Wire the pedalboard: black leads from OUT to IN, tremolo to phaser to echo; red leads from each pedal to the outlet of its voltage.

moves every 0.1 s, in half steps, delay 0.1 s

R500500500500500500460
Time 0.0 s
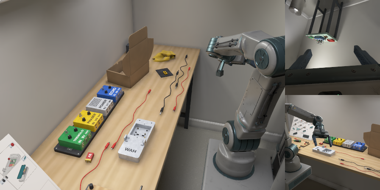C534 R612637503572556541437527573110e585576398

R479510506496498506460
R447524515491498513460
R421542522486496521460
R413554524482494527500
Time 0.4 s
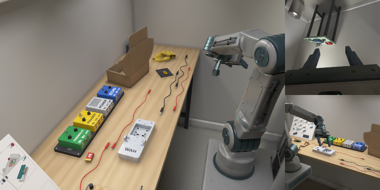C534 R608639505569560540435526572066e585575401

R412560522478494531500
R412560522476492532500
R413560524474492533500
R414560521474492533500
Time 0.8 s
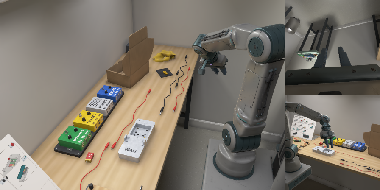C534 R588652510552579532427522564030e585573413

R415560518473492531500
R413560519472492530500
R411560518472490530500
R409558519472490530500
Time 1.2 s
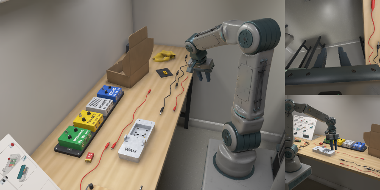C534 R571664514532593518419517557030e583574428

R410558516472492530500
R410556516470492529500
R410556516469492527500e489530598
R412554517469490527500
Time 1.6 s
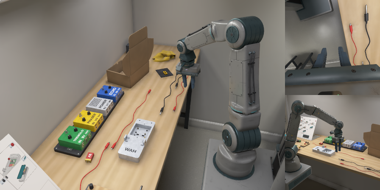C534 R552676518512599499413511548030e579577446

R414554516469490527500
R413552515469490527500
R413552515470492524500
R418552515469492522500
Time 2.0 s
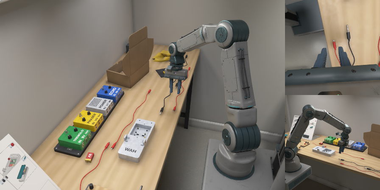C534 R535686521496597478409505540030e576586466

R428550512472492521500
R443544506478492518500
R463530503486496512500
hold
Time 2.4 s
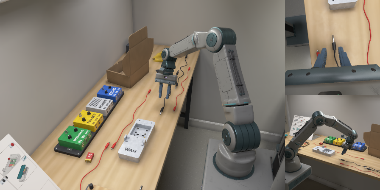C534 R521696523486590460406500535030e573598483

hold
hold
hold
R504518503502498499495
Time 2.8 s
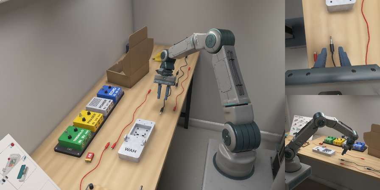C534 R520697523485590459406500535030e573601486

R507534501502496499500
R505548497500496500500
R503550496500496500500
R501550493
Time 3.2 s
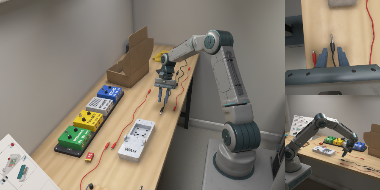C534 R521704523486590459405500533025e572603488

R499546494
R499538494
R498528496
R498520496
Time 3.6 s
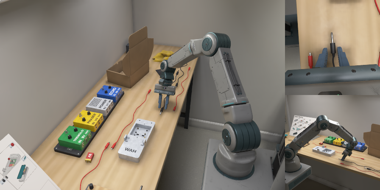C534 R521713522486590459405500532025e571607491

R499516498
hold
R499508498500500500475
hold
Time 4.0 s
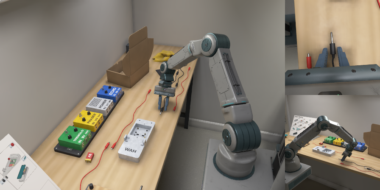C534 R521714522486590459405500532025e571608492

hold
hold
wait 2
R487490500500506500500
R471470501503514501500
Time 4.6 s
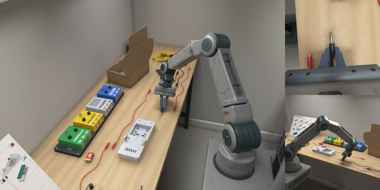C534 R521714522487590459405500532013e571608492

R445450497506526499500
R421442490508536498500
R401446485507544496500
R393454483505550497500
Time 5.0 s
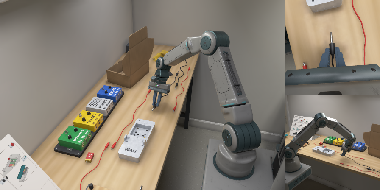C534 R509705521480592466413499550013e568603487

R393458480505552497500
R393460478504552496500
R393460475504552496500
R395462470503552496500
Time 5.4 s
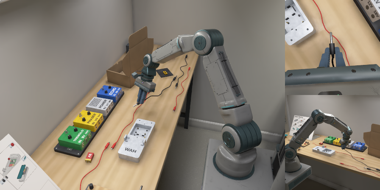C534 R487696517472593478436499577013e559598478

R399464464501552497500
R401468454499554498500
R408478441500554500500
R420488426498554501500
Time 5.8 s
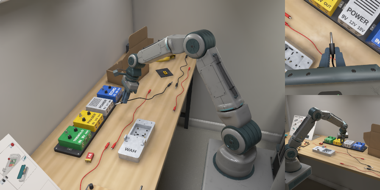C534 R466689509467594490469499595013e548595468

R435502412499550503500
R449514403497546504500
R464526397498540505500
R473534397500536504500
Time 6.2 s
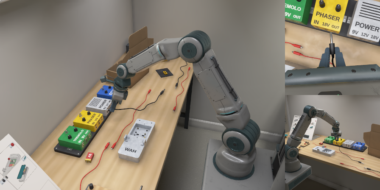C534 R454690491463593501502499600013e541592454

R477540397500530504500
R478546399500526504500
R479550405501524506500
R479552414501522506500
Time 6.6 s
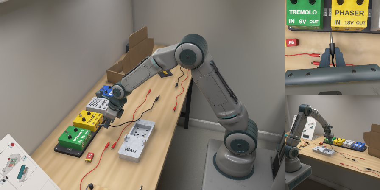C534 R449698471460591509522500597013e536590441

R477550437500516504500
R480544465501510502500
R487526488
R496510496
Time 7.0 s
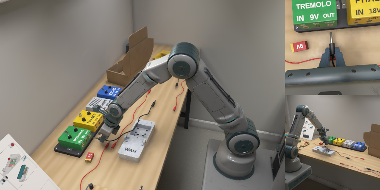C534 R444708460459590514532500595013e528594431

hold
hold
hold
R497492504501498502500
R495486507
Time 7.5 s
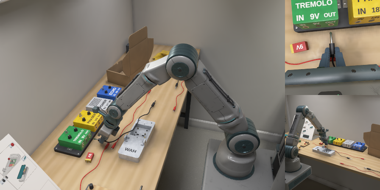C534 R444708459459590514532500595013e527595430

R490486507
R486494507
R485500505
R489502505
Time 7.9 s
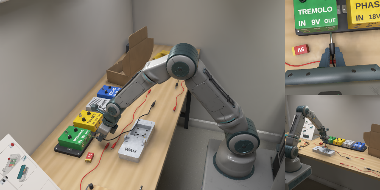C534 R442706461458590514531500595013e527594430

R490500503
R488498504
R488500504
R488500504
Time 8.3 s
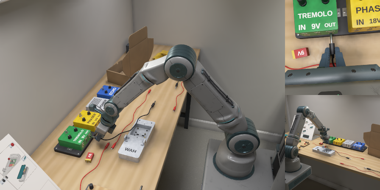C534 R440706461458590514531500595013e526596431

R492500502
hold
hold
hold
R487500505
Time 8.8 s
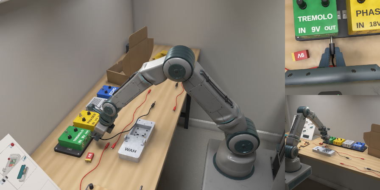C534 R438706462458590514531500595013e525597431

R475500508499500503500
R469500509
R473498509
R473498509502500504500
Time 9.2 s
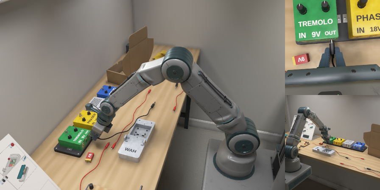C534 R435706463458590513532500595013e523598432

R473498509
R477498507
R480498505
hold
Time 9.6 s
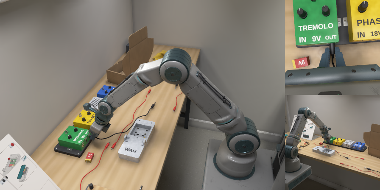C534 R433706464458590514532500595013e521600432

hold
R488498504
R494498501502500504500
R498498501501498502500
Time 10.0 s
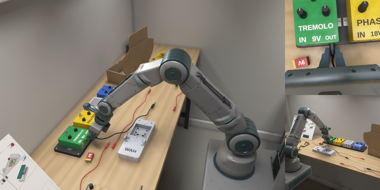C534 R433707464458590514532500595013e521600432

R500498500
hold
R500498500500500500500
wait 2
R500500500500500500510
R500500500500500500508
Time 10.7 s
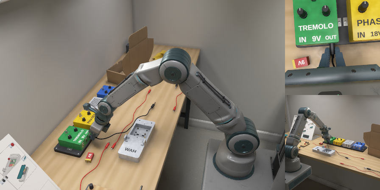C534 R433707464458590514531500595013e522599432

hold
hold
hold
hold
R502496499
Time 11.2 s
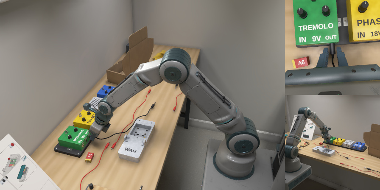C534 R433706464458590514531500595021e522599432

R504482498
R509468500500502500500
R526458516500512500500
R546460537500526500509
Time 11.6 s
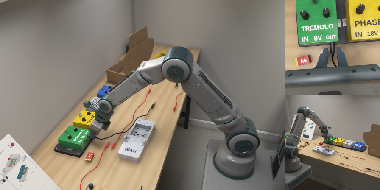C534 R435702464459590514532500595021e523598431

R567466562499540498500
R579476577499550498500
R586484586499556498500
R588490590499558498500
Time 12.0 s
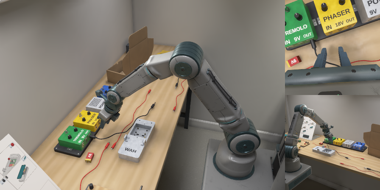C534 R448696476464590525558501582030e530592427

R588492590500558500500
R590494589500558500500
R591496586500558500500
R591500586500558500500
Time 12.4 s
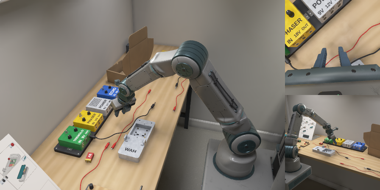C534 R466694494476590536585502552030e532590425

R589502587503558501500
R591504586504558500500
R592508584505558497500
R592512584505558497500e456536506
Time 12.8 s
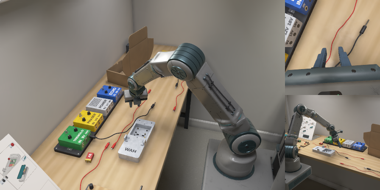C534 R485695511492590543599502514030e529592425

R588514581505556497500
R584516578505554497500
R571520565505544497500
R553524547505532497500
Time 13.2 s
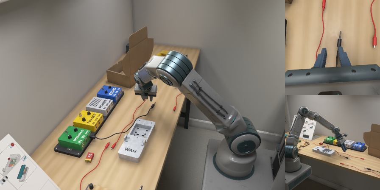C534 R502698527511588546597501475030e520600428

R529516526504518498500
hold
hold
hold
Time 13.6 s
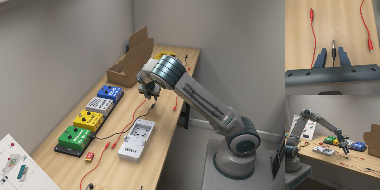C534 R507701532517587546594500465030e516605432

R497516490499504498495
R496532484499506498500
R497546486499506498500
R502546495498504501500
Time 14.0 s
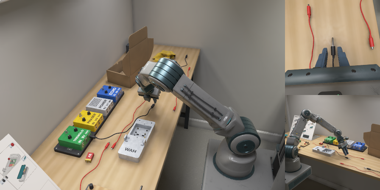C534 R507705530519587545593500462025e514607431

R503542501
R502534504
R501524502
R501516502
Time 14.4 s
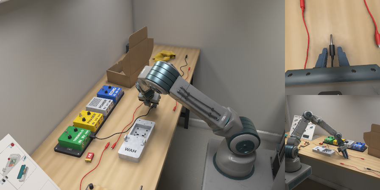C534 R507713530519588544592500461025e511611434

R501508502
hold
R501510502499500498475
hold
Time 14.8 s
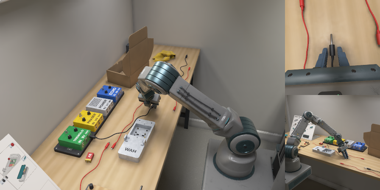C534 R507713530518588545592500461022e511612434

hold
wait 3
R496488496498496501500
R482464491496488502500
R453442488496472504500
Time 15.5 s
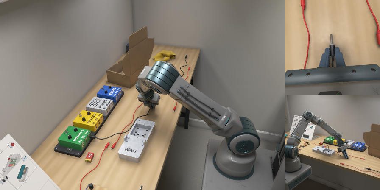C534 R506712530517588544593500463013e511611434

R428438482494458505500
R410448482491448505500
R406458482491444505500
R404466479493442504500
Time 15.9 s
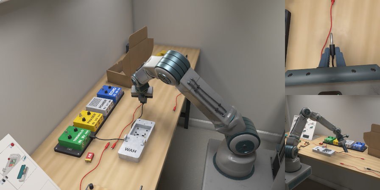C534 R492701526502590543600501492013e520602433

R404472474496440500500
R408480468499438498500
R411488462502438499500
R423496449504438498500
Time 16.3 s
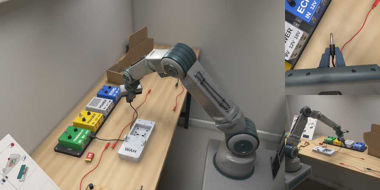C534 R473696521486591538594501533013e525597438

R432500436506438499500
R447504417507438501500
R459506402506440504500
R470512387504444504500
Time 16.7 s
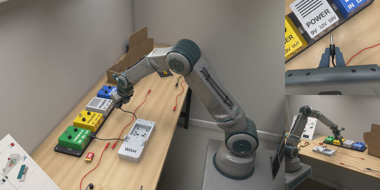C534 R460696507471590533571498570013e529595439

R472520382503448505500
R467530387501452506500
R462538398498458505500
R463542427497470504500
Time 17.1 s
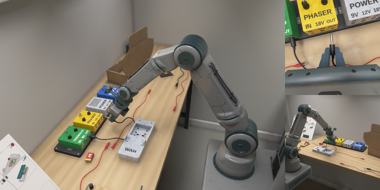C534 R453700484457588522542498591013e535591439

R469540455496480502500
R481524480
hold
hold
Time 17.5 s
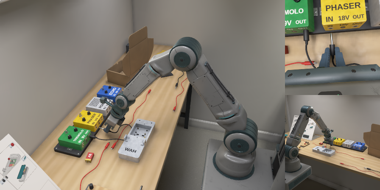C534 R448707476454588515531500595013e532594443

hold
hold
R501500502494500483500
R501498502488500468500
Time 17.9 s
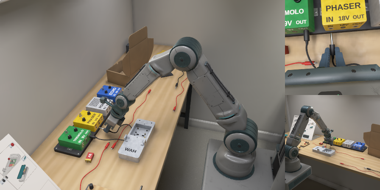C534 R448707476455588515531500595013e532594443

R498496501490500471500
R496498502
R493498504
R485500505
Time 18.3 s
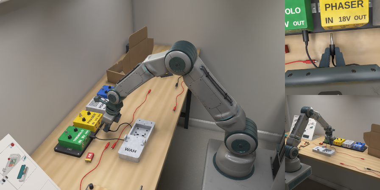C534 R448706476469594510531500595013e528596441

R485502505
R488500504
R491498505
R488500504
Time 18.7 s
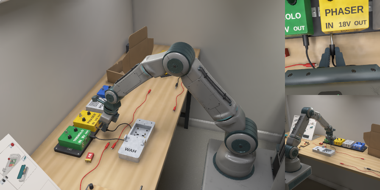C534 R445707477469595510531500595013e526598442

R483500506
R479500506
R479500506502500504500
hold
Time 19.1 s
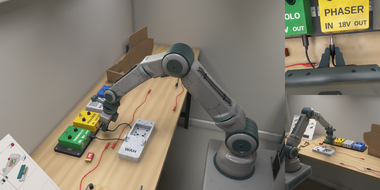C534 R445707477471595509531500595013e525599442

hold
R492496502501500502500
R502496499498500496500
R507496496
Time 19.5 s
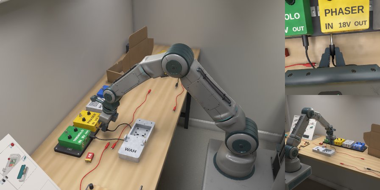C534 R445706477472596509531500595013e525599442

R512498496
hold
hold
R500500500
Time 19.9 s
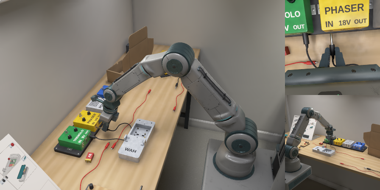C534 R446706477473596508531500595013e525598442

hold
hold
R496500502
R493500504
R491500505
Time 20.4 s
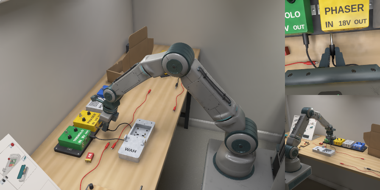C534 R446706477473596508531500595013e525598442

R490500503
R488498504
R487498505
hold
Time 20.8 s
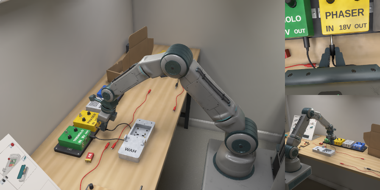C534 R444706478474596508531500595013e524600442

hold
hold
R487500505
R476500510
R471500510501500502500
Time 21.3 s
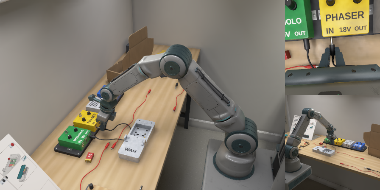C534 R443706478473596508531500595013e523601442

R476500510
R476500510
R476500510503500505500
R481500507
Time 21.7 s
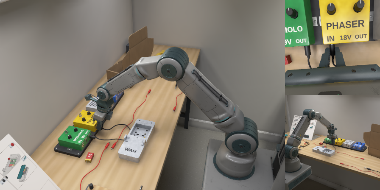C534 R439706479474596508531500595013e521603443

R483498506
R481498507
hold
hold
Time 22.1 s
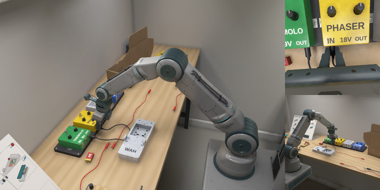C534 R438706480474596508531500595013e520604443

R488498506
R491498505503500505500
R488498506
R484498508503500505500
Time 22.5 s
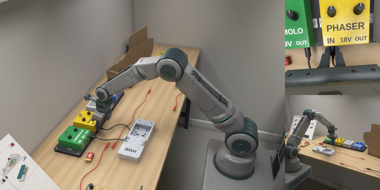C534 R438706480474596508531500595013e520604443

R481498507
hold
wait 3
R489498505503500505500
R496500504502500504500e500496491
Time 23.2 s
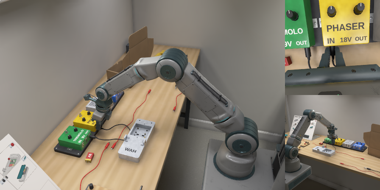C534 R438706480474596508531500595013e520604443

R499500503
R501500502501500502500
hold
hold
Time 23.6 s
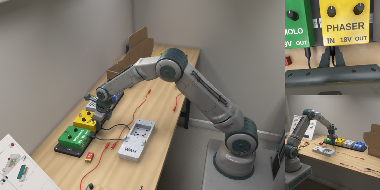C534 R438706480473596508531500595013e520603442

R501500502500500500510
R501500502500500500508
hold
hold
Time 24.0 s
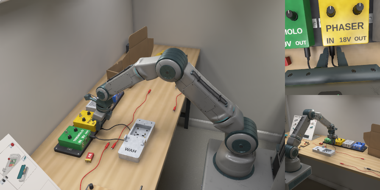C534 R438706480473596508531500595021e520603442

R502496499
R504482498
R509468500
R523462515502494499500
R542464535503486496509
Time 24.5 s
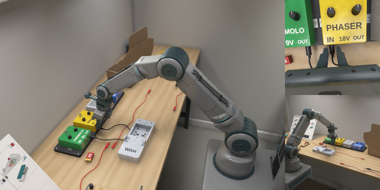C534 R439703480473596508531500595021e522602442

R561472559506478495500
R573482573507472496500
R582492582507468496500
R583494584506468495500
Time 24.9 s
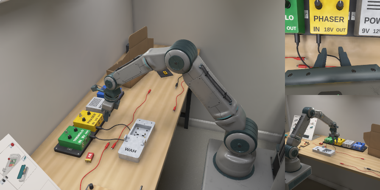C534 R450697490475596509518496598030e530597447

R583496584508468494500
R580498583509468495500
R583498584507466496500
R583498584506466495500
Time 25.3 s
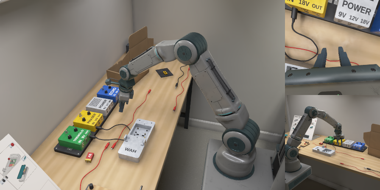C534 R467696506477597508495490599030e539594456

R582498582506466495500
R581498580504466496500
R583498584504466496500
R583498584504466496500
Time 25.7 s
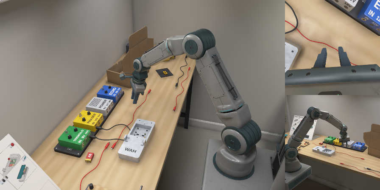C534 R483696523478597507471487595030e548594466

R582500582504466496500
R584502581503466496500
R584502581502464495500
R584504581502464495500
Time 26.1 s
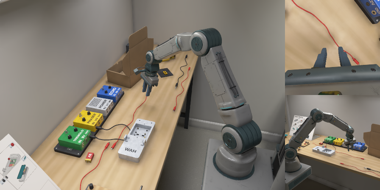C534 R500696540480598504449486585030e557597476

R582502582502464495500
R584504581500466496500
R584504583499466494500
R584506581497466495500
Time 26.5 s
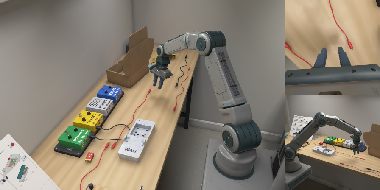C534 R517697556484599500429489570030e565603486

R584504581496464493500
R585506580496464493500
R583508579498466492500
R581512576498468492500
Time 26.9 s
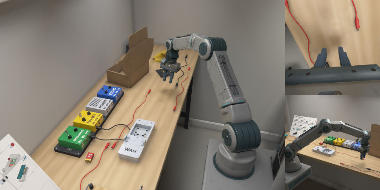C534 R534697572490599494414494550030e570615498

R566518561497474495500
R548522543497480495500
R524516521
R506506508
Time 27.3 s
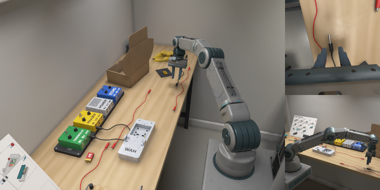C534 R548701585496599490406499533030e573631507

hold
R500498500
hold
hold
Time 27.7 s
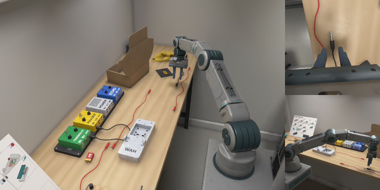C534 R548701586497599490405500532030e573633508

R500518500500496500492
R501536502501492502500
R500548500
R502544499
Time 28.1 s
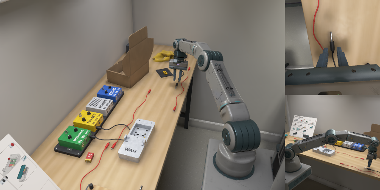C534 R548706586497599490404500529022e573634508

R501540497
R499534498
R499524498
R499516498
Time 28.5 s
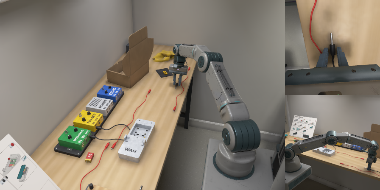C534 R549714586497599490404500528022e574636509

R500508500
hold
R500508500500500500478
hold
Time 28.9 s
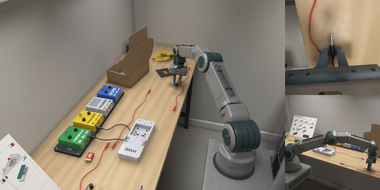C534 R549714586497600491404500528022e573637509

hold
hold
hold
hold
R491486491501504502500
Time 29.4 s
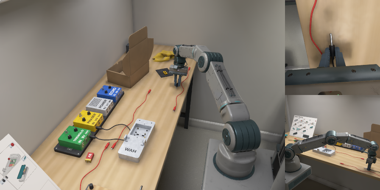C534 R549714586497600491404500529013e574636509

R482466478501510502500
R467446452504522504500
R454442427506534504500
R443448410507542505500e484378423
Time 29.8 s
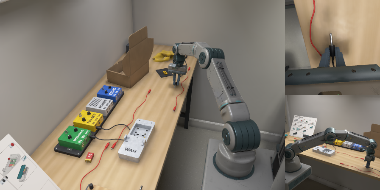C534 R546709581495600492407498536013e574627505

R441456405506544504500
R438464404506544504500
R436470405505544502500
R432474405504544503500
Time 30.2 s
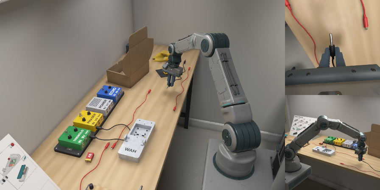C534 R534700563490600501421492561013e570605489

R428478406502544504500
R425484408501544502500
R421490410499544503500
R417496412499542503500
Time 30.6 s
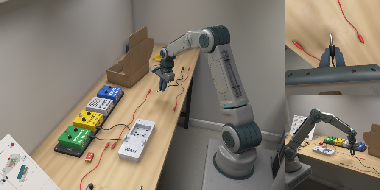C534 R520695544489599507444488582013e563593474

R416500414496540502500
R413504416496540502500
R410508420496540502500
R408508421496538502500
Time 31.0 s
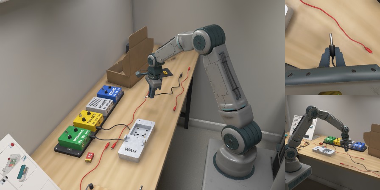C534 R505695529489599508467488594013e554590464

R409508423494538501500
R408508423494536501500
R406506424492536502500
R406506424492536502500
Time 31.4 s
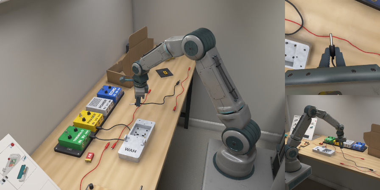C534 R484697511490599508496491600013e544591457

R405508427492536502500
R405516432491534500500
R408522441492530502500
R427528461495520503500
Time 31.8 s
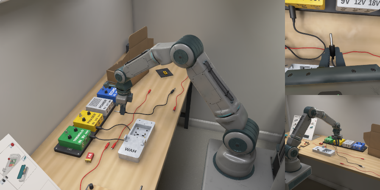C534 R465699497491599505521497598013e532596451

R447530480496512502500
R475520495
R491510500
hold
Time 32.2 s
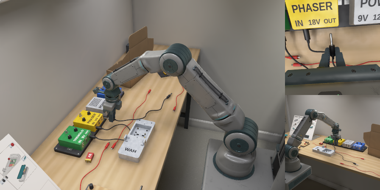C534 R453704491491600503531500595013e524603450

hold
hold
R498510501500502500500
R495520503
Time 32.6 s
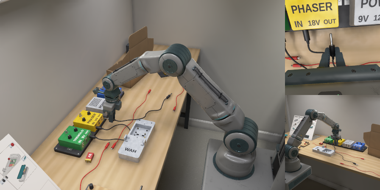C534 R453704491490599503531500595013e524603450

R493520504500502500500
R491508505
R493500504
R490500503
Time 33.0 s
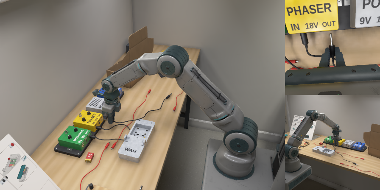C534 R452707492490599504532500595013e522605451

R488500504
R488500504
R488500504
R488500504
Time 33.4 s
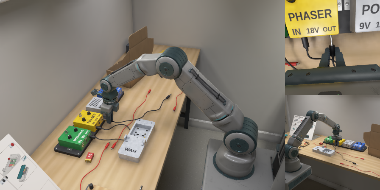C534 R450707493490599504532500595013e521606451

hold
hold
hold
R487500505
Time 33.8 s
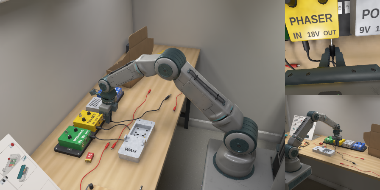C534 R448707493490599504532500595013e520607452

R475500508501500502500
R470500511
R473500509500500504500
R473500509
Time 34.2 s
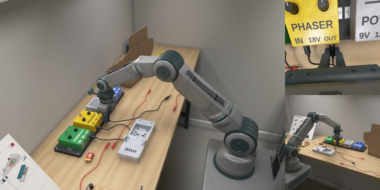C534 R446707494491600503532500595013e518610452

R471500510
R479498508
R483498506503500505500
hold
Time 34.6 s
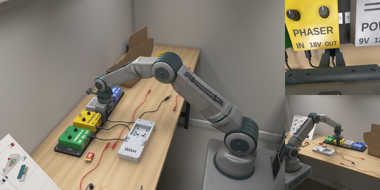C534 R443707495490599503531500595013e517612453

hold
R489498505502500504500
R495498503501500502500
R498498501
R500498500500500500500
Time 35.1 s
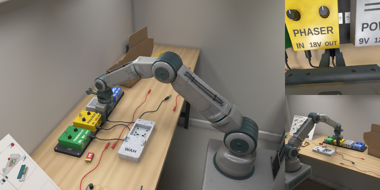C534 R443707495490599503531500595013e517612453

hold
hold
R500500500500500500510
R500500500500500500508
hold
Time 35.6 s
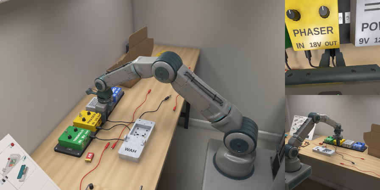C534 R443707495490599503531500595023e517611453

hold
R500496500
R504482500
R510468502502504499500
R527460513503516501500
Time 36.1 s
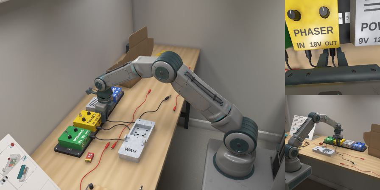C534 R443706495490599503531500595021e518611453

R545462527504532503509
R568470546504548504500
R582478555506558504500
R588484559508562503500
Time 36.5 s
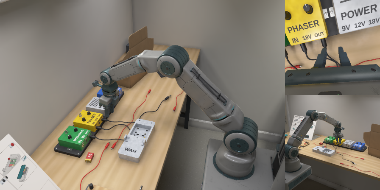C534 R452699500489599507549499587030e523604451

R590488558508564503500
R591490560508564503500
R591492561508564503500
R591494560508562503500
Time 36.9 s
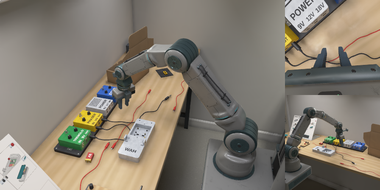C534 R468696510491598516579497562030e529597448

R591496560510564502500
R592498559509564500500
R592500559509562500500
R592502559509562500500
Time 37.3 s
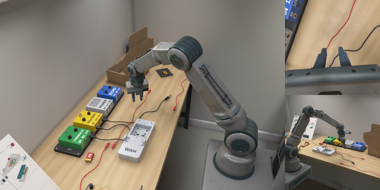C534 R488695523499597525599497516030e532595447

R591506557511562499500
R589508556511562499500
R591508555511560499500
R591510555512560496500
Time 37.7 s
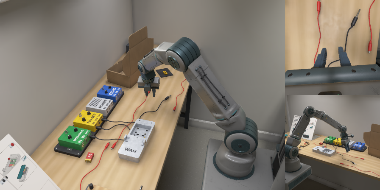C534 R505696533509595529597498478030e530597448

R586514551511556495500
R571520543509546495500
R555520533505534497500
R531514518504520498500
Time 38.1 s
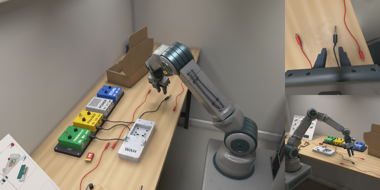C534 R524699545524593529579499438030e525603453

hold
hold
hold
hold
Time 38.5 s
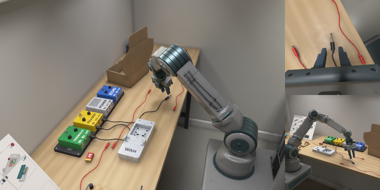C534 R528701547527592528573500432030e524605455

R502518504500496500495
R504536504500494500500
R507548505
R506544504
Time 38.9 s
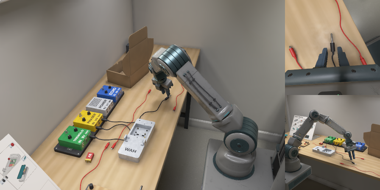C534 R528705548526592529575500433025e523606456

R504540504
R504532504
R502524504501498502500
R502516499
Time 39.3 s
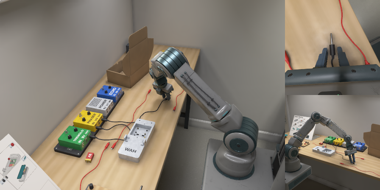C534 R529713549526592529575500434025e521610459

hold
R502508499
R502508499499500498475
hold
hold
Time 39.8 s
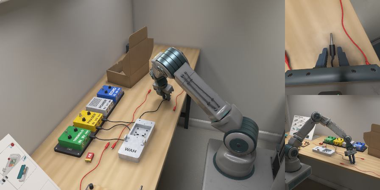C534 R529713549526592530575500434019e521610459

hold
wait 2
R492488497498494501500
R481468494498484501500
R465450493497468504500
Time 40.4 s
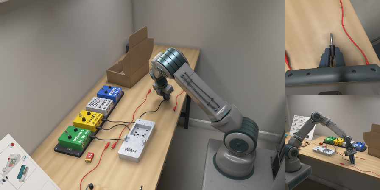C534 R528713549525592530576500435013e522610459

R453450492497454504500
R445458494496446504500
R442466491496444504500
R442470491497442504500
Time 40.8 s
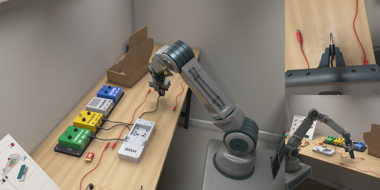C534 R520704547514593534591501459013e529602456

R441474490497440504500
R439480490496440502500
R439484490498442501500
R438488489498442501500
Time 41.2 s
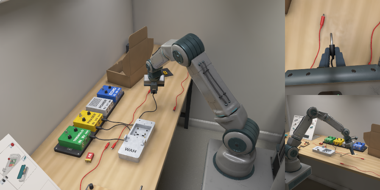C534 R508698545499594534600502499013e537596458

R437492487501440502500
R437496487501440502500
R437500487501440502500
R437504487501440502500
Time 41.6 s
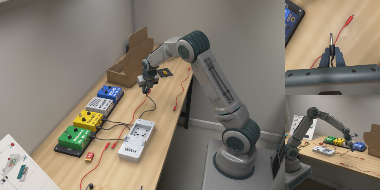C534 R497697543487594532594501535013e542595461

R439510486504440503500
R441516485504440503500
R441520485504442503500
R442524487503444505500
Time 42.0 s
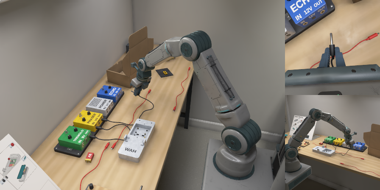C534 R483699540473593524568501574013e545597468

R442530487503446505500
R451532491503458505500
R461530497502472504500
R479520499501486502500
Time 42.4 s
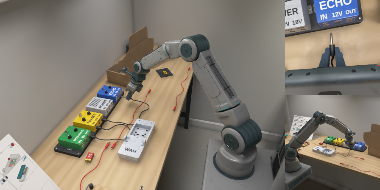C534 R472705538464592514537500593013e545604477

R493508499
hold
hold
hold
R498500501
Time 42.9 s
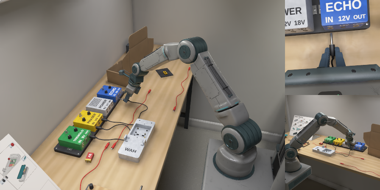C534 R469707538463592512531500595013e545607480

hold
R494500501
R492500502
R490500503
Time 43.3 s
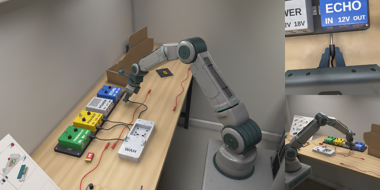C534 R468707538463592512531500595013e544607480

R490500503
R490498503
R488498504
R488500504
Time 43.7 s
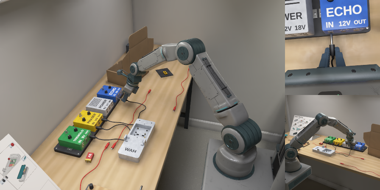C534 R466707539463592512531500595013e543608480

R488500504
R493500504
hold
hold
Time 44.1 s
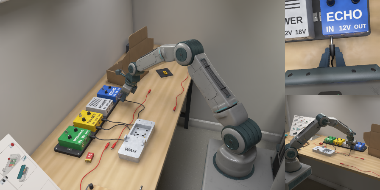C534 R464707539463592512531500595013e541610480

hold
R488500504
R477500507
R471500510501502502500
R470500511
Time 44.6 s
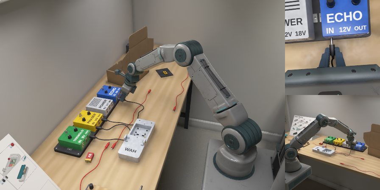C534 R463707540463592512531500595013e540611481

R471500510
R470500511503500505500
R468500512
R475500508
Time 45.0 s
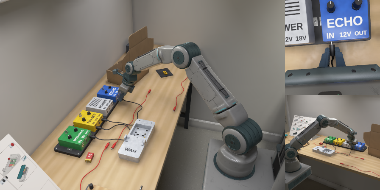C534 R460707541464592511531501595013e538613481

R479500506
hold
R485500505503502505500
hold
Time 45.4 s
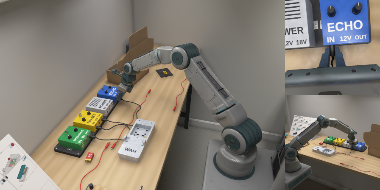C534 R459707541463592512531500595013e537614481

hold
hold
R490500503502500504500
R495500503501500502500
R498500501
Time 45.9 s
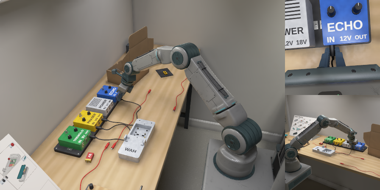C534 R459707541463592512532501595013e538614481

R500500500502500499500
hold
hold
hold
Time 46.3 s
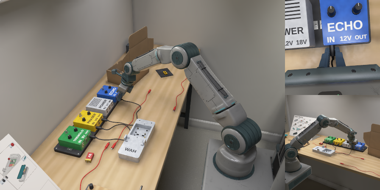C534 R459707541463592513532500595013e538613481

R502502499500500500510
R502502499500500500508
R500500500
hold
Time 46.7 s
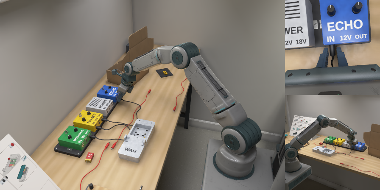C534 R459707541463592513532500595021e538613481

R501490497
R505476497
R514462502500508500500
R526460512499522498500
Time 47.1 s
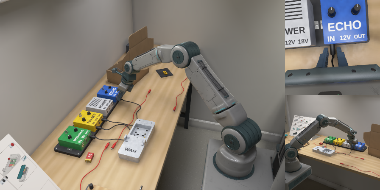C534 R459705541463592513532500595021e538612480

R535468520499538498509
R543478528498550496500
R548486534498556496500
R551490535498558496500
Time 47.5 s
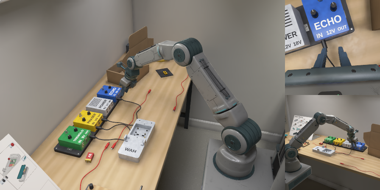C534 R467698545469593522557500582030e539606475

R551494535499558498500
R552496532499558498500
R553498534501560497500
R553498534502560499500
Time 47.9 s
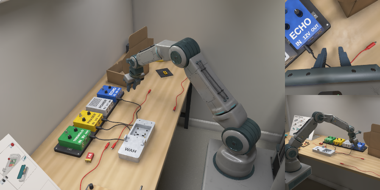C534 R478697552480593531585500553030e535605470

R550500533502558499500
R552502532503558501500
R552506532504558500500
R554508531504558500500
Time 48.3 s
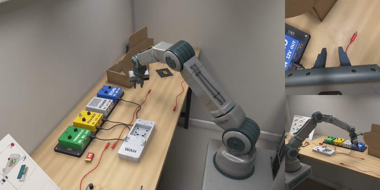C534 R488697559494592538599500514030e530607466

R551508530505558497500
R550510528505556497500
R544514525505550497500
R538518521505540497500
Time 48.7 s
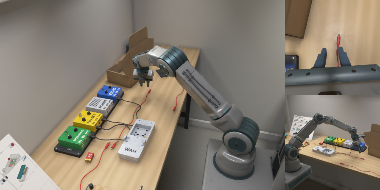C534 R498698564510591540597500475030e524612466

R526516516504526498500
R512510505502512499500
R503500501
hold
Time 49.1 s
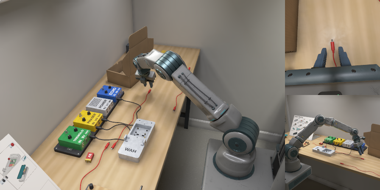C534 R503701567518590540592500460030e521617467

hold
R503518505500496500493
R505534511500494500500
R507546514500494500500
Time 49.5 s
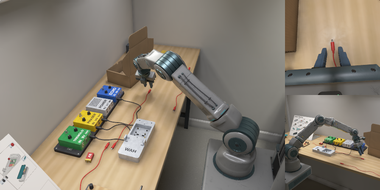C534 R503701567517590540592500461028e521618467

R505542511
R503538505
R502532504
R502524504
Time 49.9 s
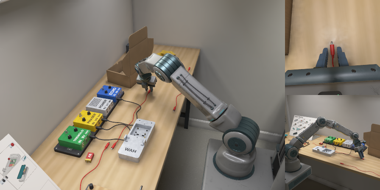C534 R504711569516590541593500463023e520622470

R504516503
hold
hold
R501510502500500500477
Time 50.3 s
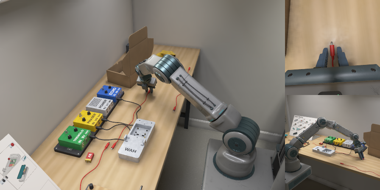C534 R504713570516590541593500463023e520623471

hold
hold
hold
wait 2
R505488506
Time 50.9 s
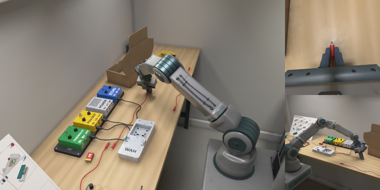C534 R504713570516590541593500463010e520623471

R516468514499500503500
R535442529503498505500
R548428543504496507500
R558424553505496509500
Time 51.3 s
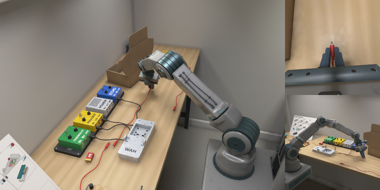C534 R508705574514590542593503464010e523619472

R562426561505496509500
R563424562505494509500
R558424562505494509500
R555420560505494509500
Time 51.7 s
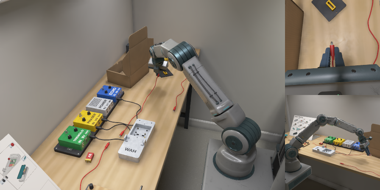C534 R521690585507589545594509468010e535612477

R549416558506492508500
R545410553507492505500
R539404550507492505500
R531398545507490505500
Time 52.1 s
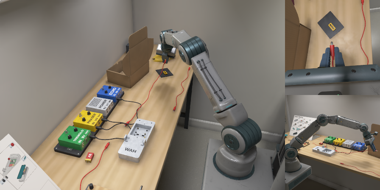C534 R530675595501588548595514472010e546609483

R526394538509490504500
R520392530511488504500
R514388522511488504500
R508386512513486503500
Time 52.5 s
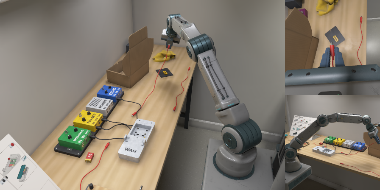C534 R535652603494584553596518481010e554608486

R503384501512484501500
R495386489513482500500
R490386480513482498500
R483392466513478498500
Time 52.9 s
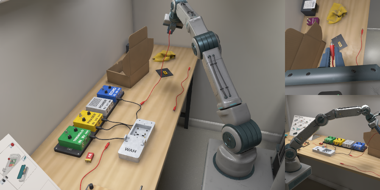C534 R536629603488579559598520494010e559605486

R475402454509476495500
R471424447506476495500
R471446452502478495500
R483472471500486496500
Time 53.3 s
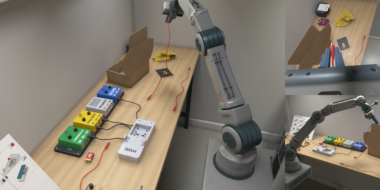C534 R531611594480576561598517510010e561598479

R495490489499494498500
hold
hold
hold
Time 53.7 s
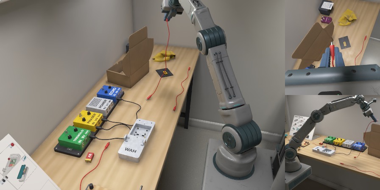C534 R530608591479577560598515515010e562596477

hold
hold
hold
R480496470497490495500
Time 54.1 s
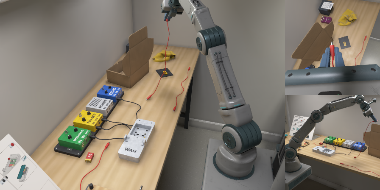C534 R530608591479577560598516515010e562596477

R462496438495478491500
R444512412494470488500
R441536406495470487500
R441562413495472487500
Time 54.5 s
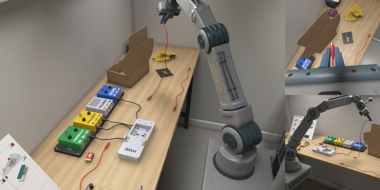C534 R523609581476580556596511526010e561591470

R445574418496476488500
R450580422496480493500
R451584426497480495500
R451584429497482495500
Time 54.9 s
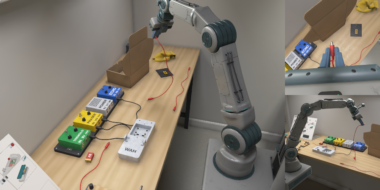C534 R511625563472583549590505544010e562584456

R451584429499482494500
R450582427500482496500
R451582424499482498500
R449578421499482498500
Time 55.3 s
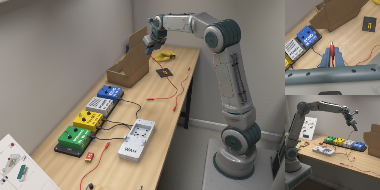C534 R502640551470584545584502554010e562581449

R449576421499482498500
R444570416499482498500
R444566416499482498500
R442562413497480499500
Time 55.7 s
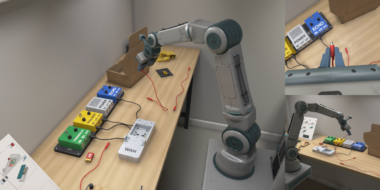C534 R490657533465585540576501565010e562580444

R443562410497480499500
R443558410497480499500
R441558409497478499500
R441556409497478499500
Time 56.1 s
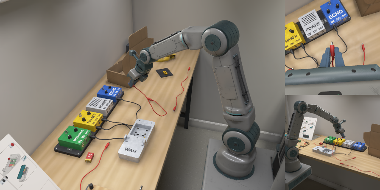C534 R478669515460585534566501575010e559580442

R441558409497476499500
R439560410496474497500
R439564414497472495500
R439570423496472493500
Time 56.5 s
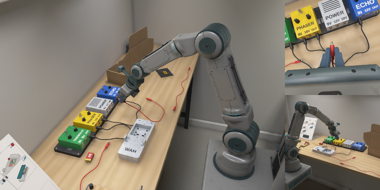C534 R466681497457587525552502585010e553582442

R437576433498470492500
R438584453498474492500
R440586474499480494500
R451576491498488496500
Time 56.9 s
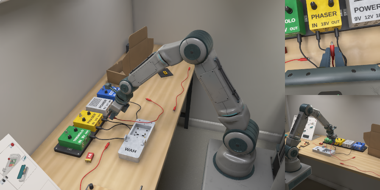C534 R453697485458589516535500594010e541589445

R463556503
R482530505500498500500
hold
R500500500
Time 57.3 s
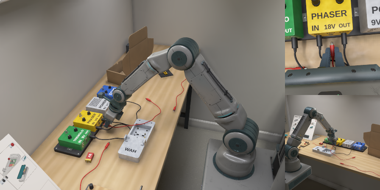C534 R447707485459590514531500595010e531597450

hold
hold
R498494501
R494492501
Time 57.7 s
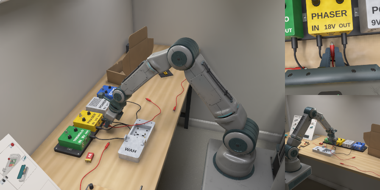C534 R447707485459590514531500595010e531597450

R487494505
R482498505
R483500506
R487500505
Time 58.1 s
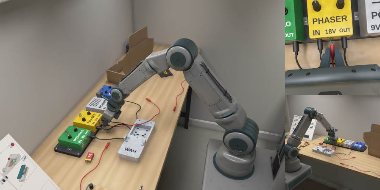C534 R444706486459590514531500595010e530598450

R489500505
R488500504501500502500
R487498505
R483498506
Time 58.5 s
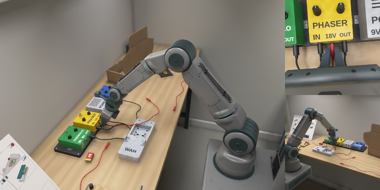C534 R442706487459590514531500595010e528599451

R479498506502500504500
R477498507
R475498508501500506500
R475498508501500506500
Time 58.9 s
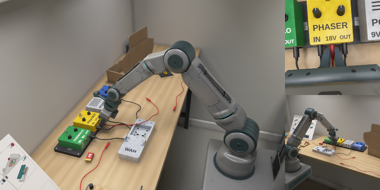C534 R441706487459590514531500595010e527600451

hold
hold
R488498504
R495498503502500504500
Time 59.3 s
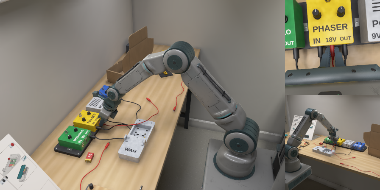C534 R440706487459590513532500595010e527601451

R498498501
R500498500
R500498500
R500498500500500500500
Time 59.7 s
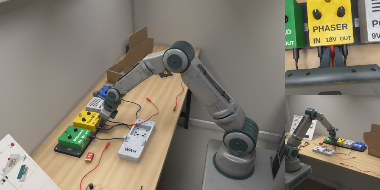C534 R440706487458590514532500595010e527600451

hold
hold
R500498500500500500511
hold
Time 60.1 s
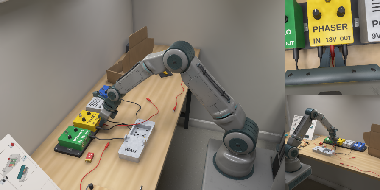C534 R440706487458590514532500595010e527600451

hold
hold
R502498499
R504484498e505492488
R509468500
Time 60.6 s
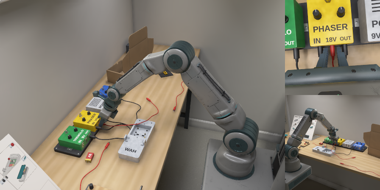C534 R440706487458590514532500595021e527600451

R525460514501504502500
R545462536501510502509
R566474559501518502500
R577484573501522502500
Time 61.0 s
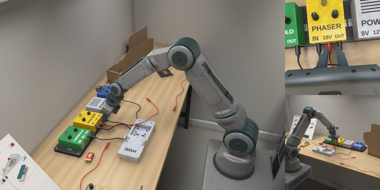C534 R445699490458589515535500594025e532595449

R585492580500526500500
R585494585501526502500
R587500584503526501500
R587500584503526501500
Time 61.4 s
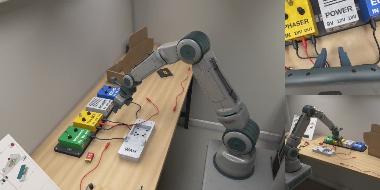C534 R461697505460589523550500587030e540591452

R586502582500526500500
R586502582500524500500
R589502583500524500500
R588500581500524500500
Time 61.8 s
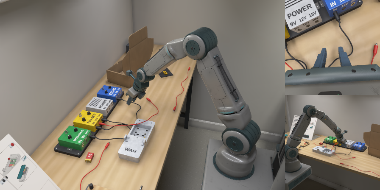C534 R479697522464588530564500577030e547590457

R587500579500524500500
R582504577500524500500
R568508564500520500500
R549512549500514500500
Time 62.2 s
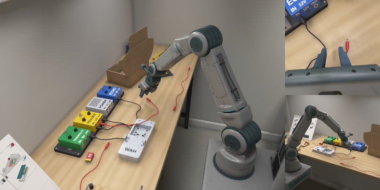C534 R496698538470588535576500565030e552590462

R527508527502508499500
hold
hold
hold
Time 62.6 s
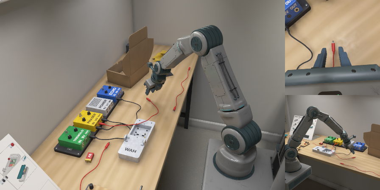C534 R503699545472588538580500559030e553591465

hold
R499520503500502500493
R499540507
R497552508498502501500
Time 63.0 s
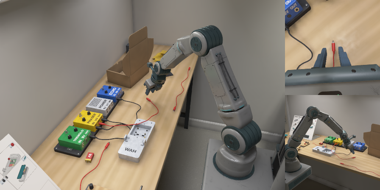C534 R503700545472588538581500559023e553592465

R497550508
R496542506
R496536504
R498526505
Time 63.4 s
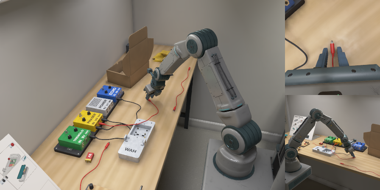C534 R502710546472588538581500558023e551597472

R499518503
hold
hold
hold
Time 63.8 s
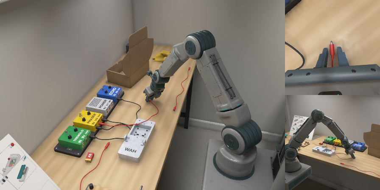C534 R502713547472588538581500558023e550599474

R500506500500500500477
hold
hold
hold
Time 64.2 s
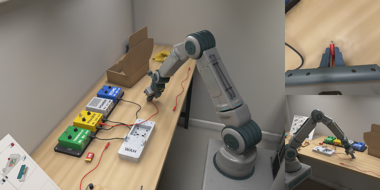C534 R503713547473588539581500558011e550598473

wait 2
R489488492499496503500
R478468482500492504500
R456450471503484505500
R433446456504474507500
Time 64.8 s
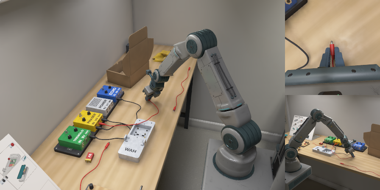C534 R500710545470588538579501561011e551597472

R411452448504466507500
R406460447504462507500
R402474444501458502500
R403488441501454497500
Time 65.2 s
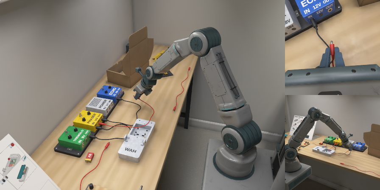C534 R482701535458585531562502578011e553594469

R406510442499452494500
R416528448498456492500
R435538468497470495500
R454536485498484496500
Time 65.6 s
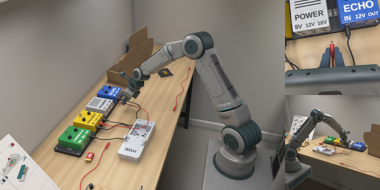C534 R464703524455588517536500593011e548598472

R479522497499494498500
R493508499
hold
R502500499
hold
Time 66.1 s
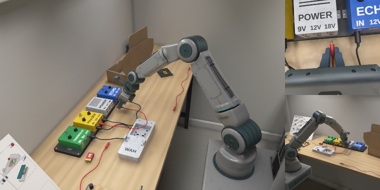C534 R460707523455588514531501595011e544603475

R500498500
R496494502
R491494505503500501500
R487496505
R484500504
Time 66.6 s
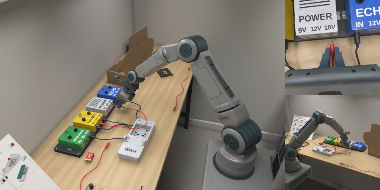C534 R460707524455588515531500595011e543603475

R487500505
R489500505
R488500504
R485500505
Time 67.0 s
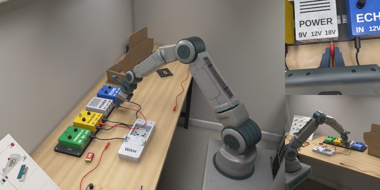C534 R457707524455588515531500595011e542604475

R485500505501500502500
R483500506
R481500507502500504500
R478500509
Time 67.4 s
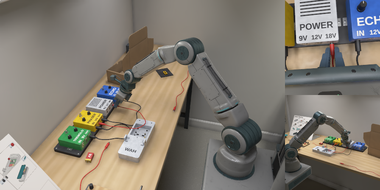C534 R455707525455588515531500595011e540606475

R481498507502500504500
hold
R481498507503500505500
hold
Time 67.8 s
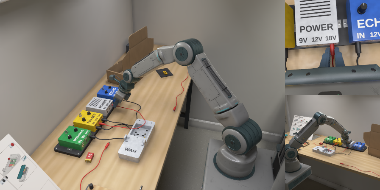C534 R454707525455588515531500595011e539607475

hold
R489500505502500504500
R497500504501500502500
R501500502
R503500501
R503500501500500500500
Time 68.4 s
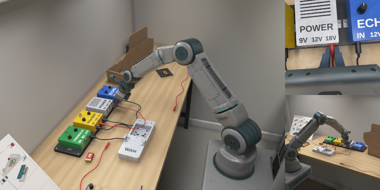C534 R454707525455588515531500595011e540606475

hold
hold
hold
hold
R503500501500500500510
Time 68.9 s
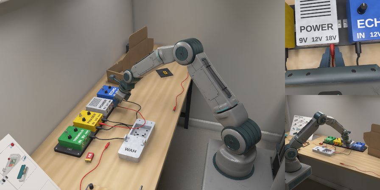C534 R454707525455588515531500595011e540606475

hold
hold
R498500496
R501490497
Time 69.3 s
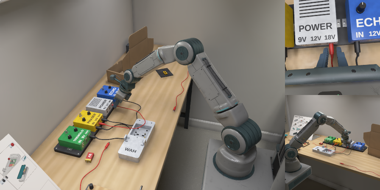C534 R455707526455588515531500595021e540606476

R505474497
R521458498501492497500
R544450498502480495500
R573452499502466495509
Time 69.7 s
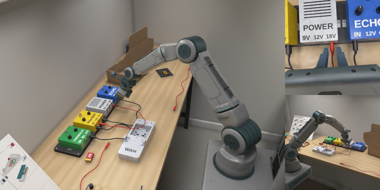C534 R457701525456589513528499596021e542603474

R599460501503452492500
R615470502503442492500e590474519
R620478502504438491500e587480517
R621486500504436494500e584486516
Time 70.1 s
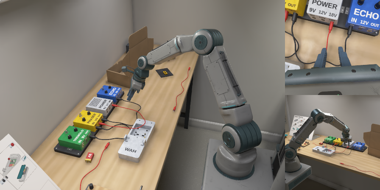C534 R477694525458591501495497600030e558597477

R620490502504436494500e580492516
R621496504503436496500
R621502504501438497500
R621508504499438498500
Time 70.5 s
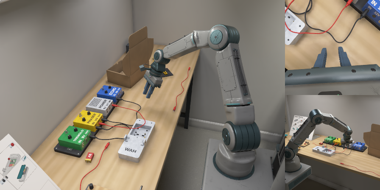C534 R501692525465593486452495588030e574595480

R616512504499438498500
R614518503497440499500
R612522504496442500500
R598528504495448498500
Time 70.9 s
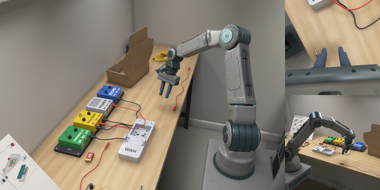C534 R525695526475593472421497561030e587597483

R575532502496458497500
R546528497496472497500
R521514498
hold
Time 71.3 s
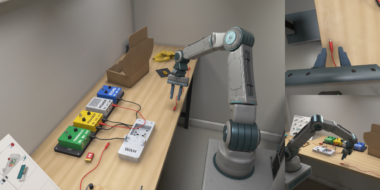C534 R539701526485592463408500538030e593601488

hold
hold
R499518494502494499493
R498536487503488501500
R497550486500488500500
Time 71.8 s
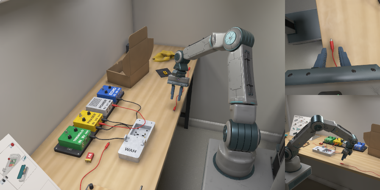C534 R539702526486592464407500537023e593602488

R497548490500494500500
R498544492
R499534494
R497526495
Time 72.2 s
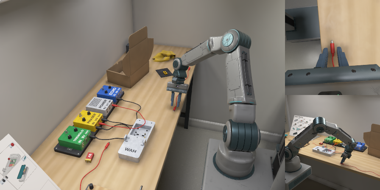C534 R538711524488592463405500532023e592606492

R499518498
hold
R500506500
R500506500500500500478
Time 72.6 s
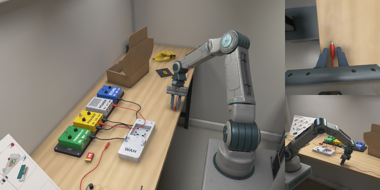C534 R538714523488592463405500532022e592607493

hold
hold
hold
hold
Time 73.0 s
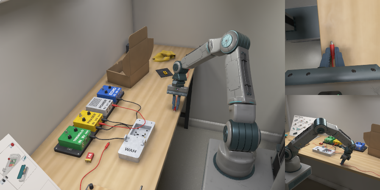C534 R539715523488592463405501532010e592607493

hold
R487484500501506502500
R471462497504516503500
R444442488507530501500
R419436478507544501500
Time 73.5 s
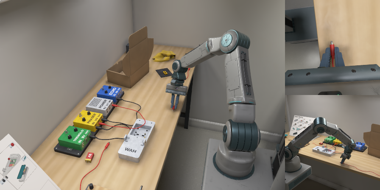C534 R536711523486592465407499536010e591605491

R398442471507554501500
R393452469506558499500
R390460468506560499500
R387466467504562500500
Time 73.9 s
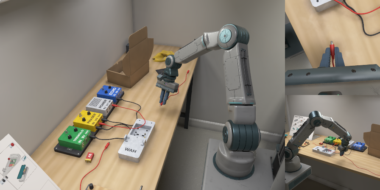C534 R518700518475594477425496566010e583595481

R386476470502562499500
R385484473500564500500
R387494481498564501500
R393502487496566502500
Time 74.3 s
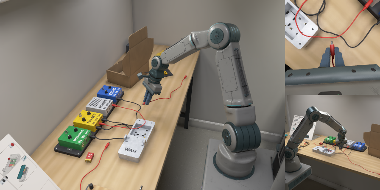C534 R495695512468595491459495591010e570590472

R399514500495566503500
R402526509494564505500
R403540517495560507500
R410550521495556507500
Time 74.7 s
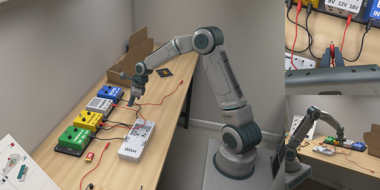C534 R476696511465594503498496600010e554593468

R429552520498538505500
R453546517499520503500
R479528511501508502500
hold
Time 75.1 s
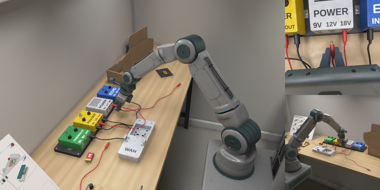C534 R458706515463592512530500595010e539601468

hold
hold
hold
R500500500
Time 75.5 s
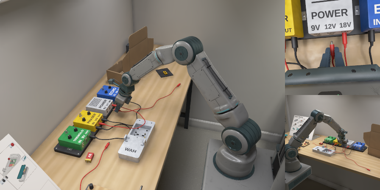C534 R458707515463592513532500595010e538602469

hold
R496496502
R493494504
R488496506
R485500505
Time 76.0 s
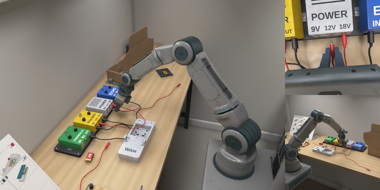C534 R457707516463592513532500595010e538602469

R485500505
R487498505498500501500
R488498504
R487500505
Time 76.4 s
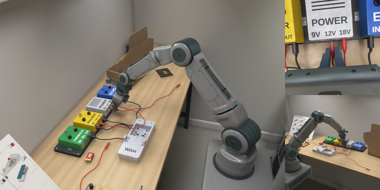C534 R454707517463592512531500595010e536604469

R487500505501500502500
R483500506
R479500508502500504500
R477500507
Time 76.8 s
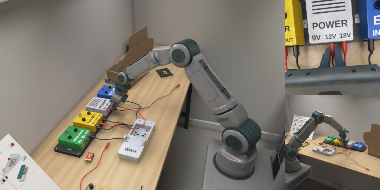C534 R453706517463592511531501595010e535605470

R475500508503502505500
R478500509
hold
R481500507503500505500
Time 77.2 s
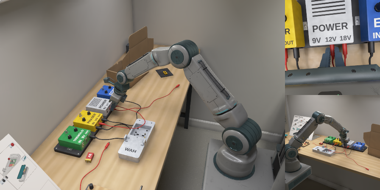C534 R451707518463592511532501595010e534607470

hold
hold
R489500505504500503500
R495500503503500501500
R499500503
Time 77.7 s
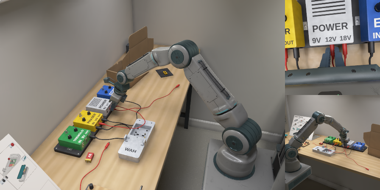C534 R451707518463592512531501595010e534606470

R500500500
R500500500500500500500
hold
hold
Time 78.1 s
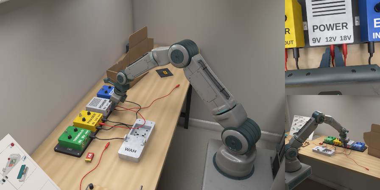C534 R451707518463592512531500595010e534606470

R500500500500500500511
hold
hold
hold
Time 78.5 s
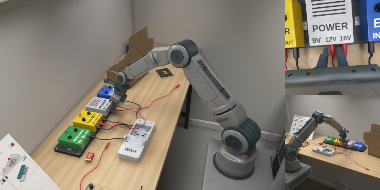C534 R451707518463592512531500595021e534606470

R500496500
R504482498
R511466499500502500500
R531456513500514500500
R553456534500528500509
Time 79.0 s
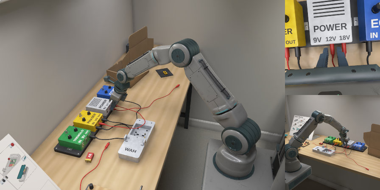C534 R452703518463592512532500595021e536604469

R574460554502542499500
R590466567502554499500
R599474571502560499500
R602480574499560498500
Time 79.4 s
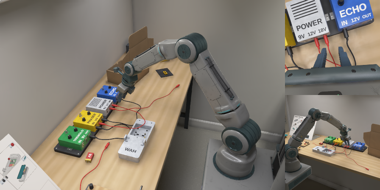C534 R463696525467592520551500586030e541597464

R602486574499560498500
R603486576502562499500
R604490573503562501500
R604494573503560501500
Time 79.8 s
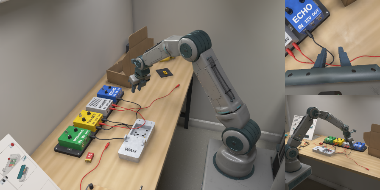C534 R487692542480592534585500552030e543594461

R605500575504560500500
R604502573504560500500
R602504569506560499500
R605508570506560499500
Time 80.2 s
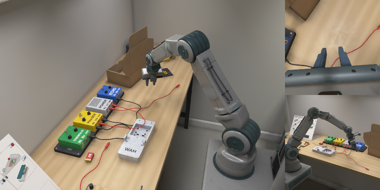C534 R508691556494591541599500513030e541596462

R602512569506560499500
R602516569506560499500
R601520568507558496500
R597526563506554495500
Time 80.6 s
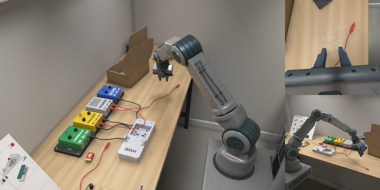C534 R528693570512589543596501471030e536603468

R577530551506544495500
R556530536505532497500
R530522519
R513508507
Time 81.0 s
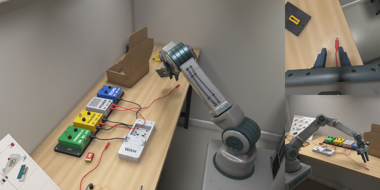C534 R544698581528587540582500442030e533614477

R503500501500500500500
hold
hold
R508518498498508501493
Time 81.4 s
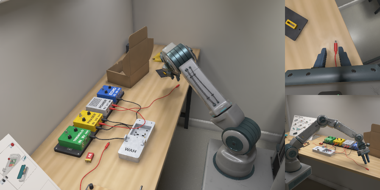C534 R546699582529587540581500441030e533615478

R516536496495514503500
R518548500495512503500
R513546503
R506542504
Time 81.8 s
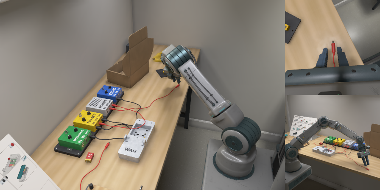C534 R548704582530588536577500436023e533618481

R504536503
R504526503
R503518501
hold
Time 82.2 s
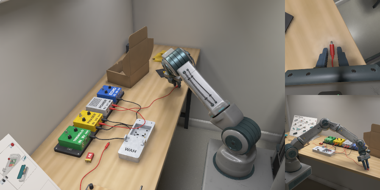C534 R549712582531588536576500435023e532622483

R501508502499500498477
hold
hold
hold
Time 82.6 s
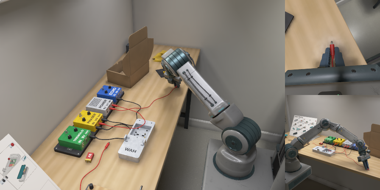C534 R549713583531588536576500436011e532622483

hold
hold
R492488493498494501500
R478466487498486501500
R452444480499468503500
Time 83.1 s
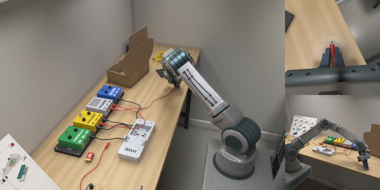C534 R548711582529588536578500438011e532622483

R434442471497454504500
R421448468496446504500
R418456465495442503500
R418464465496442502500
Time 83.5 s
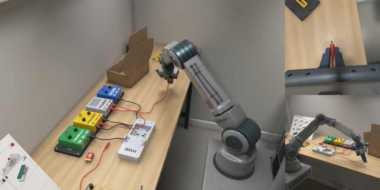C534 R535701576515590542594500465011e536610476

R418470463496442502500
R417476464496440502500
R416480462498440501500
R416486462498440501500
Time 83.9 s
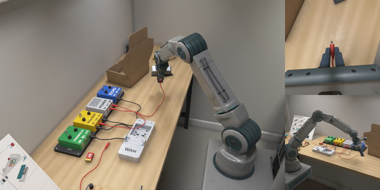C534 R518695569497591542600500506011e542601472

R415490460501440502500
R417496459501440502500
R417502459501440502500
R418508458501440502500
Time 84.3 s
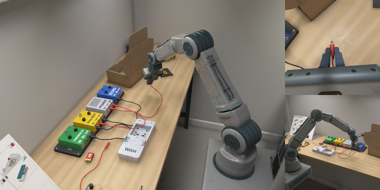C534 R501694561480590538589500546011e548598471

R418512458504440503500
R420518457504440504500
R418524456503440505500
R418534461503442505500
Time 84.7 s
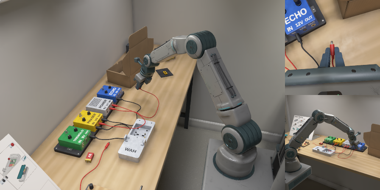C534 R485697552465589528562499578011e551599476

R419542465502448504500
R434544475502462504500
R453540488501476502500
R476526497
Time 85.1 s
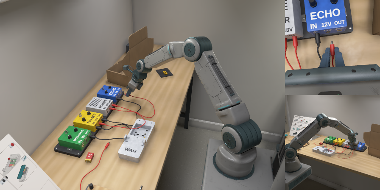C534 R470705546456589516534499594011e551608485

hold
R499500498501500502500
hold
hold
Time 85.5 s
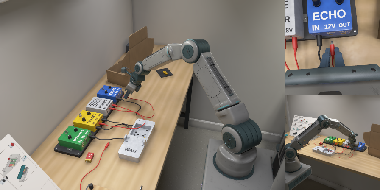C534 R468707546455588516532499595011e549611487

hold
R496496502497500499500
R495494503
R488496504
R484498504
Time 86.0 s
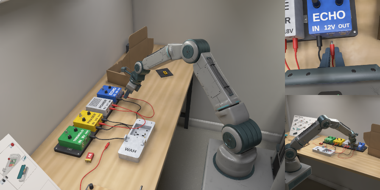C534 R468707547456588515531500595011e549611487

R484500504
R488500504
R491500505
R488498506
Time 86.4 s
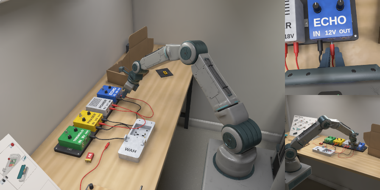C534 R465707547456588514531500595011e547613487

R485498505501500502500
R483498506
R481498507502500504500
R479498508
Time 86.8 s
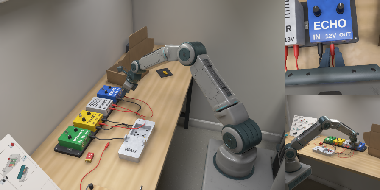C534 R463707548456589514531500595011e546614487

R478498509503500505500
R483498506503502505500
hold
hold
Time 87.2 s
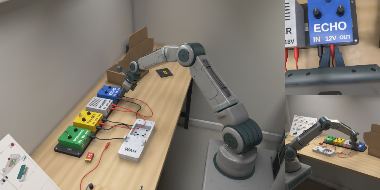C534 R462707548456588514531501595011e545616488

R488498504502500504500
R495500503501500502500
R498500501
R500500500
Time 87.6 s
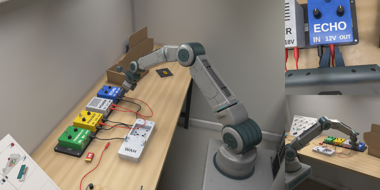C534 R462707548456589514532501595011e545615488

R500500500
R500500500500500500500
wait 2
R499500498500500500510
hold
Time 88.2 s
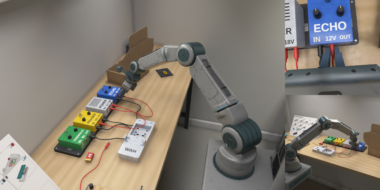C534 R462707548455588514532500595011e545615488

hold
hold
R503498501
R504484500
R506466495
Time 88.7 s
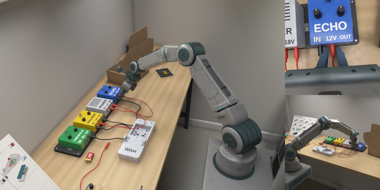C534 R462707548455588515532500595021e545615487

R503454476500510500500
R499452453499520498509
R492456426498534496500
R487462408497542495500
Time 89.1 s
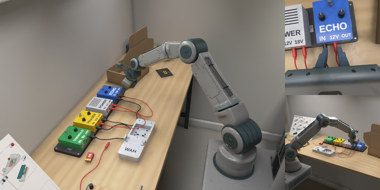C534 R463699544457588517538501593030e546608481

R483470396496548496500
R483476395496550497500
R484482394498552496500
R483484395498552496500
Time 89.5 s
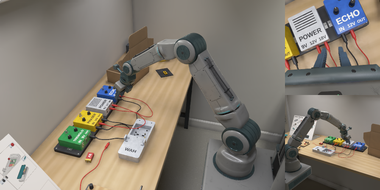C534 R460693527464590526561502579030e538596459

R482488393496552497500e465488390
R483494392497552499500e467496395
R483498392499552498500e468504397
R482502388499552498500
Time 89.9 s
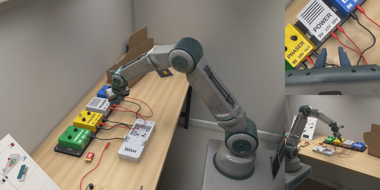C534 R457690503477590536588503548030e530593437

R483508390502554499500
R485514391502554499500
R485518391502554499500
R485524391501552497500
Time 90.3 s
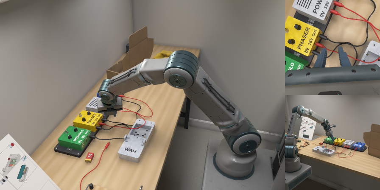C534 R453691481492590542599503513030e524597417

R485528395503552496500
R486534402503550496500
R490536422503540496500
R495536446501528497500
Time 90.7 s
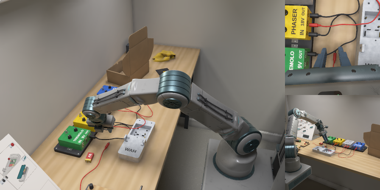C534 R450696460509590544597501477030e517606402

R500524473
R500510491500504500500
hold
hold
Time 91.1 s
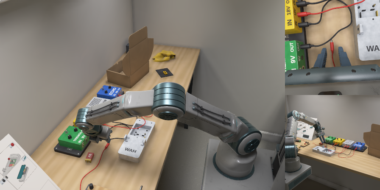C534 R449701453515589543594500465030e513611398

R499516507500500500493
R502534513499498498500
R503546514
R504544512
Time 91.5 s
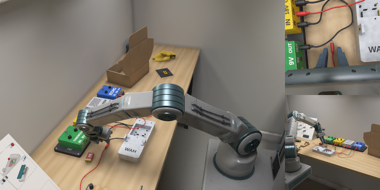C534 R449703453515589543594501465022e512612399

R502538508
R501530506
R502522504
R501516502
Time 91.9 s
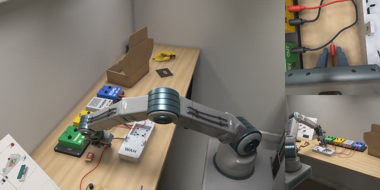C534 R449712456516589543594499466023e509616400

hold
hold
R500508500500500500478
hold
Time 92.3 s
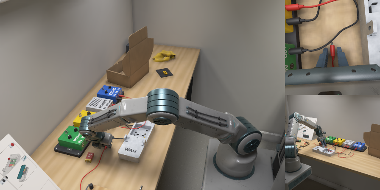C534 R450713456515589543594500466022e509617399

hold
hold
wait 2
R501502493
R499496485
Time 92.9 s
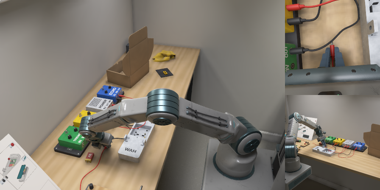C534 R449713456515589543594501466010e509617399

R495492476
R491488473
R491484478
R493474486
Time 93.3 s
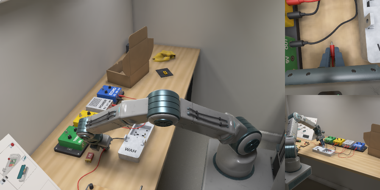C534 R448711451515589543594500466010e509617398

R495452491498498501500
R493428495498496501500
R491408505496488502500
R488396522496478502500
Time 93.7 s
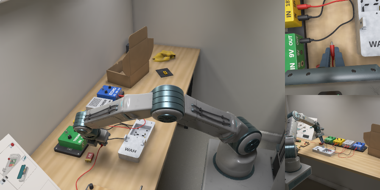C534 R447700450514589542595500468010e512613398

R489400550492466502500
R488412573490456503500
R490426590489448501500
R495432597492446502500
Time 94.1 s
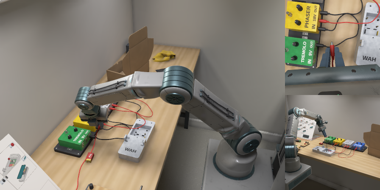C534 R445682460502592539600500493010e520602406

R502434597492446502500
R507434597494448501500
R511434597496448500500
R513436597497448499500
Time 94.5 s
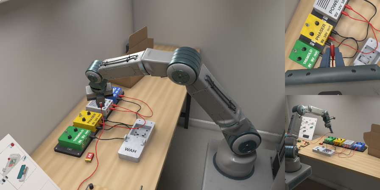C534 R446668480489594533596501530010e527594421

R520442597498448501500
R525452597498448501500
R529474588501450502500
R528502573503452501500
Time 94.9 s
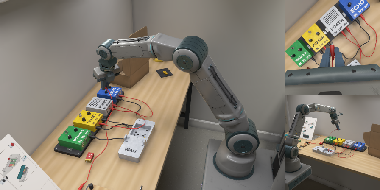C534 R450657499478594526579501561010e534590435

R527542549504454503500
R526576529504456504500
R526602512505460506500
R524612499505466506500
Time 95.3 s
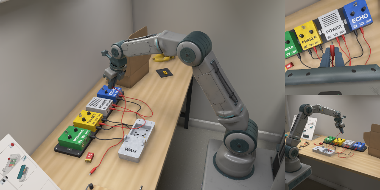C534 R455668509469593520556500583010e539589444

R519616493505470509500
R512616494505474509500
R503612496504478507500
R492606497503482505500
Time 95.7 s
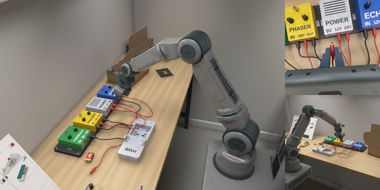C534 R458691508461590516538500593010e540591451

R481586503500490504500
R480562505500496504500
R487532505
R494510501
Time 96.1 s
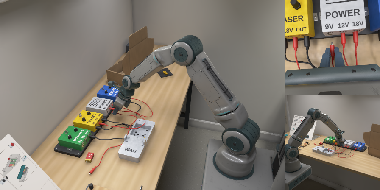C534 R455706508457589514532500595010e536599461

hold
hold
hold
hold
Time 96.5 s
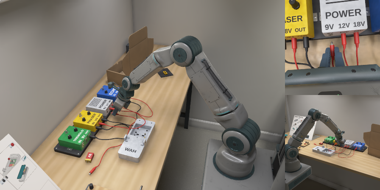C534 R455707508457589514532500595010e535600462

R497496499
R494492501499498498500
R488494504
R483498506
R485500505
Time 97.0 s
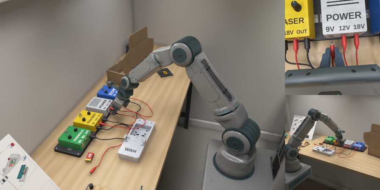C534 R453706509457589514531500595010e535600462

R488500504
R488500504501500502500
R487500505
R485500505501500502500
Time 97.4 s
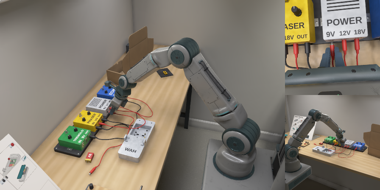C534 R451706509457589514531500595010e533601462

R483500506
R479500506502500504500
R477500507
R475500508503502505500
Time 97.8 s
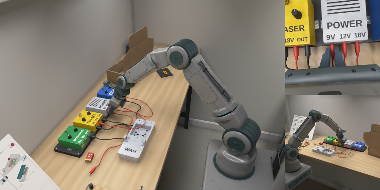C534 R449706510458590513531500595010e532603462

R476498510
R481498507
hold
R481498507504500507500
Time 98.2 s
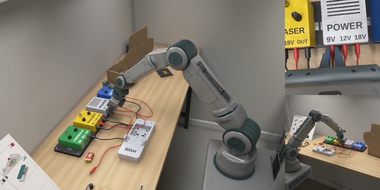C534 R448706510458590514531500595010e531603462

hold
hold
hold
R488498506502500504500
R495498503501500502500
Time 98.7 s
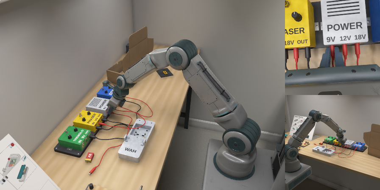C534 R448706510457589514531500595010e531603462

R498498501
R500498500501500502500
R500498500
R500498500500500500500
hold
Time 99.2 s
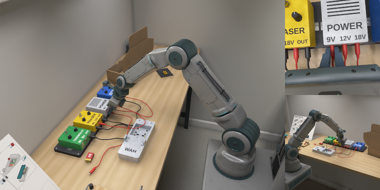C534 R448706510457589514531500595010e531603462

hold
R500498500500500500511
hold
R502498499
R505486497
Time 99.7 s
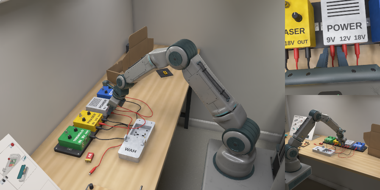C534 R448706510457589514531500595021e531603462

R507468492500498500500
R505452470500488500500
R499448445500476500509
R493452411502462499500
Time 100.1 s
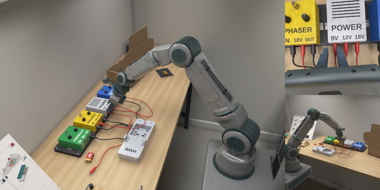C534 R449699507457589512526500596021e534599460

R489460389502452499500
R487470377502446499500
R484478376502446499500
R486484375500446500500e505488479
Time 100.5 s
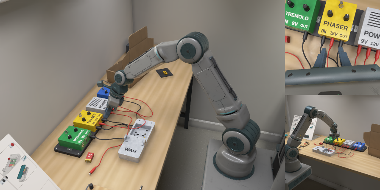C534 R447692485456590499494498600030e540593455

R485488373500444500500e501492484
R487496372498444501500e495498491
R488502374499444503500
R488510374497444504500
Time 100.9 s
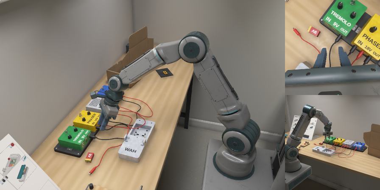C534 R444691459459590482457498590030e540591452

R490514373496442502500
R490522378495444503500
R489530385495448503500
R492538408494460501500
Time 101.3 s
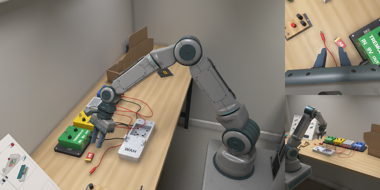C534 R442694434468588466425499566030e535595453

R494538436496472500500
R497524468498486501500
hold
hold
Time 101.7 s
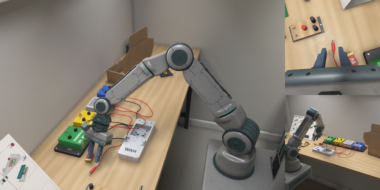C534 R441700423475588459415500552030e528601454

R501500502
hold
hold
R496518497501498497493
R494538496501494497500
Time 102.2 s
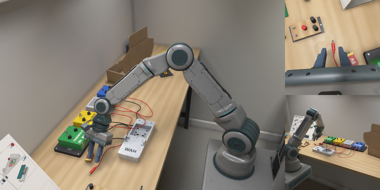C534 R441700423474588459415500553030e528601454

R492552493
R493548495
R496540493
R497534495
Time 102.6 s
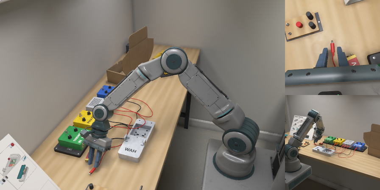C534 R439709422477588459414501550023e523606455

R498526496
R499518498
hold
hold
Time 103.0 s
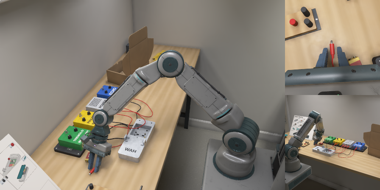C534 R439714421477588459413501550023e521609455

hold
R499506498502500499477
hold
hold
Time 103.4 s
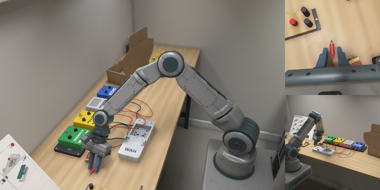C534 R439714421476588459414500550023e521609455

hold
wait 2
R508484498499506498500
R514462497499516498500
R518444495502532499500
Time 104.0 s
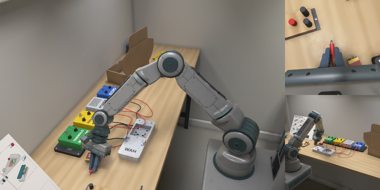C534 R439714421476588460414500551011e521608455

R523444493504546496500
R521454498504556496500
R517464507503558496500
R509476527503560496500
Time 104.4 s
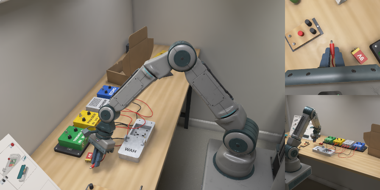C534 R443703420467589470432500574011e530596445

R503486541501560497500
R496496554501560497500
R491502567500560500500
R486508579501560502500
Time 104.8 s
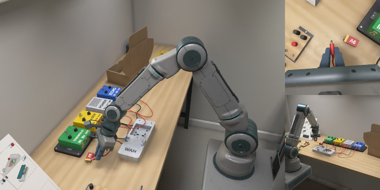C534 R444699427459590486468501595011e534590434

R484514584501558502500
R481522586502558504500
R478528585502554504500
R481532568502542504500
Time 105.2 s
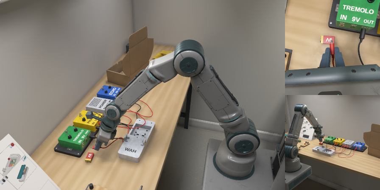C534 R441702443455589504509501600011e531591428

R481530550501528502500
R488520524501516502500
R494508510
R500502500
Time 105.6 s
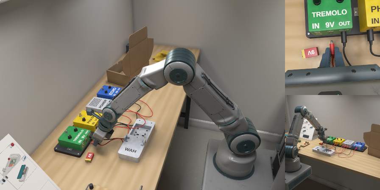C534 R437707454455588514531501595011e524596424

hold
hold
R497496499501498497500
R494492501
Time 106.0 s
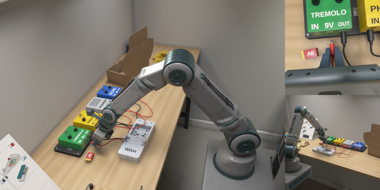C534 R437707454455588515532500595011e524597424

R488494504
R483498506
R483498506
R487500505
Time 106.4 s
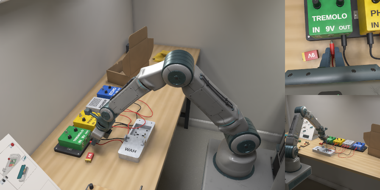C534 R435706455456589515531500595011e523598424

R488500504
R487500505501500502500
R485498505
R482498505
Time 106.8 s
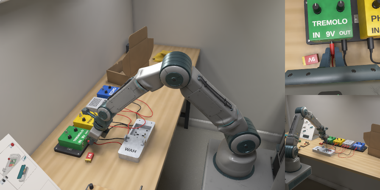C534 R432706456456589515531500595011e521599424

R480498505500500504500
R479498506
R480498505
R479498506503500505500
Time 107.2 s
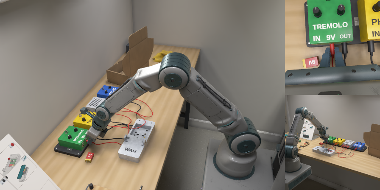C534 R431706456456589514531500595011e520600425

hold
hold
R483498506
R487498505501500506500
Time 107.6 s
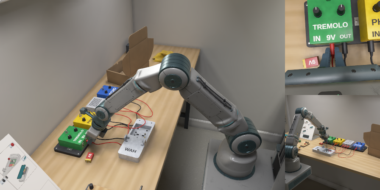C534 R431706456457589515531499595011e520600424

R483498506
R478498509
R477498507504500507500
hold
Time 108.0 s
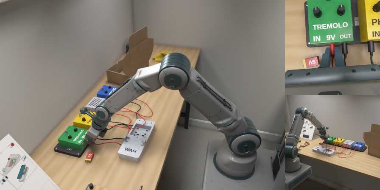C534 R431706456456589514531500595011e520600425

hold
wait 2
R487500505500500504500
R495500503
R500500500501500502500
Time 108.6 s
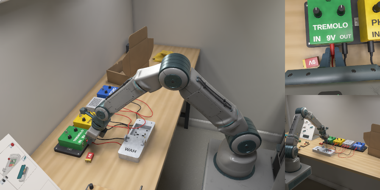C534 R430706456457589515531500595011e520600424

R502500499
R502500499500500500500
hold
hold
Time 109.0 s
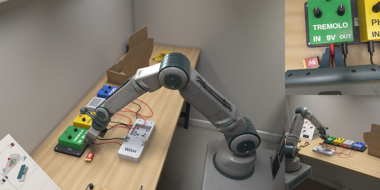C534 R430706456456588515531499595011e520600424

hold
hold
R495500503
R489498505501500502500
R483498506502500504500
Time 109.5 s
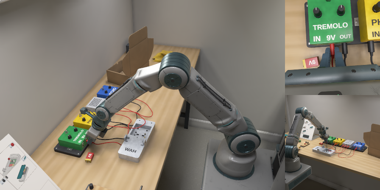C534 R430706456456589515531500595011e520600424

R479498508501500506500
hold
R479500506
R479500506504500507500
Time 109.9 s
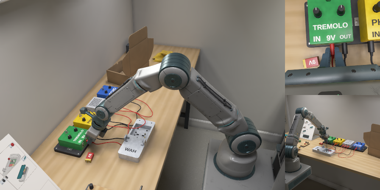C534 R430706456456589514531500595011e520600425

hold
hold
R487500505502500504500
R496500502501500502500
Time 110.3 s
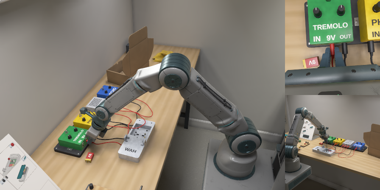C534 R430706456456589515531500595011e520600424

R500500500
R502500499
R502500499500500500500
hold
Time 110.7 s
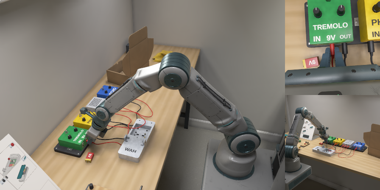C534 R430706456456588515531500595011e520600424

hold
R503500501500500500510
hold
hold
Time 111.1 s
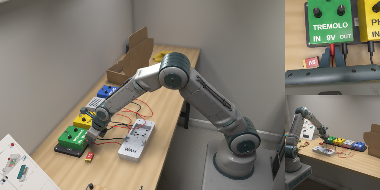C534 R431706456456589515531500595021e520600424

hold
R500498500
R504484498
R505466497
R512448496
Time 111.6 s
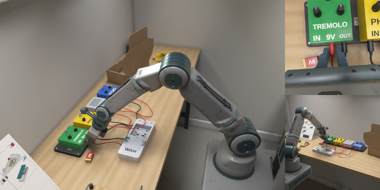C534 R431705456456589515531500595021e521599424

R513438495501500502509
R519424493502500504500
R522412491501500506500
R528404493502500508500
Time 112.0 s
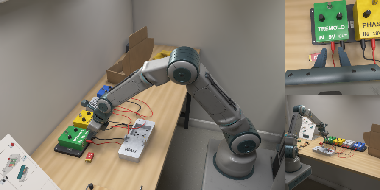C534 R434693455455588515531500595030e528593422

R529406492503500510500
R530410489505500511500
R530416489505500509500
R527428491504500507500
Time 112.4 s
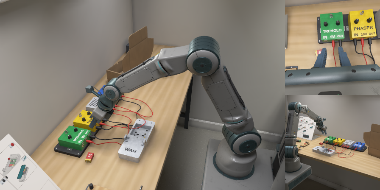C534 R440675453449584517531500595030e542584419

R521446494
R512472496501500502500
hold
hold
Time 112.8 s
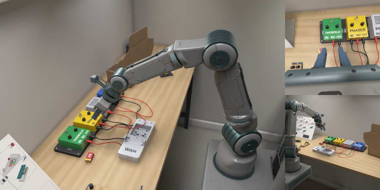C534 R444664452446582518531500595030e552580418

hold
hold
hold
hold
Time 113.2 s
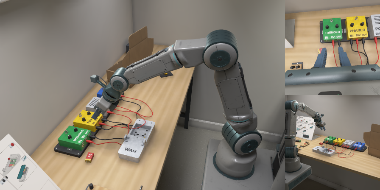C534 R444663452446582518531500595030e552580418

hold
hold
hold
hold
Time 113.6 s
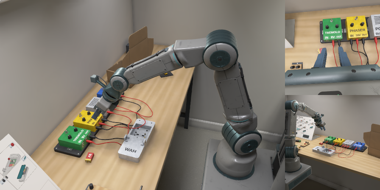C534 R444663452446582518531500595030e552580418

hold
hold
hold
hold
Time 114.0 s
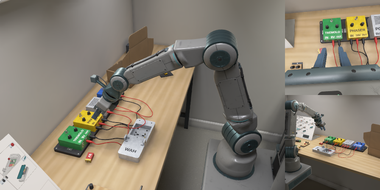C534 R444663452446582518531500595030e552580418

done
